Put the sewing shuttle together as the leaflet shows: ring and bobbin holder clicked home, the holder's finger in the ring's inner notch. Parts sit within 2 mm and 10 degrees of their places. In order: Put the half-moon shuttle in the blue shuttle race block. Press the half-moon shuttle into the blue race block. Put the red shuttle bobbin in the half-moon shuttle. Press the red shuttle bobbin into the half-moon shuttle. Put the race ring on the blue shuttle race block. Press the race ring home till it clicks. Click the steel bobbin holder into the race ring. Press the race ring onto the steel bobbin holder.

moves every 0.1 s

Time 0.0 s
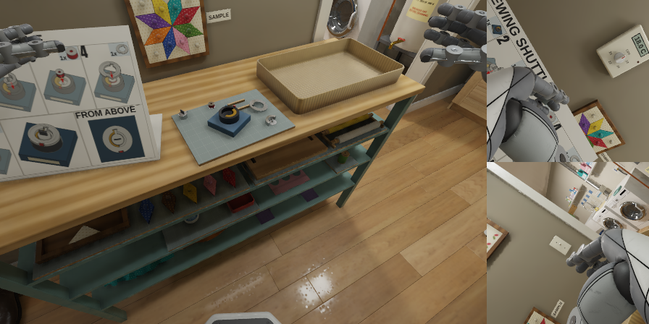C550 R570527338415491552553496585104t509490633i525612635m507613635r489613631e635606259 L419534349562500578577484439104t509510633i525388635m506387635r489387631e360592258

R500499499 L500499499
B501501505
B505503517
B510505532
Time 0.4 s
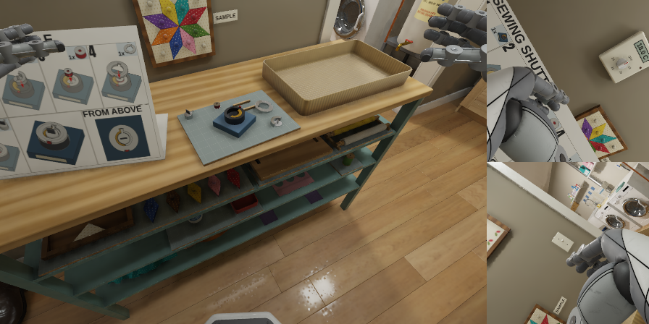C549 R570527338415491552552496585104t509490633i525612635m507613635r489613631e635606258 L419533349562500578577484439104t509510633i525388635m506387635r489387631e360592260

B514508547
B517510558
B520512565
B521513569
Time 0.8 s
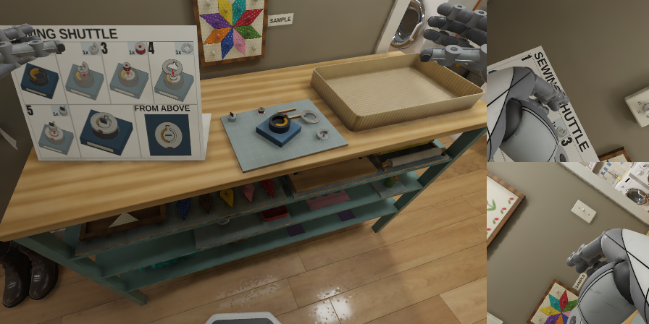C550 R570527338415491552552496585104t509490633i525612635m507613635r489613631e636605255 L419534349562500578577484439104t509510633i525388635m506387635r489387631e362592261

B520512567
B518511561
B515509552
B511507539
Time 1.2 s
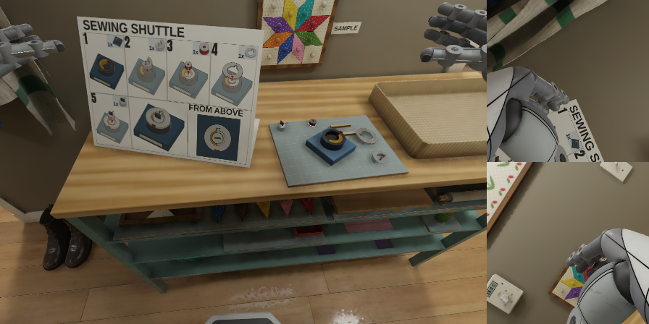C550 R570527337415491552552496585104t509490633i525612635m507613635r489613631e636605257 L419534349562500578577484439104t509510633i525388635m506387635r489387631e361592259

B507504524
hold
hold
hold
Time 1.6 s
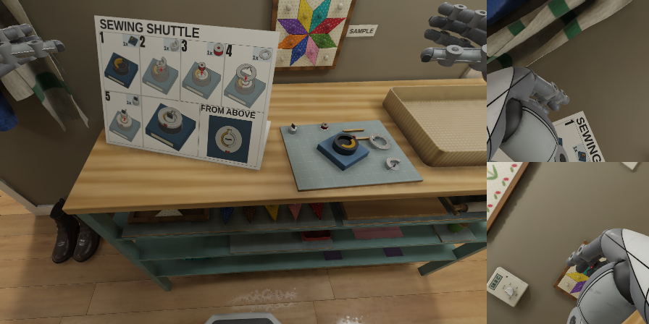C550 R570527337415491552552496585104t509490633i525612635m507613635r489613631e635605260 L419533349562500578577484439104t509510633i525388635m506387635r489387631e360592258

hold
hold
hold
hold
hold
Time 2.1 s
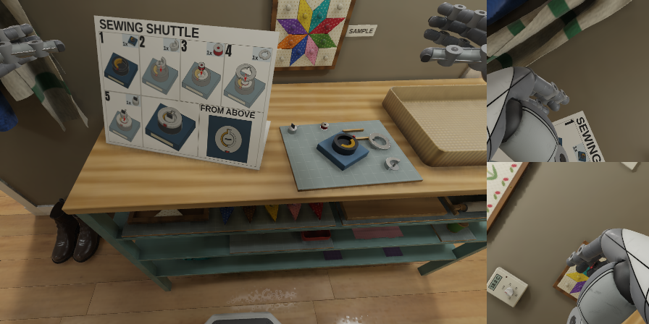C550 R570527338415491552552496585104t509490633i525612635m507613635r489613631e635605260 L419534349562500578577484439104t509510633i525388635m506387635r489387631e360592258

Ri499500500m500496500
Ri497500500m499475496r499483501
Ri494500500m499446477r499454491
Ri493500499m500445458r500435460
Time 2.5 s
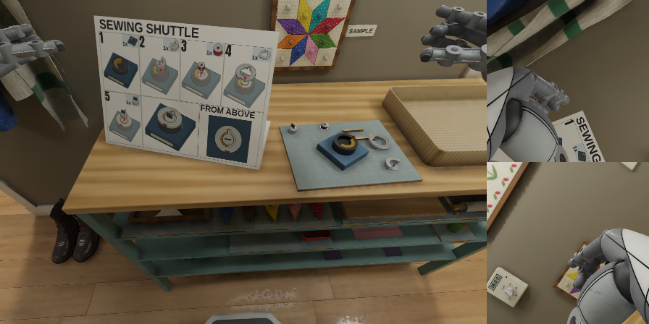C550 R570527338415491552552496585084t509490633i520612635m506568621r488576627e635605260 L419534349562500578577484439104t509510633i525388635m506387635r489387631e360592258

Rm501468455r501453443
Rm501489474r502481455
hold
Rm500498494r500500494
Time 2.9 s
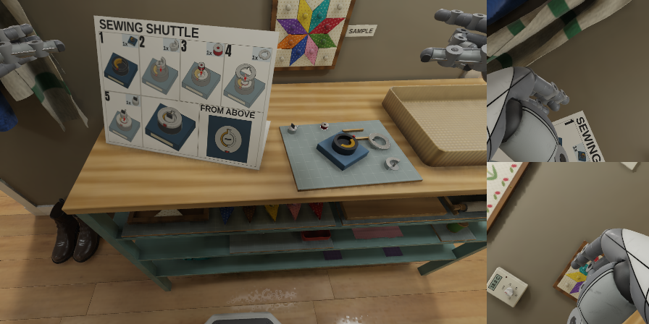C550 R570527338415491552552496585074t509490633i517612634m506548585r489543573e635605260 L419534349562500578577484439104t509510633i525388635m506387635r489387631e360592258

Rr500501498
hold
hold
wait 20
R501501502499501497500t501505501i500491502
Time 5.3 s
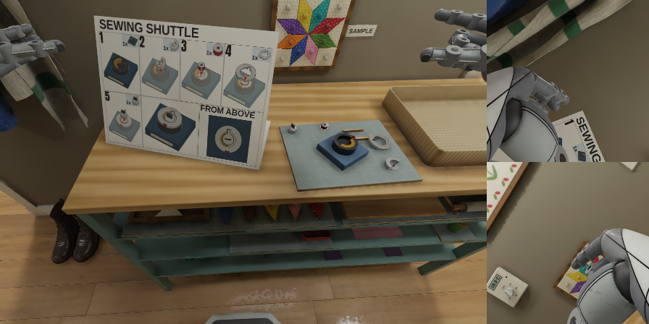C550 R570527338415491552552496585073t509490633i517612634m506547580r489544572e635605260 L419534349562500578577484439104t509510633i525388635m506387635r489387631e360592258

R501503506497502494500t501509501i499488502
R501504510495503492500t502511500i500486501
R501506512493504490500t502510500i500489498
R502508514492506488500t502509499i500490495
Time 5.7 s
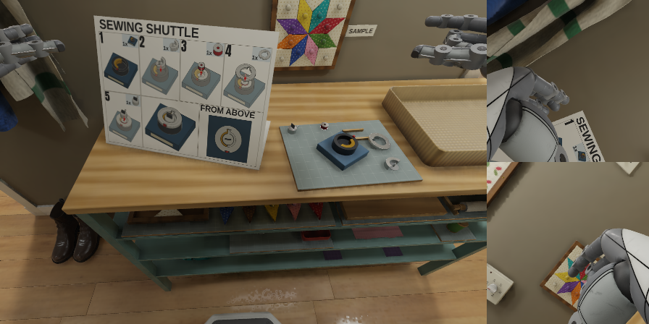C550 R570529342417505556555495583053t511502634i516595635m506547580r489544572e640598262 L419534349562500578577484439104t509510633i525388635m506387635r489387631e360592258

R502509516491507486500t502509495i500491492
R501510516490508486500t502510492i500491490
R501510515490509486500t502510490i500491493
R502510514489511486500t502510493i500491497
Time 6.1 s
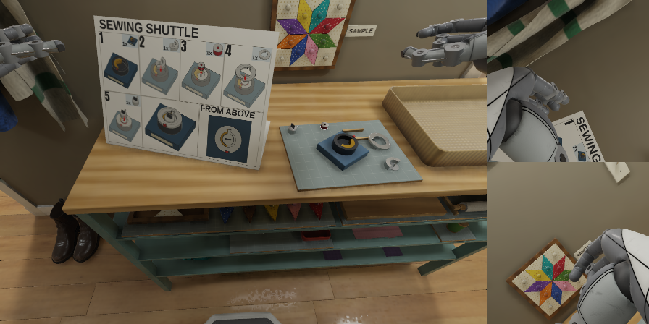C550 R571535350427529562563494577033t514516626i516582624m506547580r489544572e647581267 L419534349562500578577484439104t509510633i525388635m506387635r489387631e360592258

R501511513489512487500t502510496i501490499
R501511512489512488500i501490500
R501511510489513489500t501505500i501490500e498460530
R502512509488514489500t500504500i501489500
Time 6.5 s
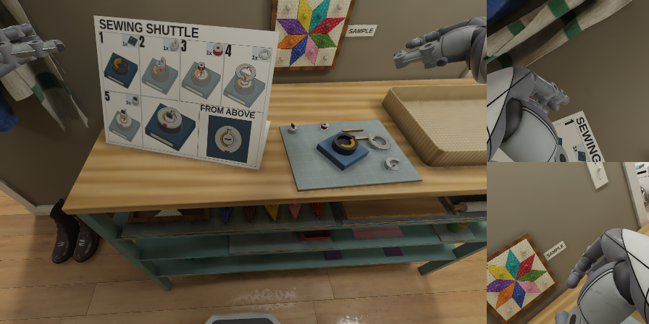C550 R572542356446551567576494565017t516525622i518570624m507547580r489544572e648563278 L419533349562500578577484439104t509510633i525388635m506387635r489387631e360592258

R501512509488514490500t501505500i501495500e490463534
R501511507489514492500t501507500i501496500e489462530
R501511506489515493500t501508500e486465531
R501512505489516493500t500501500i500499500e482469532 Le500500499
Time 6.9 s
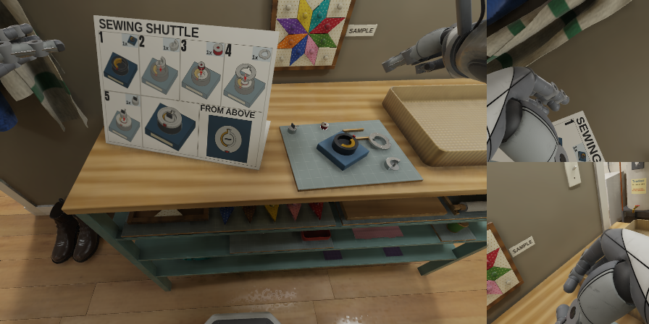C550 R574548360468567567587493548006t517533622i519564624m507546580r489544572e644547291 L419534349562500578577484439104t509510633i525388635m506387635r489387631e360592258

R500513505489516494500t500506498i501492497m500501499r500500498e482461528
R500513504489516495500t500501500i499499500m500501500r500499500e482445520
R501512502489517496500t501504500e481437515
R503512500489517497500t500503501i499503501m500500501r500500501e477442513
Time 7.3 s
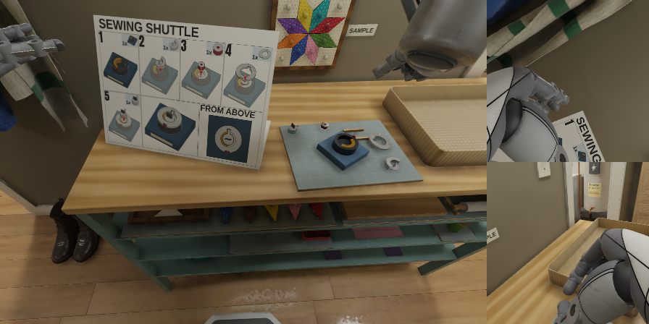C550 R575554362490579561596492526002t517536622i519562624m507547580r489543571e636525300 L419533349562500578577484439104t509510633i525388635m506387635r489387631e360591258

R503512500490518498500t500505498i501494497m500500499r500501499e475451514
R503513500490518499500t500500501i500501500m500500501r500501500e473462515
R503513500490518499500t500500501i500502501m500500501e473470516
R504512499491518500500m500500501e474478515
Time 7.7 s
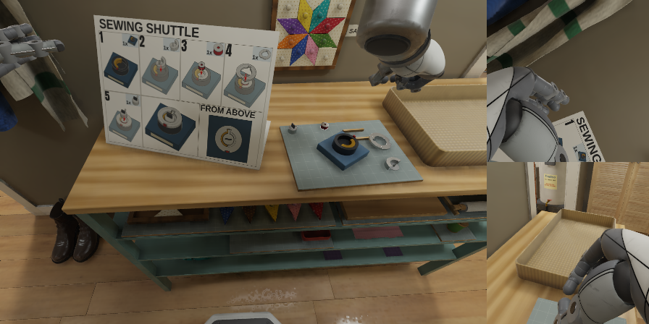C550 R577561362507587550600492500000t518538622i519562624m507547580r489544571e625508306 L419534349562500578577484439104t509510633i525388635m506387635r489387631e360591258

R504512498492518500500e477484514
R503512498492518501500e478490514
R503512498493519501500e480493514
R503513497493519502500e484496512
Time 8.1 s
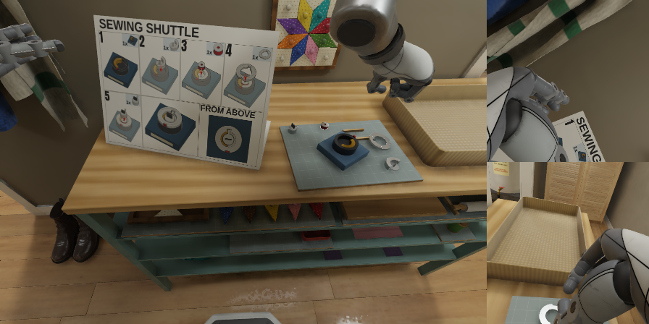C550 R579566361518591536596492473000t518539623i519563624m507547580r489544571e616502311 L419534349562500578577484439104t509510633i525388635m506387635r489387631e360591258

R504513496494519502500e486499511
R504512495495519502500e487498509
R504512494495519503500e487495507
R504512494495519503500e488494505
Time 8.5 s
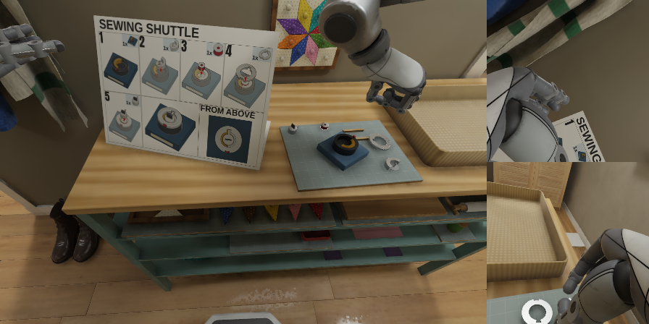C550 R581572358523595522584492447000t518539623i519563624m507547580r489544571e610501315 L419534349562500578577484439104t509510633i525388635m506387635r489387631e360592258

R504512494496519503500e488495505
R505511494497519503500e490495504
R505511493497519503500e491495503
R505511492497519504500e494498503
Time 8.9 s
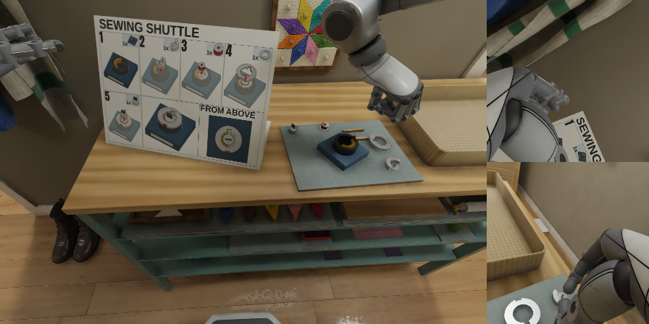C550 R582578355524596510566491425000t518539623i519563624m507547580r489544571e606498316 L419534349562500578577484439104t509510633i525388635m506387635r489387631e360591258

R505511492498519504500e501506503
R505511492498519504500e507511502
R505512491498519503500
R506512491499520503500
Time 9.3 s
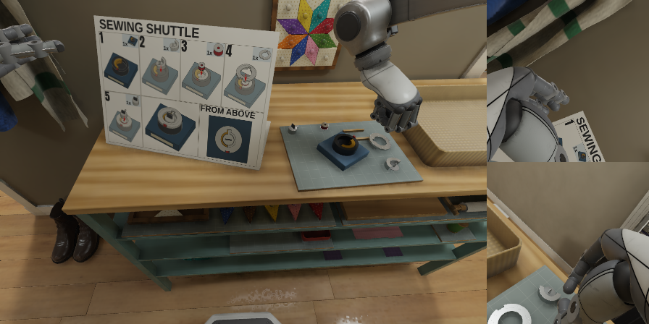C550 R584583352521598500542491410000t518539623i519563624m507547580r489544571e608501317 L419534349562500578577484439104t509510633i525388635m506387635r489387631e360592257

R506511490499520503500
R505510490499519503500
R505510490500517503500
R504509491500515503500
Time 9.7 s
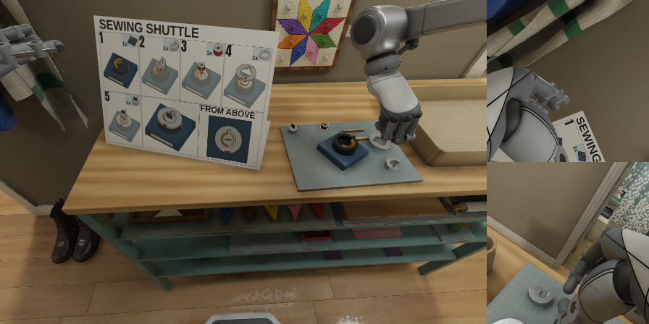C550 R585588348517598494515491401000t518539623i519563624m507547580r489544571e614506315 L419534348562500578577484439104t509510633i525388635m506387635r489387631e360592257

R503507492500513502500
R503505494500511501500
R503504495500509501500
R501503496500505501500
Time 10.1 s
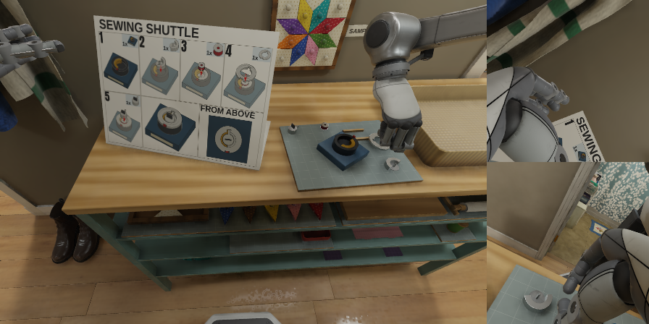C550 R587591345513599491498491400000t518539623i519563624m507547580r489544571e618509312 L419534349562500578577484439104t509510633i525388635m506387635r489387631e360592257

hold
R500499499
hold
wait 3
R500499498
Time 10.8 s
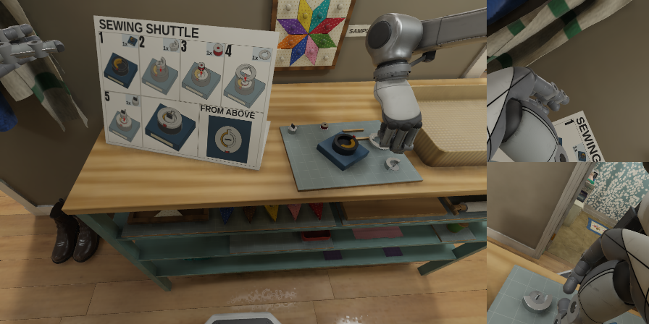C550 R586591345513599491497491400000t518539623i519563624m507547580r489544571e619509312 L419534349562500578577484439104t509510633i525388635m506387635r489387631e360592258

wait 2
R501499499
hold
R504500499500501500500
R510501500
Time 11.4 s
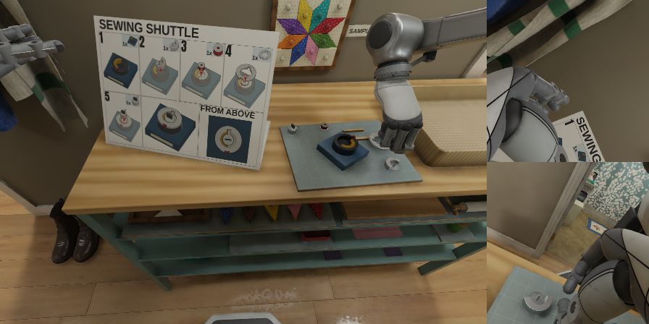C550 R587591345513599491496491400000t518539623i519563624m507547580r489544571e619509312 L419534349562500578577484439104t509510633i525388635m506387635r489387631e360592258

R514506501500501501500
R515514501
R512519500500501500500
R507519500
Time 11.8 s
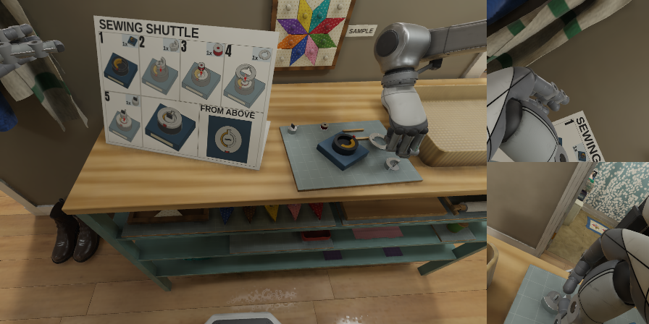C550 R593596345512599490495491401000t518539623i519563624m507547580r489544571e621512311 L419534349562500578577484439104t509510633i525388635m506387635r489387631e360592258

R502516499
R500512499
R500507498
hold
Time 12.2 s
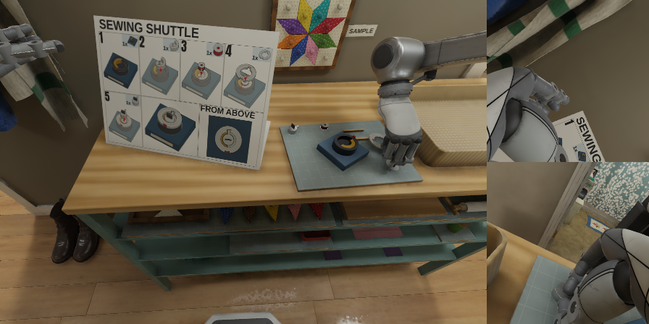C550 R593602345512599490494491401000t518539623i519562623m507547580r489544571e621515313 L419534349562500578577484439104t509510633i525388635m506387635r489387631e360592257

hold
Ri499501501
hold
Rt501504500i500498501
R500500500t501505500i500496501
Rt501506500i500498501
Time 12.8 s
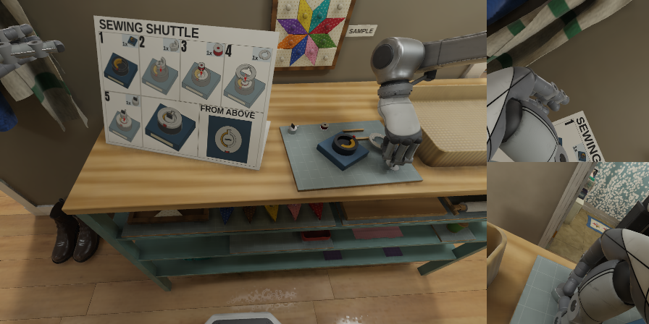C550 R593602346512599490494491401000t518542623i519560624m507547580r489544571e621515313 L419534349562500578577484439104t509510633i525388635m506387635r489387631e360592258

Rt500501499i500498499
R500501499t500504498i501495497m500500498r500500498
Rt500505498m500500496r500500497
Rt500505498r500500497
Rm500500497r500500497
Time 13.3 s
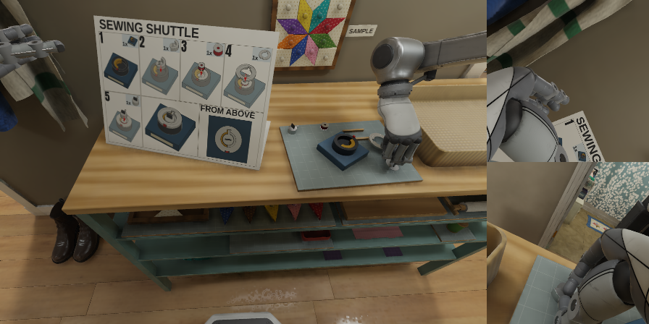C550 R593602346512599490494491401000t518542623i519560624m507547577r489544569e621515313 L419534349562500578577484439104t509510633i525388635m506387635r489387631e360592258

Rm500500497r500500497
Rm500500497r500500497
hold
Rm500500498r500501498
hold
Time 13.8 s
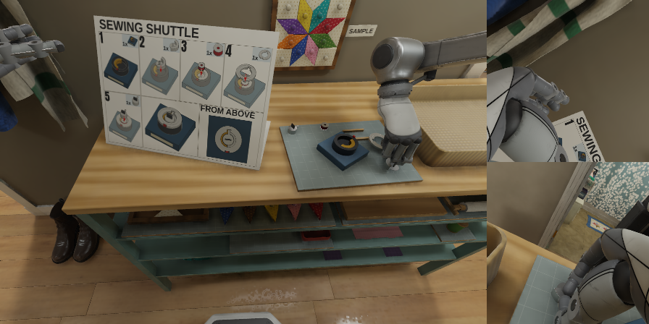C550 R593602345512599490494491401000t518542623i519560624m507547573r489545564e621515313 L419534349562500578577484439104t509510633i525388635m506387635r489387631e360592258

hold
R500495499
R500490499
R499483500t501507497i501494497m500501499
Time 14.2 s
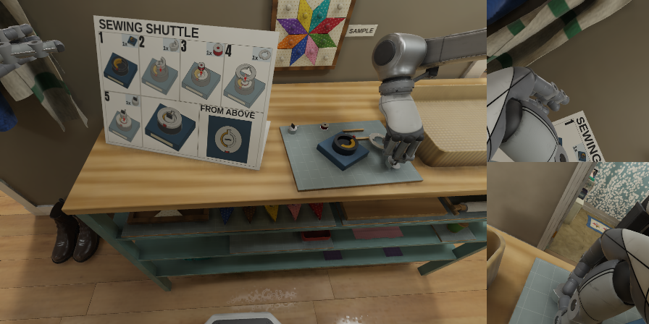C550 R593599345512599490494491401000t518542622i519560624m507547572r489545564e621514312 L419534349562500578577484439104t509510633i525388635m506387635r489387631e360592257

R496479501499501500500i501493497m500501498r500501499
R487477504498500498500t501508497m500501498r500501498
R478479508496500496500t501508497i502492496m500500498r500501498
R469484512494500495500
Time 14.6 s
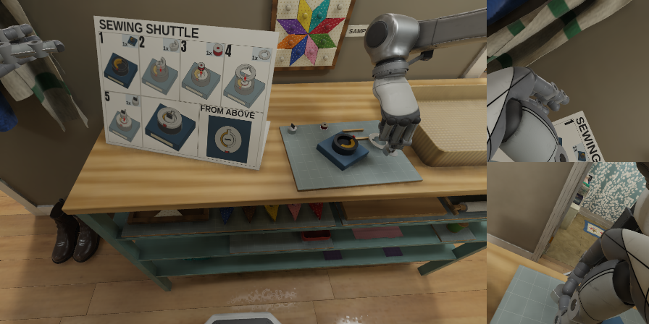C550 R588591348515598487494488401000t518542622i519560624m507548570r489546562e617511315 L419534349562500578577484439104t509510633i525388635m506387635r489387631e360592258

R463489515494499495500
R464493515494499495500t501508497m500501498r500500499
R468497512495500495500
R473499510496500496500e466508520
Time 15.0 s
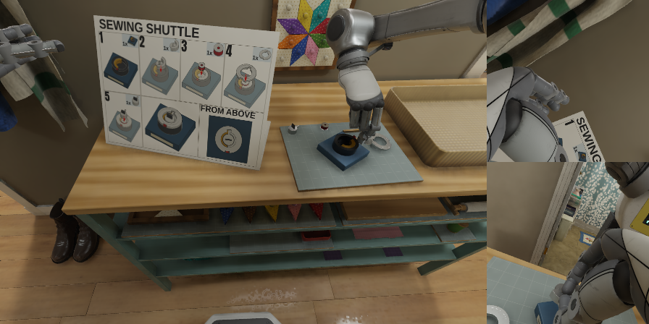C550 R572588354523595478493479403000t518543622i520560624m507549568r489546561e602514325 L419534348562500578577484439104t509510633i525388635m506387635r489387631e360591257

R478500508497499497500
R483501506497499497500
R487502504498500498500
R494502502
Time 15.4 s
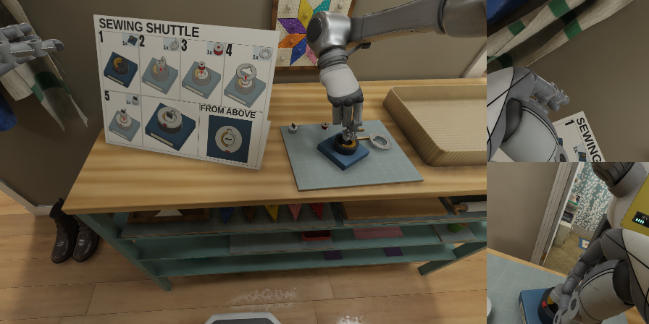C550 R565588357527593474493475403000t518543622i520560624m507549567r489546561e592516330 L419533348562500578577484439104t509510633i525388635m506387635r489387631e360591258

hold
hold
hold
R500504499496506498500e492507505
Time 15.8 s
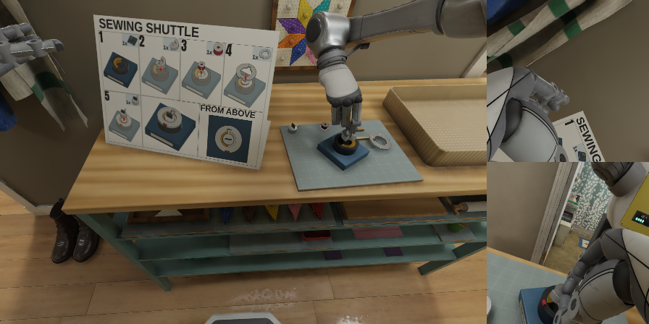C550 R565588357527593473491475404000t518543622i520560624m507549567r489546561e592517331 L419533348562500578577484439104t509510633i525388635m506387635r489387631e360591258

R500508500493512496500e484510509
R501509500495509497500e487507506
R501506499e494505503
R501502498e497503502
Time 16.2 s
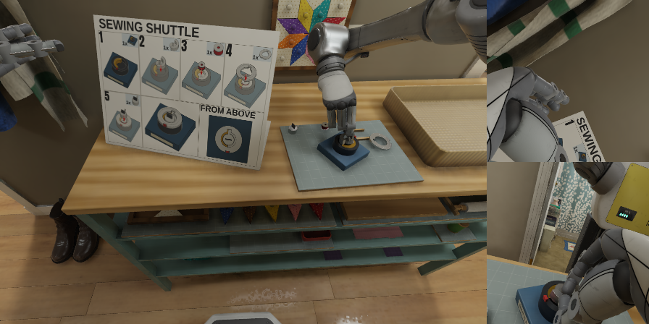C550 R565592357527590465480469407000t518543622i520560624m507549567r489546561e588519332 L419534348562500578577484439104t509510633i525388635m506387635r489387631e360591257

R500501499
hold
R500501501
R500500500502500502500
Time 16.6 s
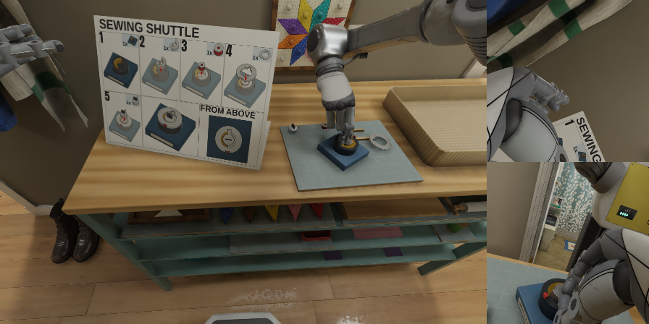C550 R564593357526590465481469407000t518543622i520560624m507549567r489546561e588520333 L419534348562500578577484439104t509510633i525388635m506387635r489387631e360591257

R500498499505500504500
R502497497509500506500
R503497496511500507500
R502498496510498507500
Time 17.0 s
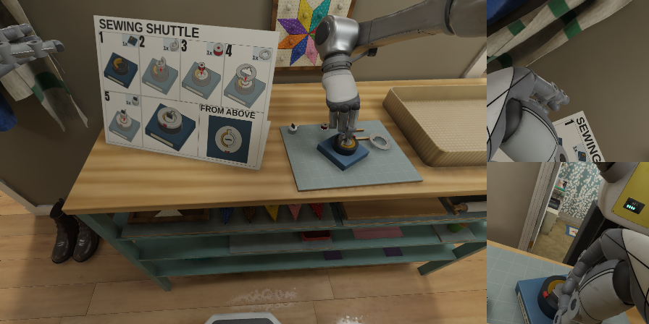C550 R564592357519596478483480403000t518543622i520560624m507549567r489546561e593515330 L419534348562500578577484439104t509510633i525388635m506387635r489387631e360592257

R501499497508497505500
R502501498504502503500
R502501499501507502500
R502502499499504500500
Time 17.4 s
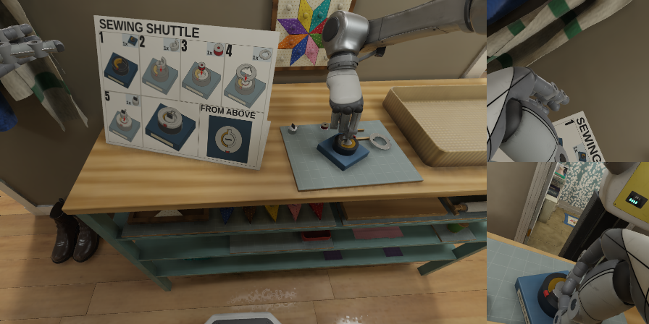C550 R564593357514597482481485403000t518542623i520560624m507549567r489546561e598513327 L419534348562500578577484439104t509510633i525388635m506387635r489387631e360592257

R501503499499498500500
R500503498499497499500
R500503498499499499500
R500502499499500499500
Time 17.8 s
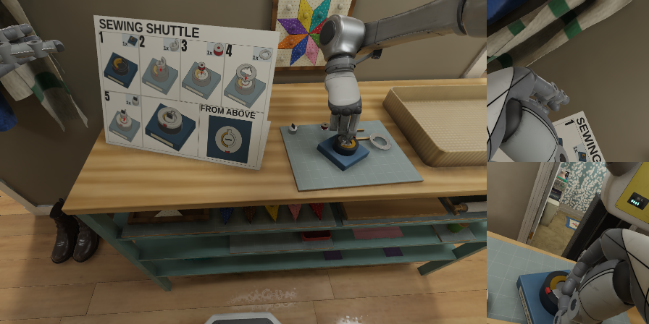C550 R564594357516597480483483403000t518542622i520560624m507549567r489546561e597514328 L419534348562500578577484439104t509510633i525388635m506387635r489387631e360591257

hold
hold
hold
Rt501504499i500496498
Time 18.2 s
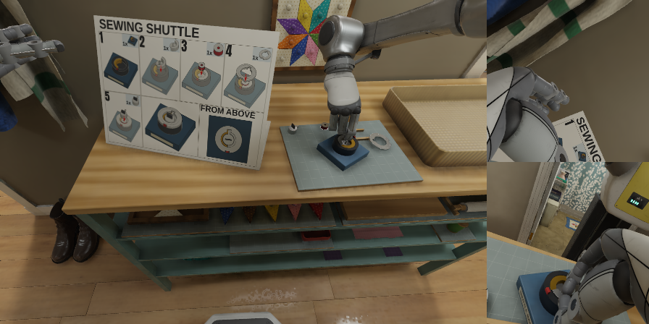C550 R564594357516597480483483403000t518542622i520560624m507549567r489546561e596514328 L419534348562500578577484439104t509510633i525388635m506387635r489387631e360591257

Rt500500501i500499500
Rt500499500i500501500
hold
Rt500498500i500502500
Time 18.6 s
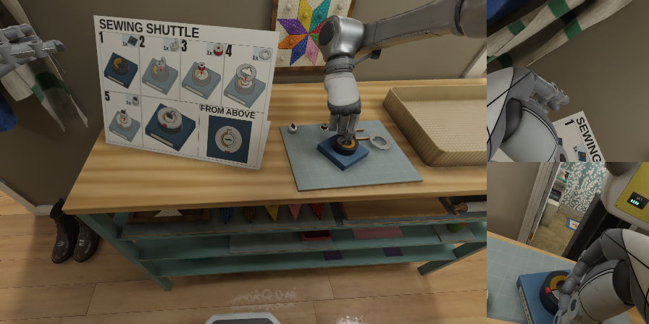C550 R564594357516597480483483403000t518542622i520561624m507549567r489546561e596514328 L419534348562500578577484439104t509510633i525388635m506387635r489387631e360592257

R501500498t500497501i500502500
Rt499496501
hold
Rt499496501
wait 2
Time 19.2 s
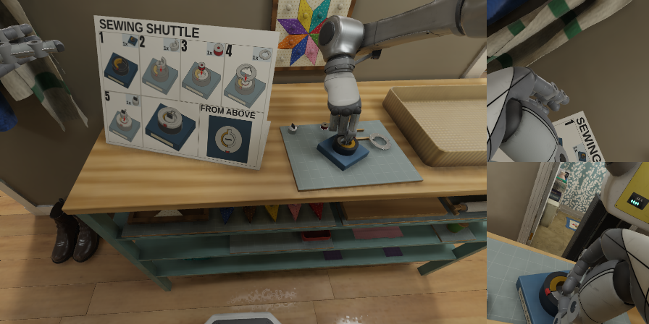C550 R564594357516597480483483403000t518540622i520562624m507549567r489546561e597514328 L419534349562500578577484439104t509510633i525388635m506387635r489387631e360591258

R501496501500501500500t499493501i500503500m500500501r500500501
R501492502500502500500t498489501i499507500m500499505r500498505
R500493505501506501500t498491500i498508499m500498508r500497507
R499496508501510501500t499496500m500498508r500498507
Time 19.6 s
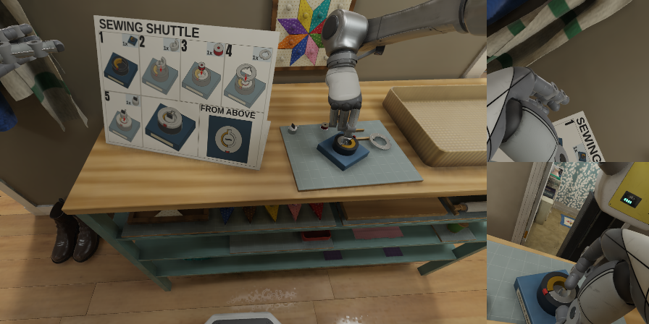C550 R564592359514597480477484404013t516530623i519570624m507547574r489544567e597514328 L419534348562500578577484439104t509510633i525388635m506387635r489387631e360591258

R498499512502513500500t500500499m500500506r500500505
R498500514502515500500t500501500m499500504r500500503
R498500515502516501500m499500503r500500502
R498500515503517501500m500500502e500506502
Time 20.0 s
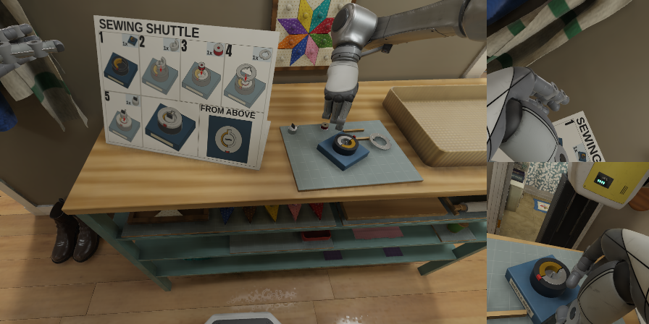C550 R563592366509597479455485412013t516530622i518571623m506547579r489543571e598517328 L419534348562500578577484439104t509510633i525388635m506387635r489387631e360591257

R497500515503517501500
R497499516503517500500
R497500516503517500500
R497501516503517500500
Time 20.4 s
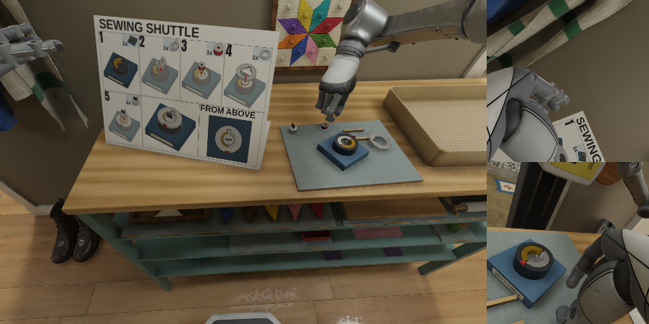C550 R561592373504598481434489426013t516530622i518571623m507547580r489544571e599519329 L419534348562500578577484439104t509510633i525388635m506387635r489387631e360591257

R498501515503516500500e507514500
R498501513503515500500
R499502511502513500500
R498502509502511500500
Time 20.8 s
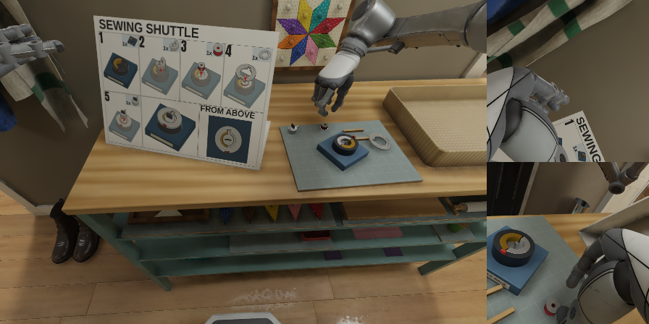C550 R559593379501599483420491441013t516530622i518571623m507547580r489544571e601523328 L419534348562500578577484439104t509510633i525388635m506387635r489387631e360592257

R498504507502509500500
R499505505502507500500
hold
R501500500
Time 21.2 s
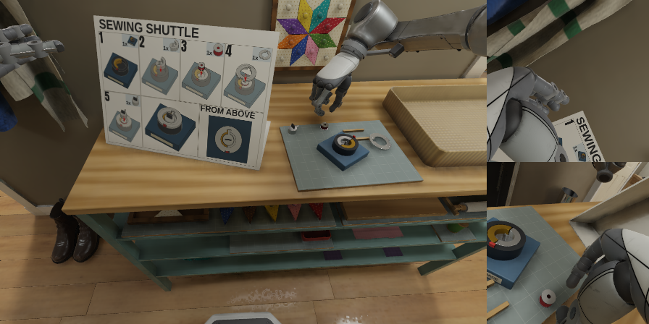C550 R559595381500599485415492448013t516530622i518571623m507547580r489544571e602524328 L419534348562500578577484439104t509510633i525388635m506387635r489387631e360592257

R500499499500500500500
R500499499
hold
R501500498
R501501491
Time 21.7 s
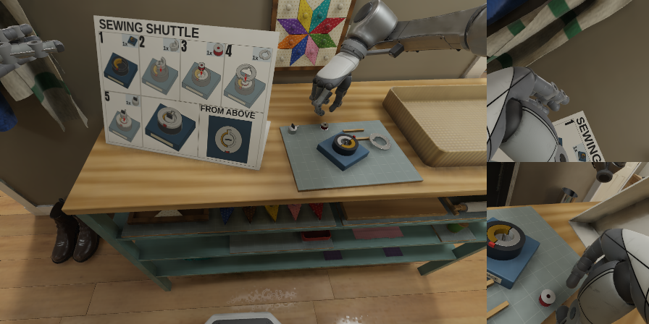C550 R559595381500599484415492448013t516530622i518571623m507547580r489544571e602524328 L419534348562500578577484439104t509510633i525388635m506387635r489387631e360592257

R501504486
R501510487
R501515491
R501515495
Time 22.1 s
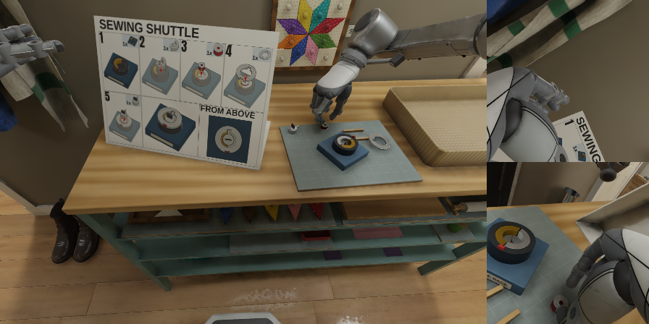C550 R559599377500599485415492448013t516530622i518571623m507547580r489544571e606524326 L419534348562500578577484439104t509510633i525388635m506387635r489387631e360592257

R501511498
R500505498
R500501498501500500500
hold
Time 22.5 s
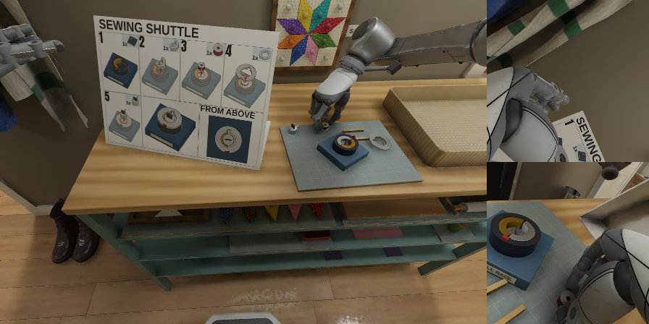C550 R559603376500599485415492448013t516530622i518571623m507547580r489544571e606526326 L419534348562500578577484439104t509510633i525388635m506387635r489387631e360592257

hold
Rt501502500i500499500
Rt501505500i500496500
Rt501505500i500496500
Rt501505500i500495500
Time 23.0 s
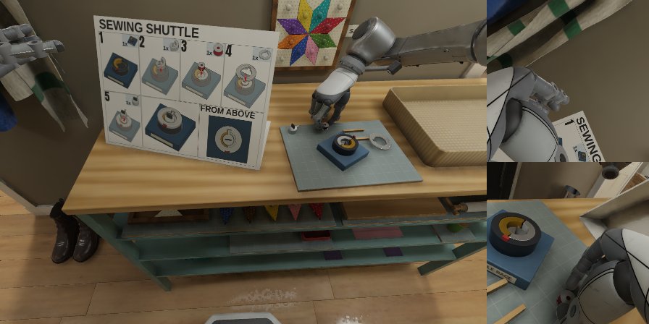C550 R559603376500599485415492448007t517534623i518568623m507547580r489544571e606526326 L419534348562500578577484439104t509510633i525388635m506387635r489387631e360592257

Rt501505500i501495500
Rt500501500i500499500
Rt500504498i500497498m500500499r500500499
Rm500500496r500500497
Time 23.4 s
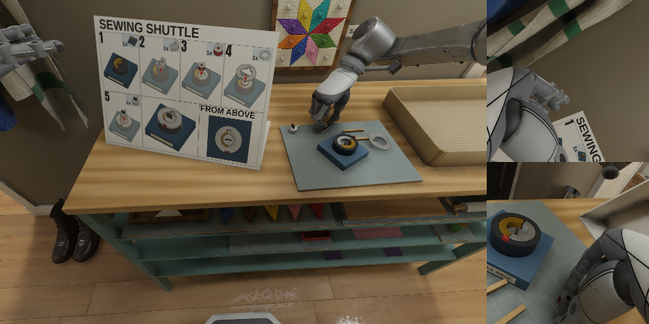C550 R559603377500599485415492448005t517536623i518567624m507547580r489544571e606526326 L419534348562500578577484439104t509510633i525388635m506387635r489387631e360592257

Rt501505498i501495498
Rt500504499i500497499m500500497r500500497
Rm500500497r500500497
Rr500501497
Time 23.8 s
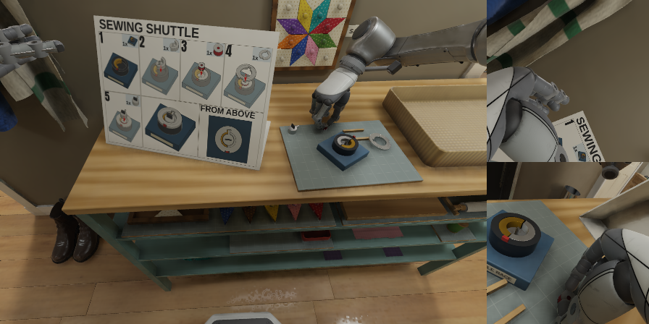C550 R559603377500599485415492448004t517536622i518567623m507547575r489544567e606526326 L419534348562500578577484439104t509510633i525388635m506387635r489387631e360592257

hold
R501499499
R501495499
R501489499
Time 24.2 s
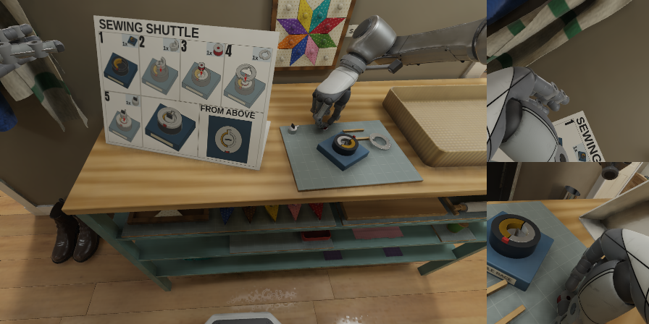C550 R559601376500599485415492448004t517537622i518567624m507547574r489545565e606525326 L419534348562500578577484439104t509510633i525388635m506387635r489387631e360592257

R500482497
R501477493
R504476483500501500500
R507477473
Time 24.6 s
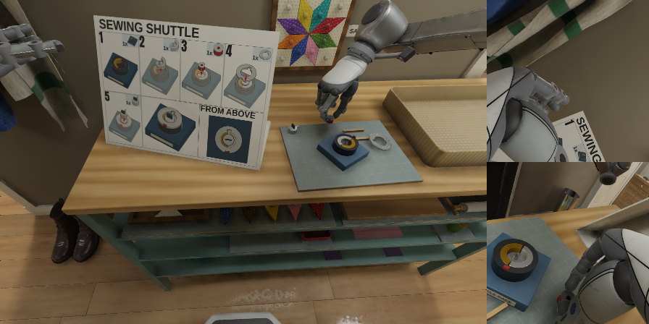C550 R560592372501599486415493448004t517537622i518567624m507547574r489545565e610519322 L419534348562500578577484439104t509510633i525388635m506387635r489387631e360592257

R509484466499502500500e522481478
R509491464e522486478
R508496467498502500500i501496499e520491480
R506498472t500504499m500500499e516494483
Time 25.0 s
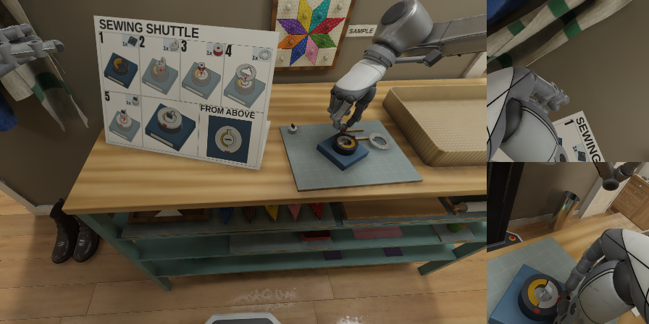C550 R564589358501599485413493451004t517537622i518567624m507547574r489545565e620512312 L419534349562500578577484439104t509510633i525388635m506387635r489387631e360592258

R505501478499501501500i501495498m500500498r500501499e512498488
R504501484t500504499r500501498
R502501491i500496498
Rt500503499i500497499r500499500
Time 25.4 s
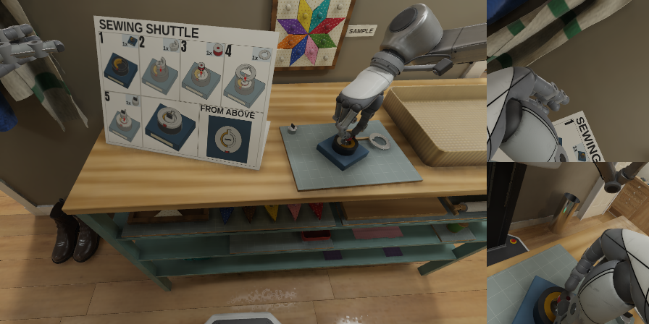C550 R565589353500599484413492451004t517537623i518567624m507547572r489545563e624511308 L419534349562500578577484439104t509510633i525388635m506387635r489387631e360592258

Rt500503499m500500501r500499501
hold
Rt500503499r500500501
R501502499499501499500
R502505499
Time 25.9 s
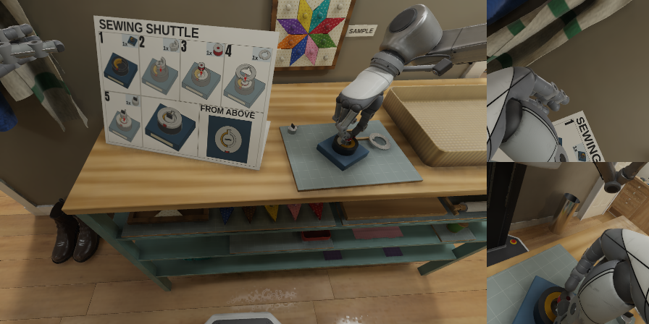C550 R565590352500599483413492452004t517537623i518567624m507547573r489545565e624511308 L419534349562500578577484439104t509510633i525388635m506387635r489387631e360592258

R501505499499500499500
R500504499
R500503499
R500502499
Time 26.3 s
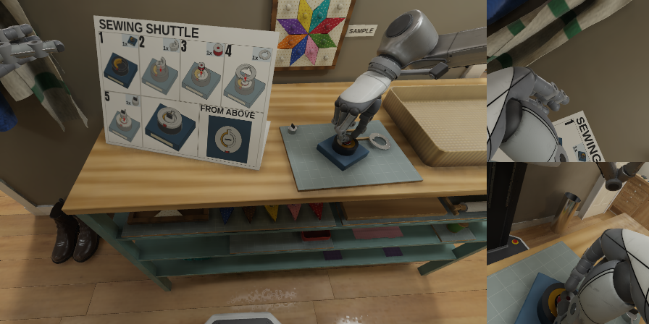C550 R565592352501598482413492452004t517537623i518567624m507547573r489545565e624512309 L419534349562500578577484439104t509510633i525388635m506387635r489387631e360592258

R500502499
R501503499
R501503499
R500502499
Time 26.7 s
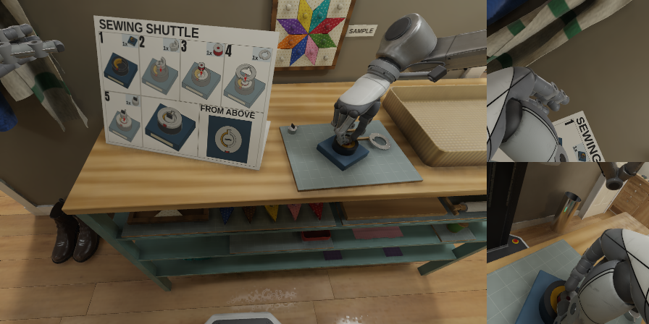C550 R565593352501598482413492452004t517537622i518567624m507547573r489545565e624513309 L419534349562500578577484439104t509510633i525388635m506387635r489387631e360592258

R500502499
R500502499
hold
Rt500504499i501495498
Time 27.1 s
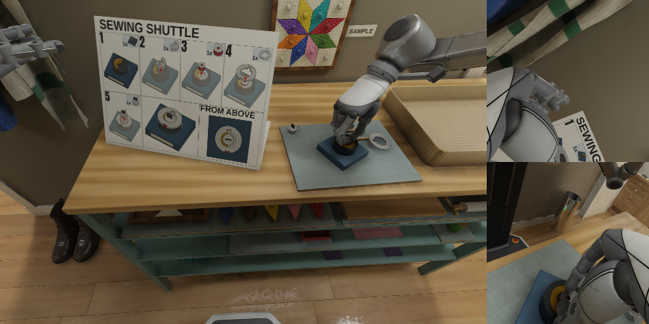C550 R565594353501598483413493452004t517537622i518567624m507547573r489545565e624513310 L419534349562500578577484439104t509510633i525388635m506387635r489387631e360592258

Rt500504499m500500499r500500499
Rt500505499
Rt500504499
Rt500501500i500498500
Rt500499500i500501500m500500501r500500501
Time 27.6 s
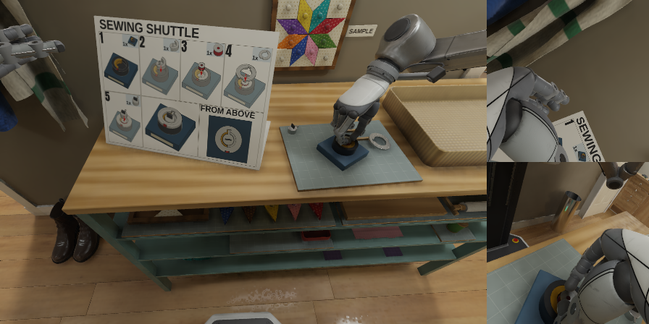C550 R565594353501598483413493452004t517537622i518567624m507547572r489545564e624513310 L419534349562500578577484439104t509510633i525388635m506387635r489387631e360592258

hold
Rt500498500i500501500
Ri500502500
Rt499496501i499503500
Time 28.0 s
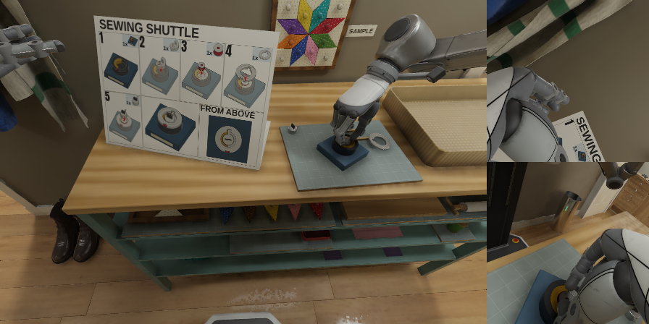C550 R565594353501598483413493452005t517537621i518568624m507547573r489545565e624513310 L419534349562500578577484439104t509510633i525388635m506387635r489387631e360592258

Rt499495501i500502500
Rt499494501i500501500
Rt499494501
hold
Rt499494502
hold
Rt499494502
hold
R502501500t499498502i500498500m500500507r500499506
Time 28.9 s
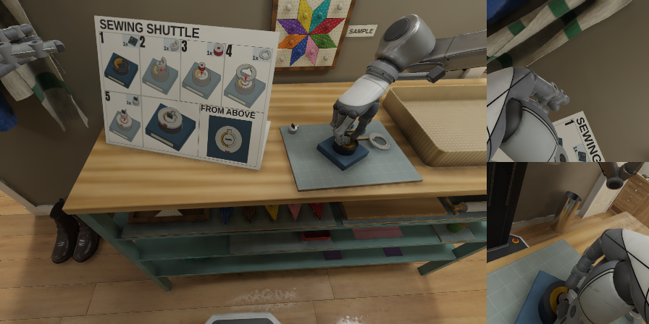C550 R565594352501598483413493452009t517534621i518570624m507547573r489545565e624513310 L419534349562500578577484439104t509510633i525388635m506387635r489387631e360592258

R503496501t500498501
R505490502500499501500t500505499i501493497m500500504r500499504
R512489507500498502500t501514495i502486494m500500498r500500498
R521492513500496502500t502519493i503483491m500500496r500500497
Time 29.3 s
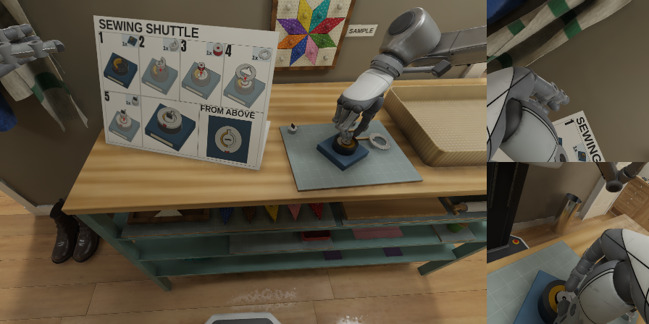C550 R567591354500599483414492451000t518539621i519562621m507547578r489543570e624513309 L419534349562500578577484439104t509510633i525388635m506387635r489387631e360592258

R528496519500494503500t499497502i499504503m499500502r500500502
R532499523500492503500i498508505m499500502r500500503
R533502523500492503500m500500502
R531504522500493503500m500500502
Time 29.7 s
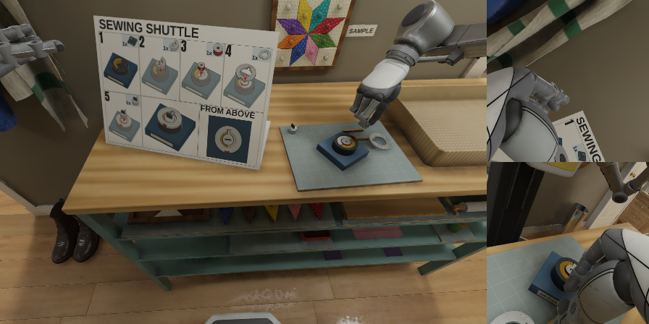C550 R580590364497598482420487442002t517537622i519564623m507547579r489543571e622518313 L419534349562500578577484439104t509510633i525388635m506387635r489387631e360591258

R527507519500494503500t500499500e485517517
R522510516500495502500m500500501
R515512510501496500500
R509513505501497500500
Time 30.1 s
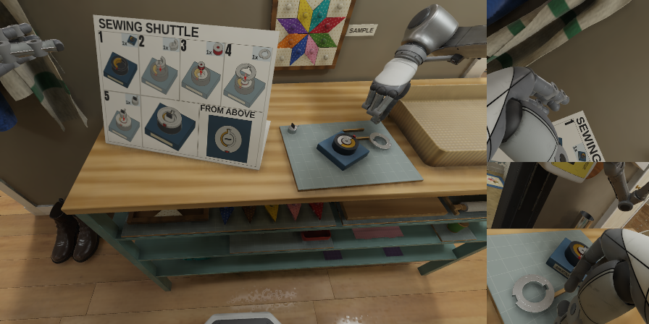C550 R590594371494598482425484436004t517536622i518565624m507547580r489544571e617525319 L419533348562500578577484439104t509510633i525388635m506387635r489387631e360591258

R504509502
R501503500
hold
hold
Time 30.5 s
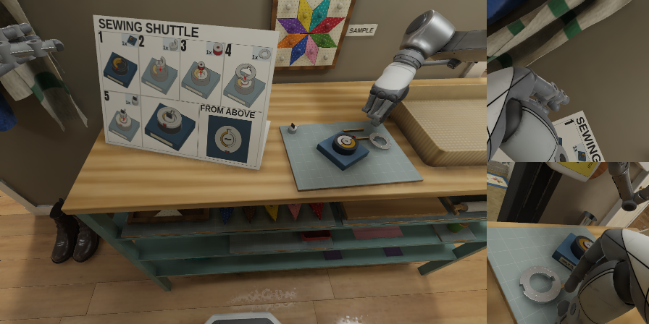C550 R591596372494598482426484435004t517536622i518565624m507547580r489544571e616527320 L419533348562500578577484439104t509510633i525388635m506387635r489387631e360591258

R504499494
R508500489
R512502486
R512505485501500499500
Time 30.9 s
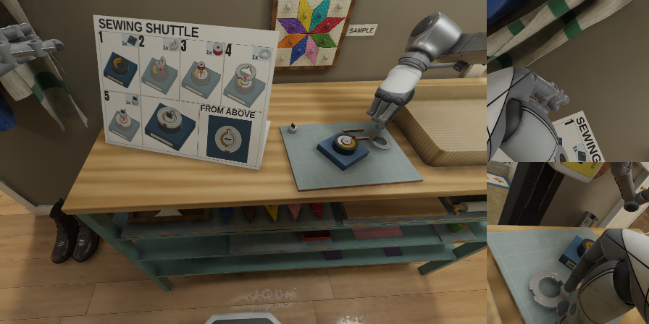C550 R594597368494598483425484435004t517536622i518565624m507547580r489544571e620525317 L419533348562500578577484439104t509510633i525388635m506387635r489387631e360591258

R509510488
R504512493
R502511497
R501508499
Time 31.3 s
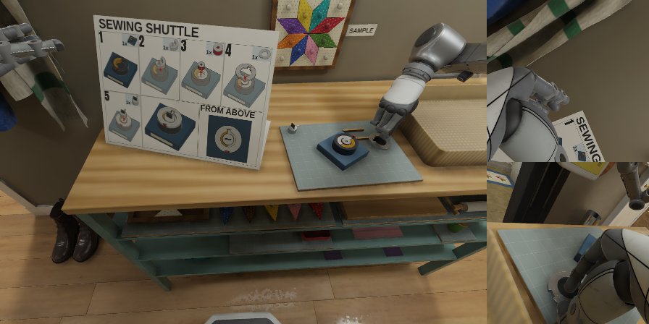C550 R597602365495598483425485435004t517536622i518565624m507547580r489544571e622526315 L419533349562500578577484439104t509510633i525388635m506387635r489387631e360591258

R500504499
hold
hold
hold
Rt500502500i500498500
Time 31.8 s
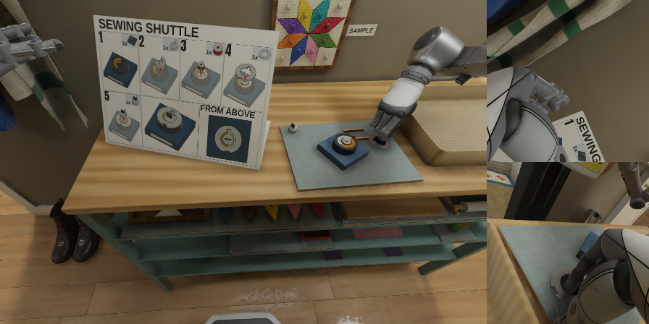C550 R597603365495598483425485435004t517536622i518565624m507547580r489544571e622527315 L419533348562500578577484439104t509510633i525388635m506387635r489387631e360591258

R499499499t501505500i501495500
Rt501505500
Rt501505500i501495500
Rt500502499i500498499
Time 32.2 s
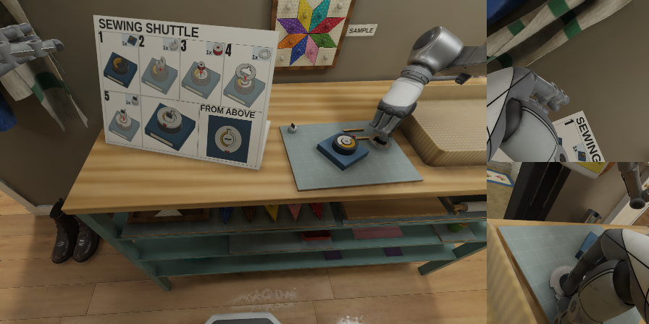C550 R597603365495598483425485435000t518540623i519562625m507547580r489544571e622527315 L419533349562500578577484439104t509510633i525388635m506387635r489387631e360591258

Rt500505498i500495497m500500498r500500499
Ri501495497m500500497r500500497
Rt501506498i501494498m500500496
Rm500500496r500500497
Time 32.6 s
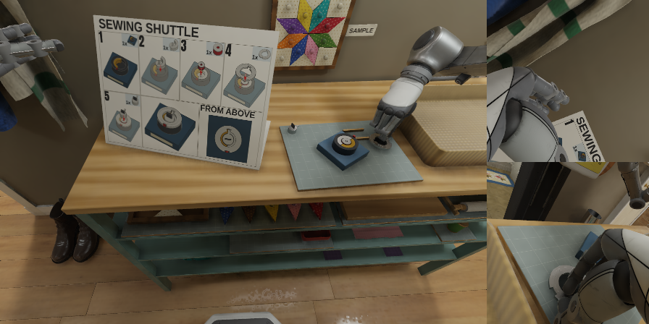C550 R596603365495598483425485435000t518540623i519562624m507547576r489544568e622527315 L419533349562500578577484439104t509510633i525388635m506387635r489387631e360591258

Rm500500497r500500497
Rm500501497
Ri501495497r500501498
R500499499
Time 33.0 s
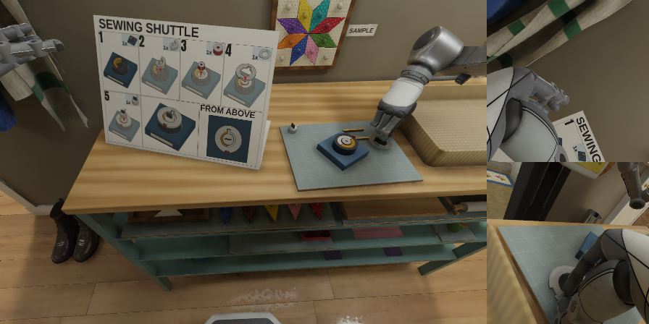C550 R597603365495598483425485435000t518540623i519561624m507548573r489544565e622527315 L419533349562500578577484439104t509510633i525388635m506387635r489387631e360591258

R500494499
R500488498
R498481498500499499500
R493477497499497499500t501507497i501493497m500500499r500501498
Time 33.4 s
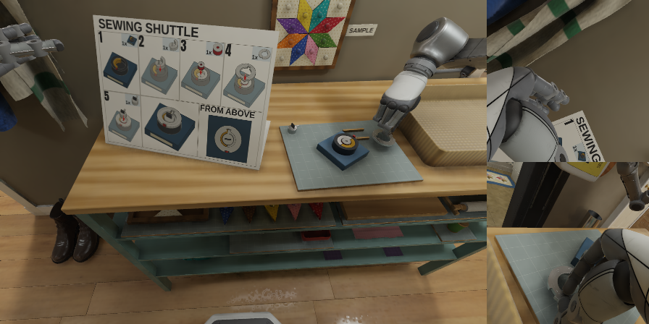C550 R596597365496599483426486434000t518540623i519561624m507548573r489545565e623524314 L419533348562500578577484439104t509510633i525388635m506387635r489387631e360591258

R485478496498493499500t501508497m500500498
R478482495497489498500t501509497i501492496m500500497r500501497
R473486495497486497500e478489515
R469490494497484496500t501508497m500501497r500501498
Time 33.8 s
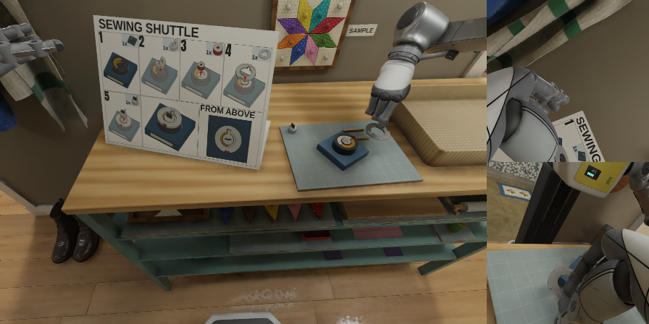C550 R586591363503598480438486423000t518540623i519562624m507548570r489546562e617519317 L419533349562500578577484439104t509510633i525388635m506387635r489387631e360591258

R468493493497484496500
R469496492497485496500
R472498493498486497500
R475498494498487497500
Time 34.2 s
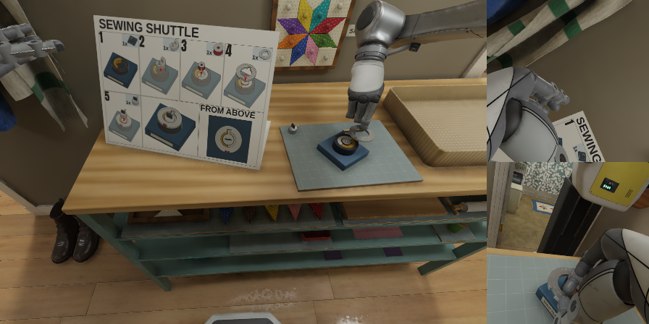C550 R574589360513597478456486411000t518540623i519562624m507549568r489547561e608516323 L419534348562500578577484439104t509510633i525388635m506387635r489387631e360591258

R479499495498489497500
R482500495499491498500
R486501496499493499500
R491501497499495499500
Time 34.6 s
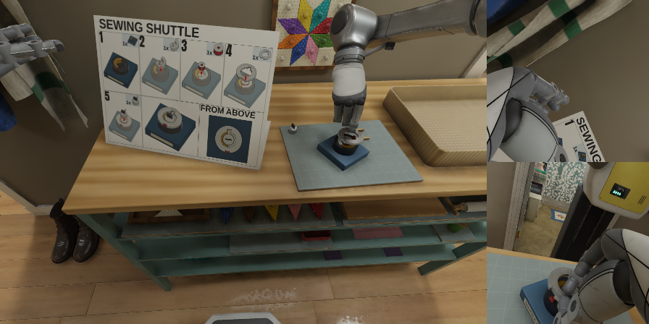C550 R567590359519596478467485407000t518540623i519562624m507549568r489547561e601515327 L419534348562500578577484439104t509510633i525388635m506387635r489387631e360591258

R496500498
hold
hold
hold
R500503498502501502500
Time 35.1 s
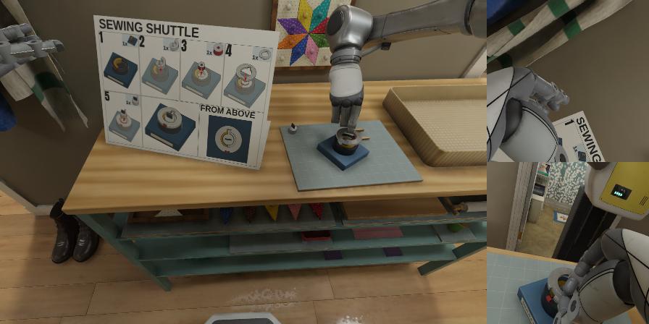C550 R566590359520596479468485406000t518540623i519562624m507549568r489547561e599516327 L419534348562500578577484439104t509510633i525388635m506387635r489387631e360591257

R500506497503503503500
R501505497t500508497i502491495
R501504498t500508497
R500503499t500508497
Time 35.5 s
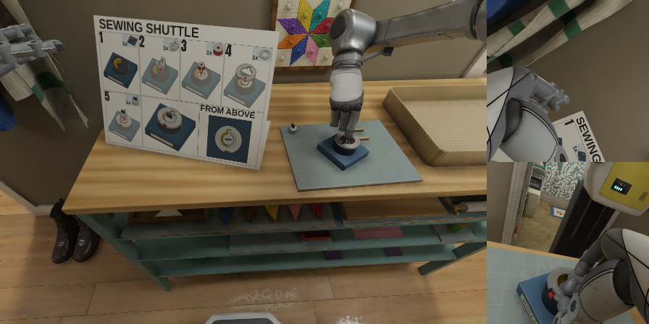C550 R566593358517596480466487407000t518540623i519562624m507549568r489547561e602516326 L419534348562500578577484439104t509510633i525388635m506387635r489387631e360591257

R500503499t500508497
R501502499t500509497i501492496
Rt500509497
Rt500509497
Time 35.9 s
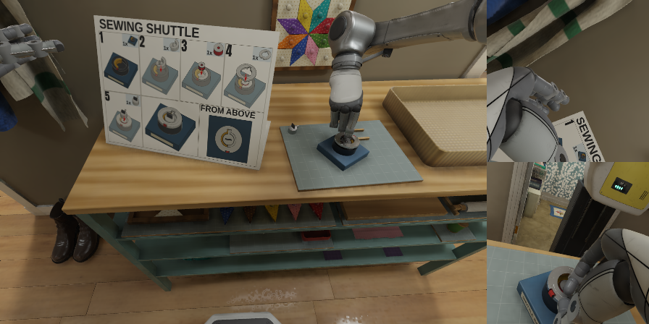C550 R566593358517597480466487407000t518539623i519561624m507549568r489547561e602517327 L419534348562500578577484439104t509510633i525388635m506387635r489387631e360591258

R501502499t500509496
Rt500509496
Rt500509497i501493497
Rt500507498i501495498
R501501499t500502499i500498499
R500499499t500499500i500501500
R500496498e496496501
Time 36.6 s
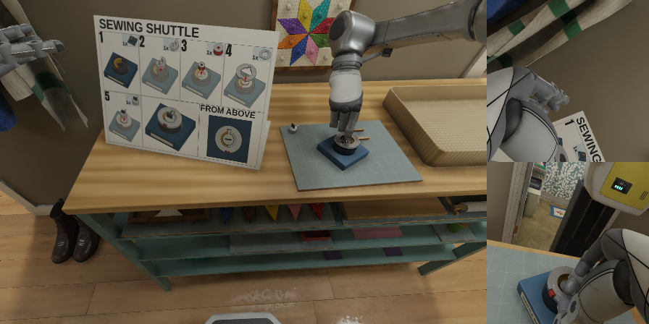C550 R566593358517596480466487407000t518539623i519561623m507549568r489547561e602517327 L419534349562500578577484439104t509510633i525388635m506387635r489387631e360591258

R500493498t500499500
R500493497502499501500t500497500i500503500m500499502r500499502
R501496495t499495500i499506500m500499506r500498505
R501498495503499502500t499492499i499509500m500500506r500497507
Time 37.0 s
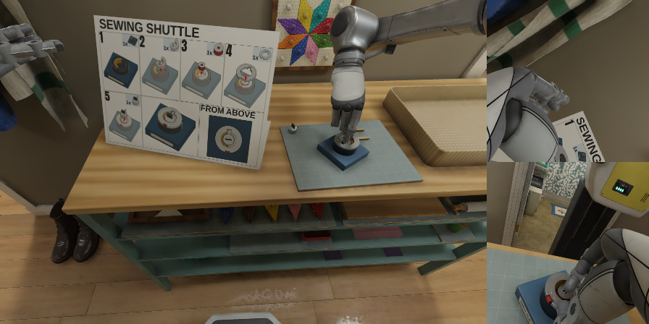C550 R566591357516597482467488406006t517535623i519566623m507548572r489545564e602514325 L419534348562500578577484439104t509510633i525388635m506387635r489387631e360591258

R500499495503499502500t498491499i498510500m500500507r500498507
R500498494503500502500t499492500i499508500m500500506r500499505
R500499494503500502500m500499505
R500499495503499502500
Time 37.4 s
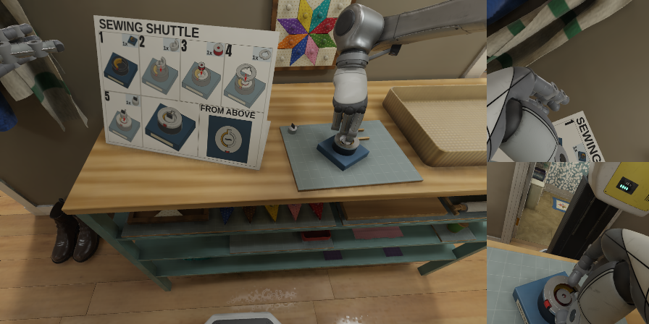C550 R565591355514598487469492405019t516526622i517575623m507547579r489543571e605512323 L419534348562500578577484439104t509510633i525388635m506387635r489387631e360591258

R500499495503499502500r500500501
R500499494503499502500
R500499494503499503500
R500499495502499503500
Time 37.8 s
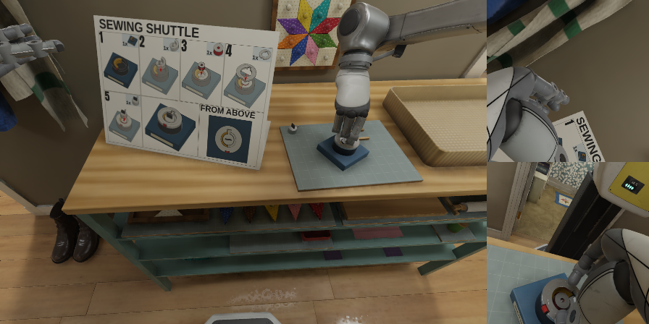C550 R565591354510599492470495405019t516526622i517576623m507547580r489543571e608511321 L419534348562500578577484439104t509510633i525388635m506387635r489387631e360591258

R500500495502499502500
R500503496
R501506497501500500500
R501507499
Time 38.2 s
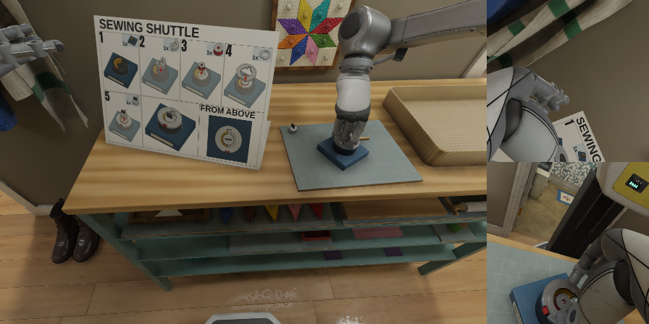C550 R565593353509599494471497404019t516526622i517576623m507547580r489543571e610511320 L419534349562500578577484439104t509510633i525388635m506387635r489387631e360591258

R500507499
R500510499
R501513499
R501514499
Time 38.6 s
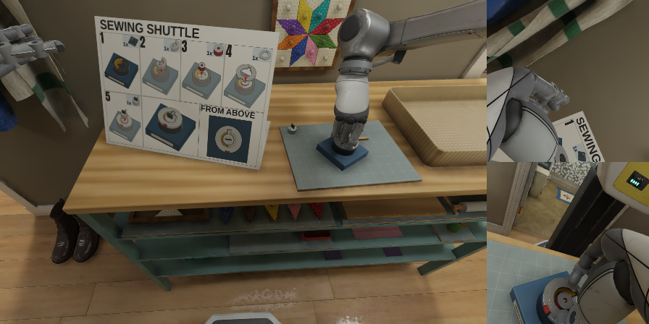C549 R565594353509599495471497404020t516525620i518575622m507547580r489543571e610512321 L419534349562500578577484439104t509510633i525388635m506387635r489387631e360592258

R501515499t500503501i500498500m500500499r500500499
Rt500507501i500494500m500500497r500500497
Rt500512500i501489498m500500496
R501509500t501517498i502485496r500500497
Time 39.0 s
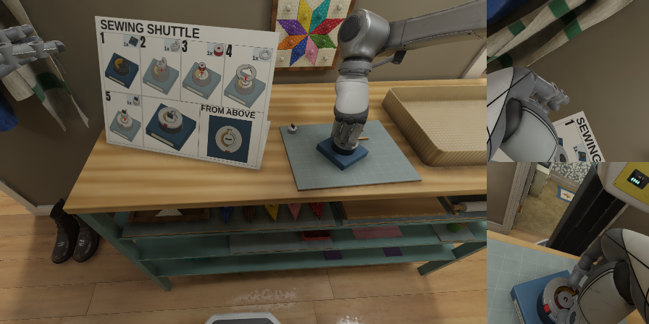C549 R565594354509599495471498404014t516527619i519568620m507547576r489543569e610512321 L419534349562500578577484439104t509510633i525388635m506387635r489387631e361592258

R501503499t501516499i502488497m500500497r500500497
R500495496t499497503i498511504m500499504r500500503
R500488495t498489505m500499504
R500488497t498488503i498511504
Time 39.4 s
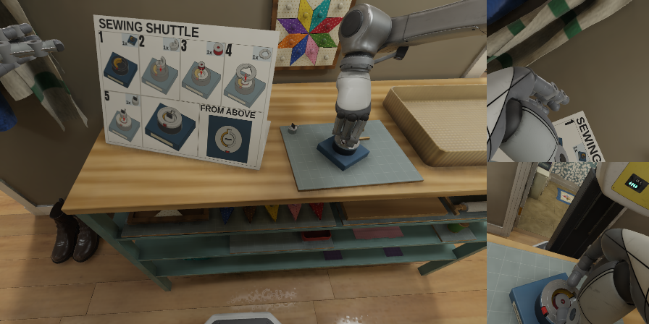C550 R565591353509599494471497404017t516527622i517575623m507546579r489543571e610511319 L419533348562500578577484439104t509510633i525388635m506387635r489387631e360591258

Rt499496501m499501502
hold
Rt500501500m500501501
Rt500503499i500498500
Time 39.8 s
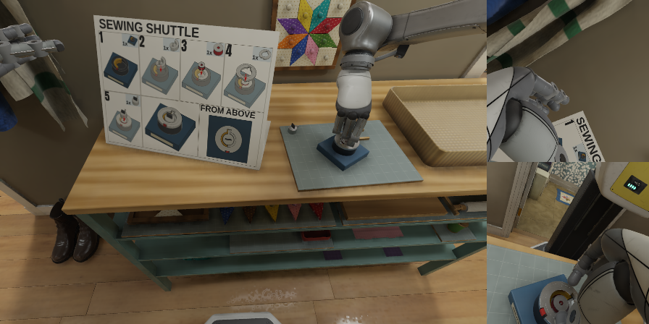C550 R565591353509599494471497404020t515525623i517576624m507547580r489543571e610510319 L419534349562500578577484439104t509510633i525388635m506387635r489387631e360591258

R498499501500503501500t501506499i501495500
R495499504500505500500t501509500i501492500
R492500508500508500500t501505500i501495500
R489500511500510500500t501504500i501495500
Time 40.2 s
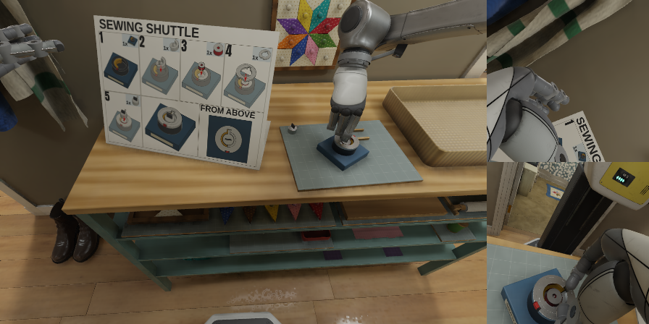C550 R562591355509599492462496408009t517533622i518569624m507547580r489543571e609511320 L419534349562500578577484439104t509510633i525388635m506387635r489387631e360591258

R486500513500512500500t500502499i500497499
R484500514500514500500t501509497i501491496m500500498r500500498e488504509
R483500516499516500500t500502500i500498500m499500500r500500501
R481499517500517500500t500504499i501496499m500500499r500500499
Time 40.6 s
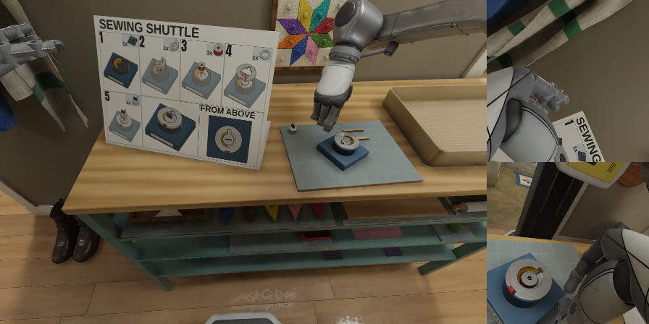C550 R554591362507599489443495418001t518538621i519563622m507547579r489543571e605513324 L419534348562500578577484439104t509510633i525388635m506387635r489387631e360591258

R481500517500517500500t499497502i499503502m500500501r500500501
R482500517500517501500t499498501i499502501
R482500517500517501500
R482501517500516500500
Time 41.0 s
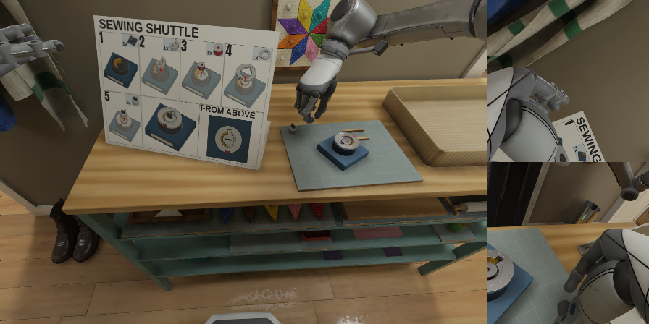C550 R546591370504599487424494435003t517536622i519565623m507547580r489543571e601516326 L419534348562500578577484439104t509510633i525388635m506387635r489387631e360591258

R483501516500515500500
R484501515500515501500
R486501513501513501500
R489502510501511501500
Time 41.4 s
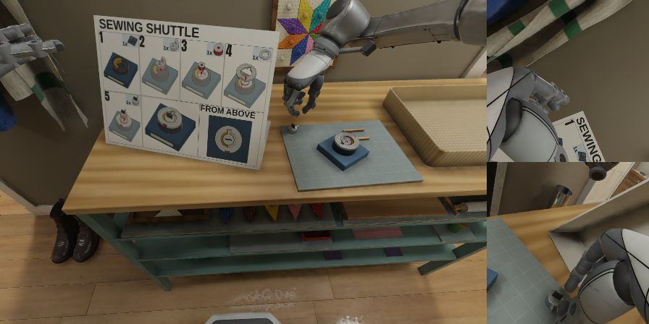C550 R539592377501599485413494452004t517536622i519565623m507547580r489543571e599519329 L419534348562500578577484439104t509510633i525388635m506387635r489387631e360591257

R491503508500509501500
R494503506500506500500
R497502503501503500500
hold
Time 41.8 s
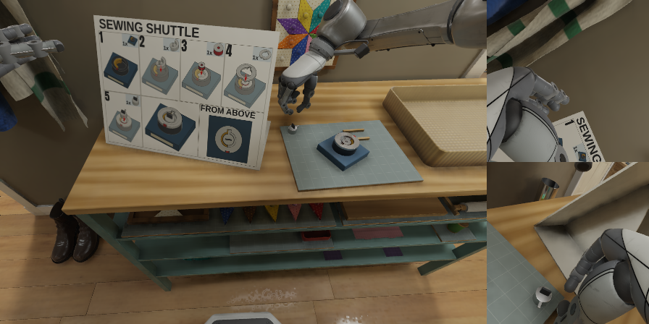C550 R536593379500599485409494459004t517536622i519565623m507547580r489543571e597520329 L419534348562500578577484439104t509510633i525388635m506387635r489387631e360591257

hold
hold
hold
R499500491500501500500
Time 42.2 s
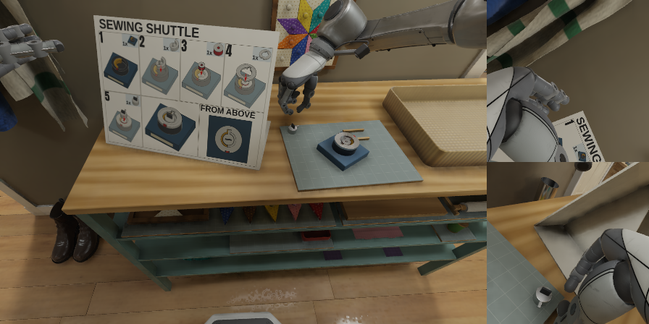C550 R536593379500599486409494459004t517536622i519565623m507547580r489543571e598520329 L419534348562500578577484439104t509510633i525388635m506387635r489387631e360591257

R498503483
R499509484
R500516489
R500516494
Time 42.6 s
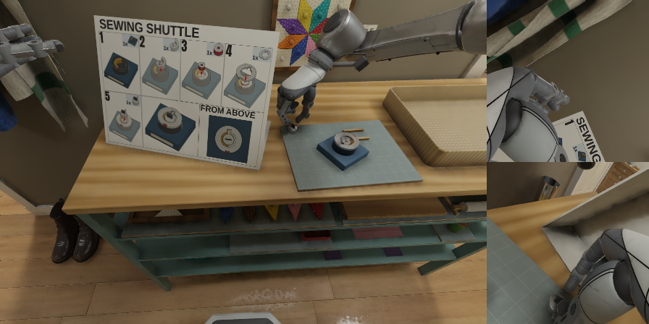C550 R535598373500599486409494459004t517536622i519565623m507547580r489543571e601520328 L419534348562500578577484439104t509510633i525388635m506387635r489387631e360591258

R500512498
R500506499500501501500
hold
R501499499500500500500
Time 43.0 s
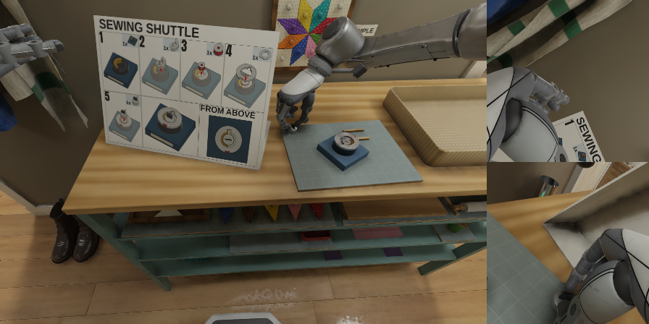C550 R535601373499599485408493460004t517536622i519565623m507547580r489543571e602522328 L419534348562500578577484439104t509510633i525388635m506387635r489387631e360591257

hold
hold
Rt500501500i500499500
Rt501504500i501495500
hold
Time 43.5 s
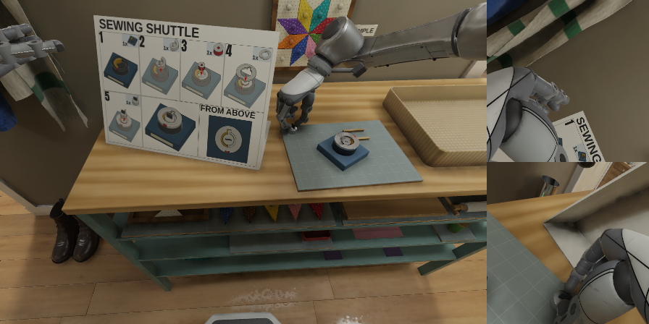C550 R535601373500599485409494460002t518537622i519563624m507547580r489543571e601522328 L419534348562500578577484439104t509510633i525388635m506387635r489387631e360591257

Rt501504500i501495500
Rt501504500i500495500
Rt501504500i500495500
Rt501504500i499500500
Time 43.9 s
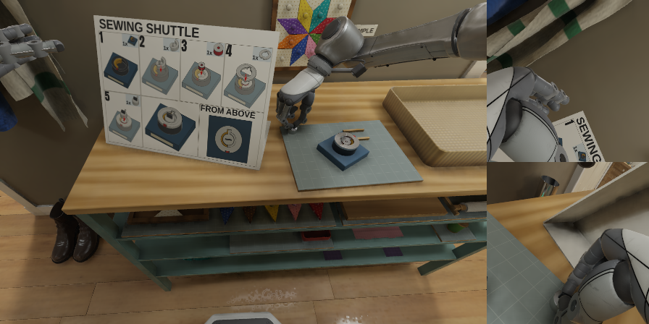C550 R535601373500599485409494460000t518542622i519558624m507547580r489543571e601522328 L419534348562500578577484439104t509510633i525388635m506387635r489387631e360591257

Rt500503499i501497498
Rt500506497i501493496m500500497r500500497
Rt501508496i502490494
Rt501508497m500500496r500500497
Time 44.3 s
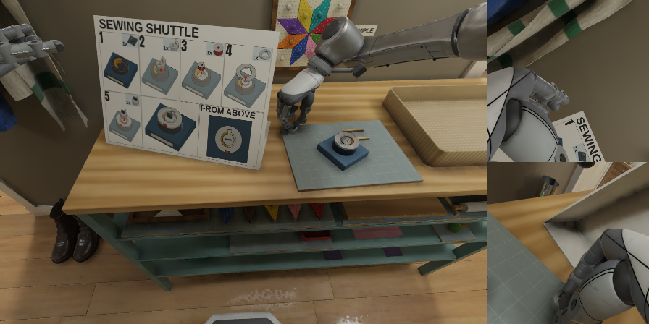C550 R535601373500599485409494460000t518543622i519558624m507547578r489543569e601522328 L419534348562500578577484439104t509510633i525388635m506387635r489387631e360591257

Rt501509497m500500497r500500497
R501494499t501509497i502491496m500500497r500500497e497495500
R501488499t501509497m500500497r500500497
R503482497500498499500t500509497m500500497r500501497
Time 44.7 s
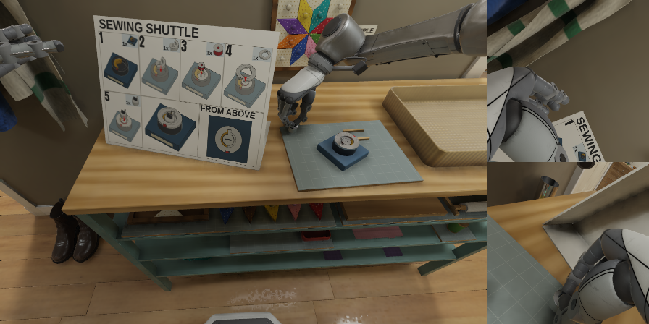C550 R535599373499599485409494460000t518543622i520557624m507547574r489543565e601520328 L419534348562500578577484439104t509510633i525388635m506387635r489387631e360592257

R505478495501495498500t501509496m500500497r500501497
R508478492502491497500t501509496m500500497r500501497
R512481490502486496500t501509496m500500497
R515486488502482495500t501508497m500501497r500501498
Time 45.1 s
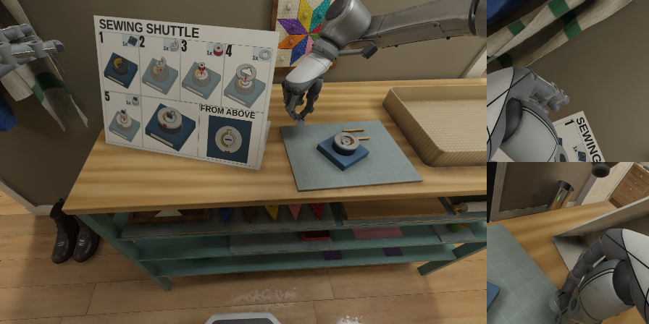C550 R539590371505599488415498448000t519543622i521557624m507547570r489545561e601514326 L419534348562500578577484439104t509510633i525388635m506387635r489387631e360592257

R516490486503480495500
R515492486504479495500
R515494486504479495500t501509496r499501500
R515495487504479495500
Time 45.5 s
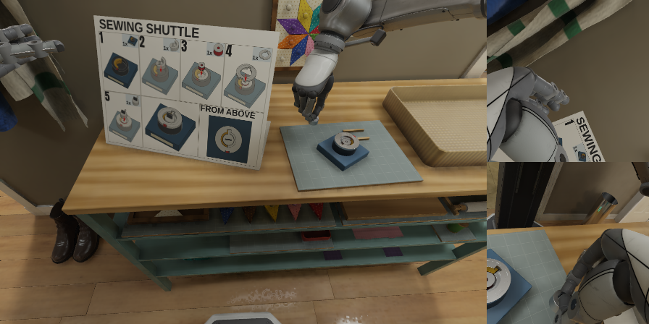C550 R546587366514599498434508425000t518543622i521557624m507548568r489546560e600508324 L419534348562500578577484439104t509510633i525388635m506387635r489387631e360592257

R514497488505479495500
R513498488505478496500e497488496
R513498488505478497500e498488495
R513498489505479497500
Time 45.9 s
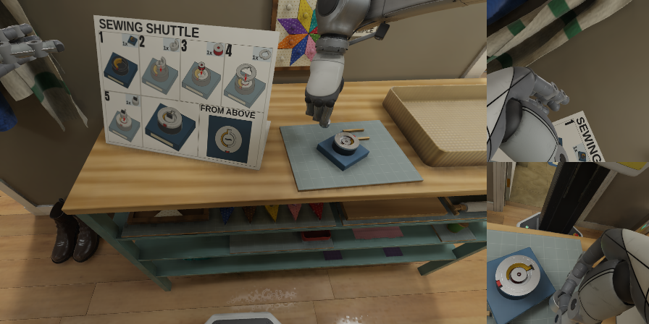C550 R551586361518598511462517409000t519543622i521557624m507548568r488546560e601503322 L419534348562500578577484439104t509510633i525388635m506387635r489387631e360591258

R513498489504479498500
R512498490503478499500
R511499491504478499500
R510499491504478499500
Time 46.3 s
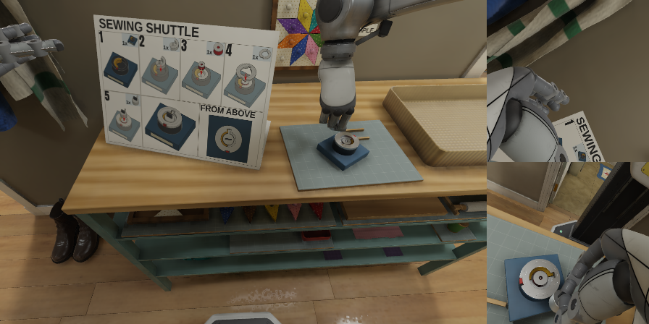C550 R556585358514596523494524403000t519543622i521557624m507548568r488546560e603499318 L419533349562500578577484439104t509510633i525388635m506387635r489387631e360591258

R510499492503478499500
R509499493502479500500
R509499493501479500500e504494495
R508499494501478500500
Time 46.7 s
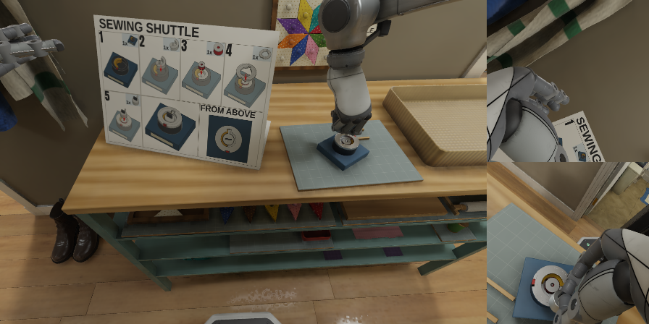C550 R560585356506595530525528407000t519543622i521557624m507548568r488546560e606497315 L419534349562500578577484439104t509510633i525388635m506387635r489387631e360591258

R507499494501478500500
R507499495500479500500
R507499496499479499500
R506499496499478499500
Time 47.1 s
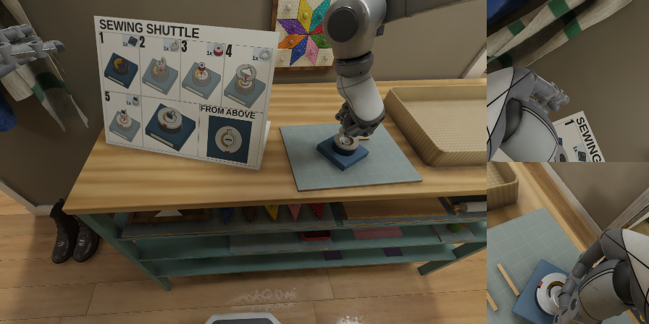C550 R562585354495595530554528421000t519543622i521557624m507548568r488546560e609496313 L419534349562500578577484439104t509510633i525388635m506387635r489387631e360592258

R505499497499478499500
R505499497499479498500
R504499497498479497500e498496498
R504499498498478497500e497496499
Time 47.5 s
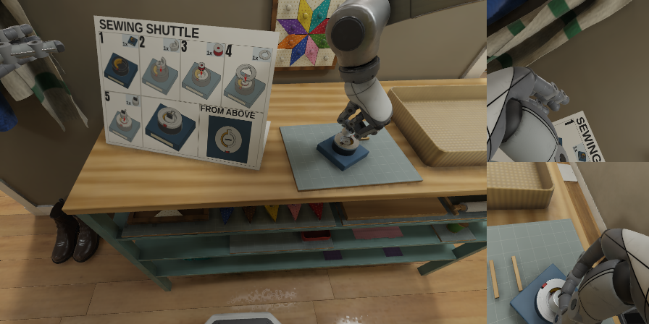C550 R564585353488596526578525442000t519543622i521557624m507548568r488546560e610494311 L419534349562500578577484439104t509510633i525388635m506387635r489387631e360591258

R503499498498478497500e498497499
R502499499498479496500
R502499499498479495500
R502499499499479495500
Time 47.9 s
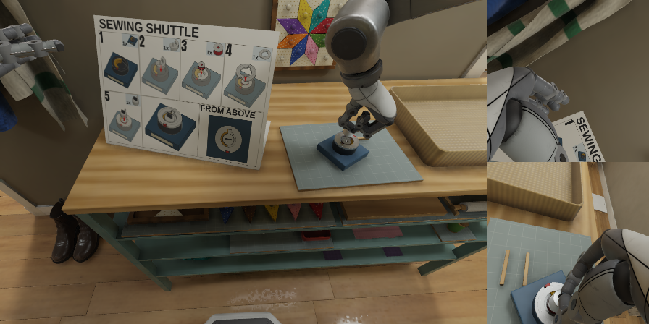C550 R564585352486597519592519467000t519543622i521557624m507548568r488546560e610493310 L419533349562500578577484439104t509510633i525388635m506387635r489387631e360591258

R501500499499480494500
R501500499500480494500
R500500499500479494500
R500499499500479493500e494493500
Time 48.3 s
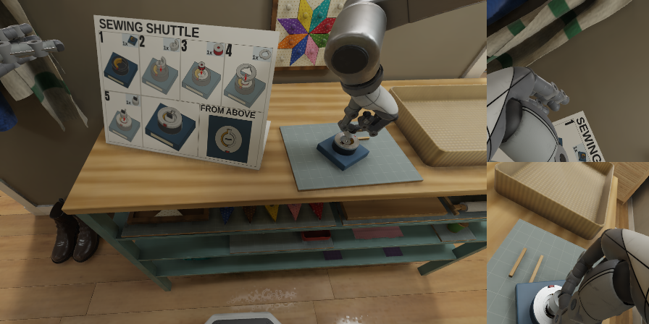C550 R565585352490599513600510501000t519543622i521557624m507548568r488546560e609492310 L419534349562500578577484439104t509510633i525388635m506387635r489387631e360591258

R500500499501480493500
R500500498501481494500
R501500498502484495500
R501500499502486495500
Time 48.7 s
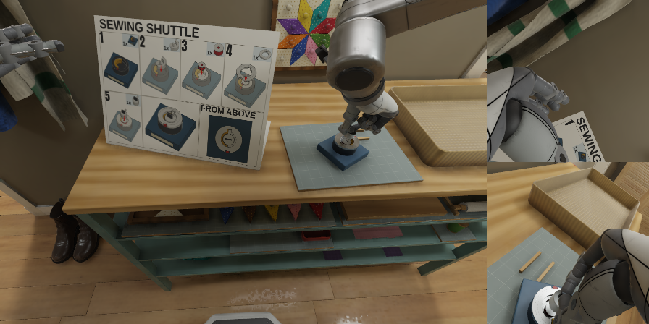C550 R565586352496599512596500529000t519543622i521557624m507548568r488546560e608489309 L419534349562500578577484439104t509510633i525388635m506387635r489387631e360591258

R500501499502488496500
R500503499501491497500
R501503499501494498500
hold
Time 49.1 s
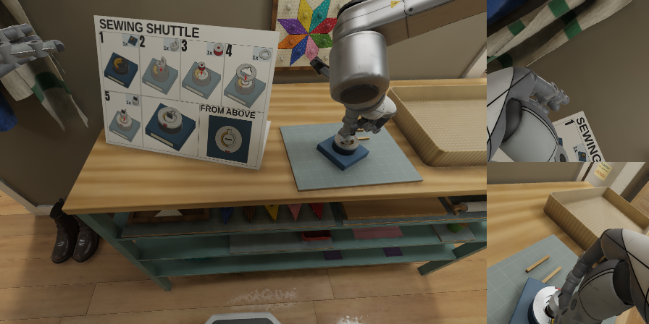C550 R565587352499599514590495543000t519543622i521557624m507548568r488546560e607489309 L419534349562500578577484439104t509510633i525388635m506387635r489387631e360591258

hold
hold
R498504497502500493500
R496508496504499487500e464499522
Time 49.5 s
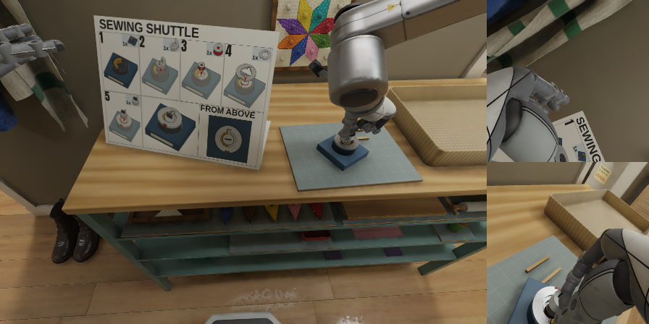C550 R565588352503599515590491543000t519543622i521557624m507548568r488546560e604489312 L419533349562500578577484439104t509510633i525388635m506387635r489387631e360591258

R495508497505499489500e466500520
R497504498504500493500
R500502498502501496500
R502502498
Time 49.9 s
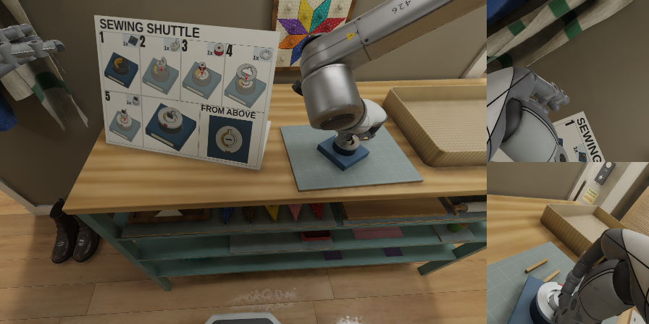C550 R564590351515597520588478543000t519543622i521557624m507548568r488546560e594489317 L420534349562500578577484439104t509510633i525388635m506387635r489387631e361591258

R502501499
R502500500
R503500501500500501500
R504500501499500503500
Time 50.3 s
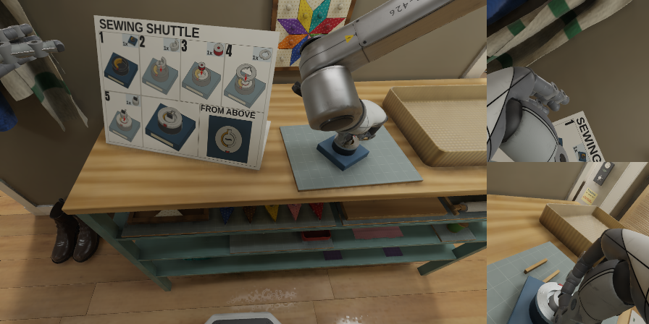C550 R564590352515597520588477543000t519543622i521557624m507548568r488546560e595490317 L419534349562500578577484439104t509510633i525388635m506387635r489387631e360591258

R504500501496500506500
R504500500494499509500
R503500499495500508500
hold
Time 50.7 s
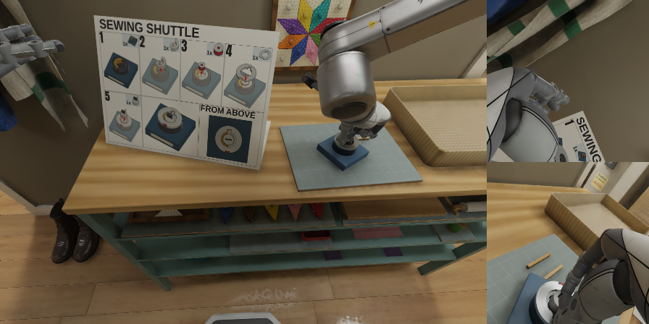C550 R565591352506599514589489544000t519543622i521557624m507548568r488546560e603490313 L419534349562500578577484439104t509510633i525388635m506387635r489387631e360592258

R500500498499500502500
hold
R499500498
R499500499
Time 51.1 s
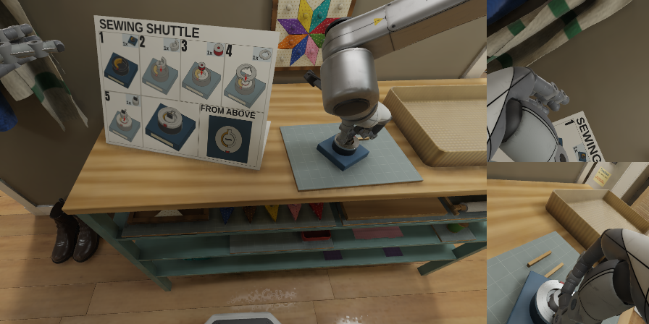C550 R565591352503599513589492544000t519543622i521557624m507548568r488546560e603490313 L419534349562500578577484439104t509510633i525388635m506387635r489387631e360592258

hold
R500501500
R501500501
R502500501
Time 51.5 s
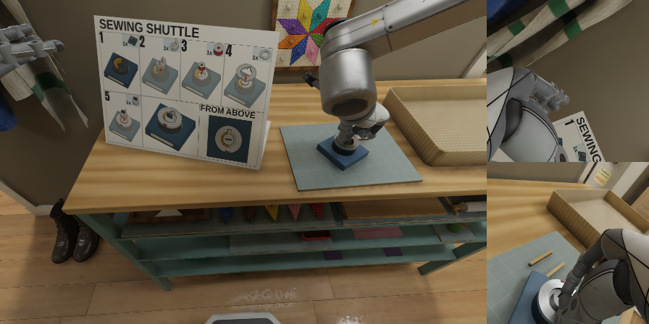C550 R565591352503599513589492544000t519543622i521557624m507548568r488546560e603491313 L419534349562500578577484439104t509510633i525388635m506387635r489387631e360591258

R503499499t503509497m500501500
Rt503509497
R502500498t503509497
R501501498t503509496
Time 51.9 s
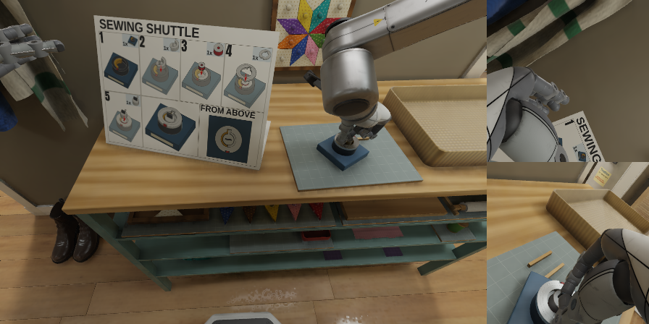C550 R565591352503599513589492544000t518543622i521557624m507549568r488546560e604491313 L419534349562500578577484439104t509510633i525388635m506387635r489387631e360591258

R500502498t503509496
R500502499t503509496
Rt503509496
R500500499t503509496
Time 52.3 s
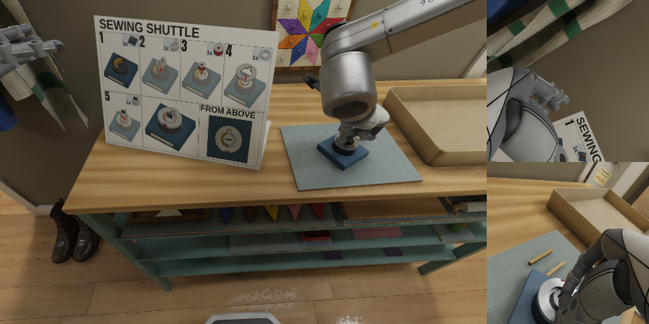C550 R565592352503599513589492544000t519543622i521557624m507549568r488546560e603491314 L419534349562500578577484439104t509510633i525388635m506387635r489387631e360591258

Rt503509497
Rt503509497
R501500499t503509497
R501503499500498500500t504509496
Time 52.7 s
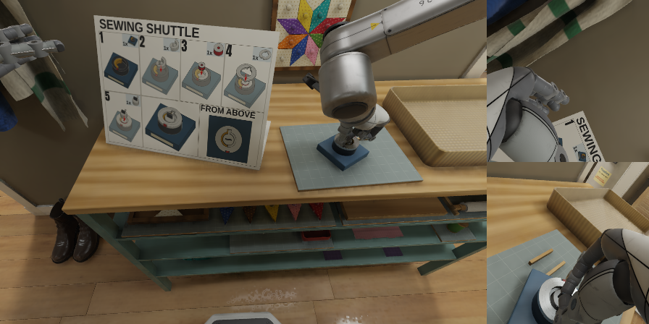C550 R565593352503599513589492544000t518543622i521557624m507549568r488546560e603491314 L419534349562500578577484439104t509510633i525388635m506387635r489387631e360592258

R501506499500497500500t504509496
R501507499t504509496
R501510499t503508497
R501512499500500500500t503508497
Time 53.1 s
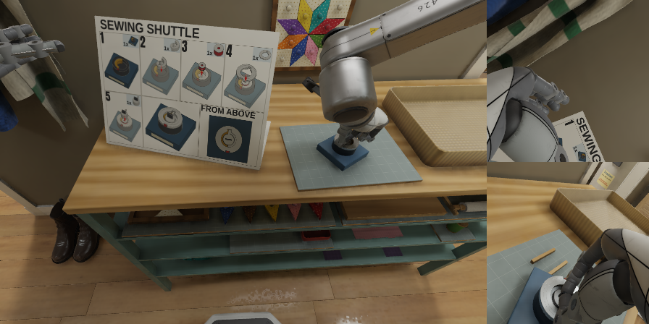C550 R565594352503599513588491546000t519544621i521558623m507549568r488546560e603492315 L419534349562500578577484439104t509510633i525388635m506387635r489387631e361592258

R501512499
R501513499
R501512499
R501507499
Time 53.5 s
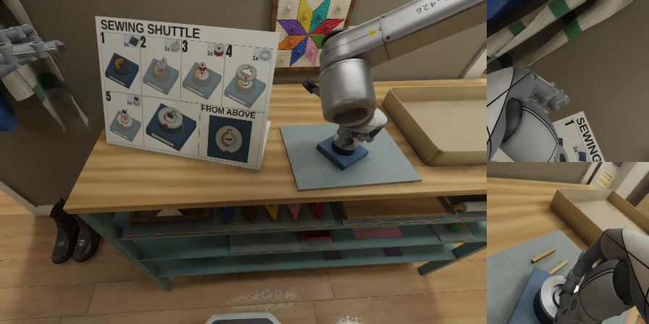C549 R565594353503599514588491546000t519544620i521558622m507549568r488546560e604493315 L419534349562500578577484439104t509510633i525388635m506387635r489387631e361592259

R501502499
R501499499
R501496499
R501496499
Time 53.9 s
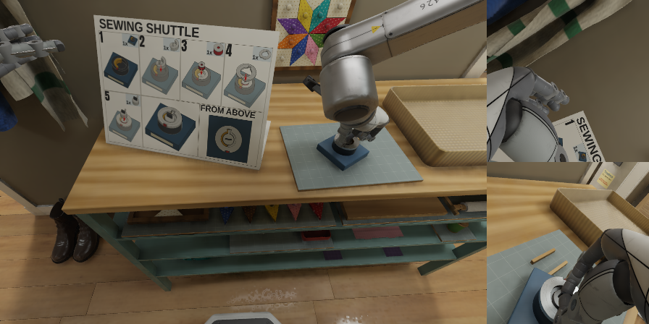C550 R565593352503599513588491546000t519543622i521557624m507549568r488546560e604492314 L419534349562500578577484439104t509510633i525388635m506387635r489387631e360591258

hold
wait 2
R500499499t500505498i500495497
R500500499t500500499i500499500
Rt500499500i500501500
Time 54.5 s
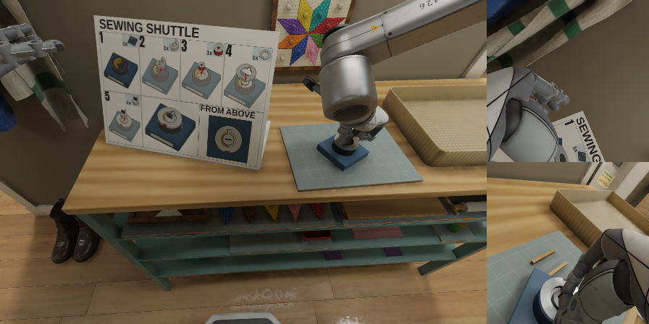C550 R565593352503599513588491546000t518542622i520558624m507549568r488546560e604492314 L419534349562500578577484439104t509510633i525388635m506387635r489387631e360591258

R501498498t500499500
R501493498t500499500i500501500
R501485499t500499500i500501500
R501477499t499496500i500505499m500500501e503487489
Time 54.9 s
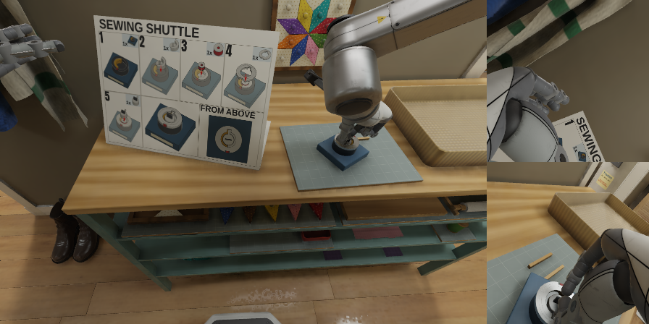C550 R565589352503599513588491546000t518541622i520560624m507549568r488546560e605490312 L419534349562500578577484439104t509510633i525388635m506387635r489387631e360591258

R501471499t499492500i499509499m500499505r500498505e504484485
R500464498502498500500t498489500i498511500m500499506r500499506
R500459497504495500500t498488500i498511500m500500506r501499506
R501463495508493499500t498488500i498511500m500500506r501499506
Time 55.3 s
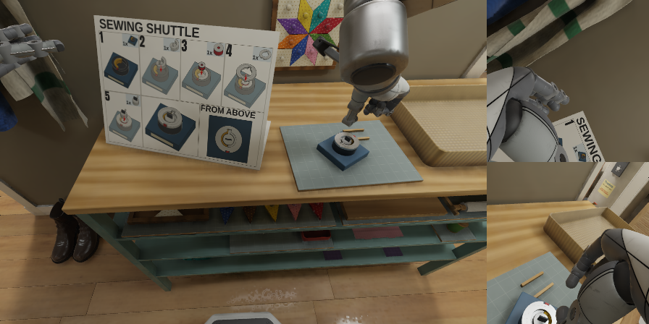C550 R565573351502598518586489550017t516528622i518573624m507548575r489545567e609483303 L419534349562500578577484439104t509510633i525388635m506387635r489387631e360592258

R502470494511490499500t499493500m500499505
R501481494511489500500m500499504r500499503
R501490495511490501500
R502496496510492501500
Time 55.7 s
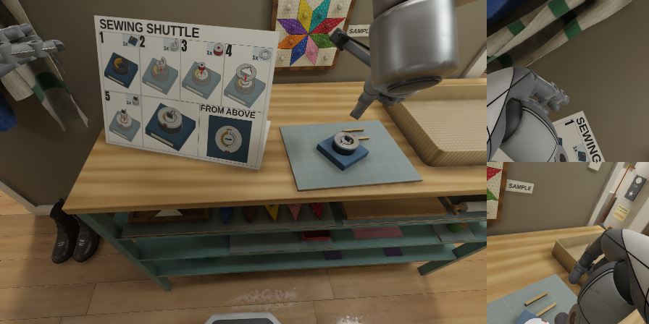C550 R565565350498594534577480560024t515523622i517579624m507547580r489543571e615480294 L419534349562500578577484439104t509510633i525388635m506387635r489387631e360592258

R502498496508493501500
R501499496506495501500e506500494
R500499496504496501500
hold
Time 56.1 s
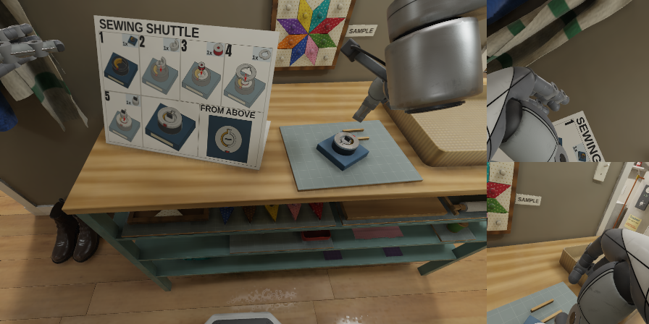C550 R565565349494591541573476564024t515523622i517579624m507547580r489543571e618481291 L419534349562500578577484439104t509510633i525388635m506387635r489387631e360591258

hold
hold
R501500499
hold
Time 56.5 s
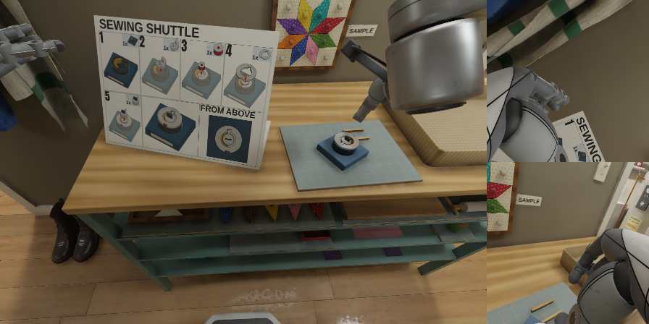C550 R565565349494591541573476564024t515523622i517579624m507547580r489543571e619481291 L419534349562500578577484439104t509510633i525388635m506387635r489387631e360591258

hold
hold
hold
hold
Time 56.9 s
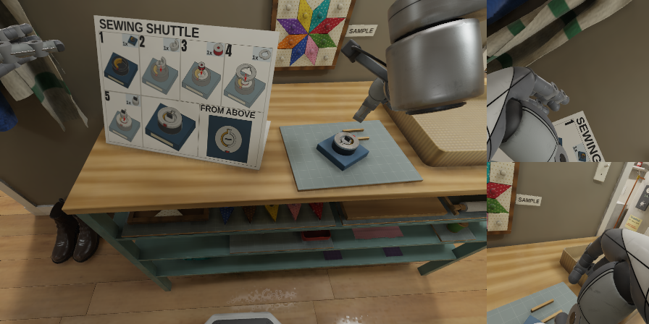C550 R565565349494591541573476564024t515523622i517579624m507547580r489543571e619481291 L419534349562500578577484439104t509510633i525388635m506387635r489387631e360591258

done
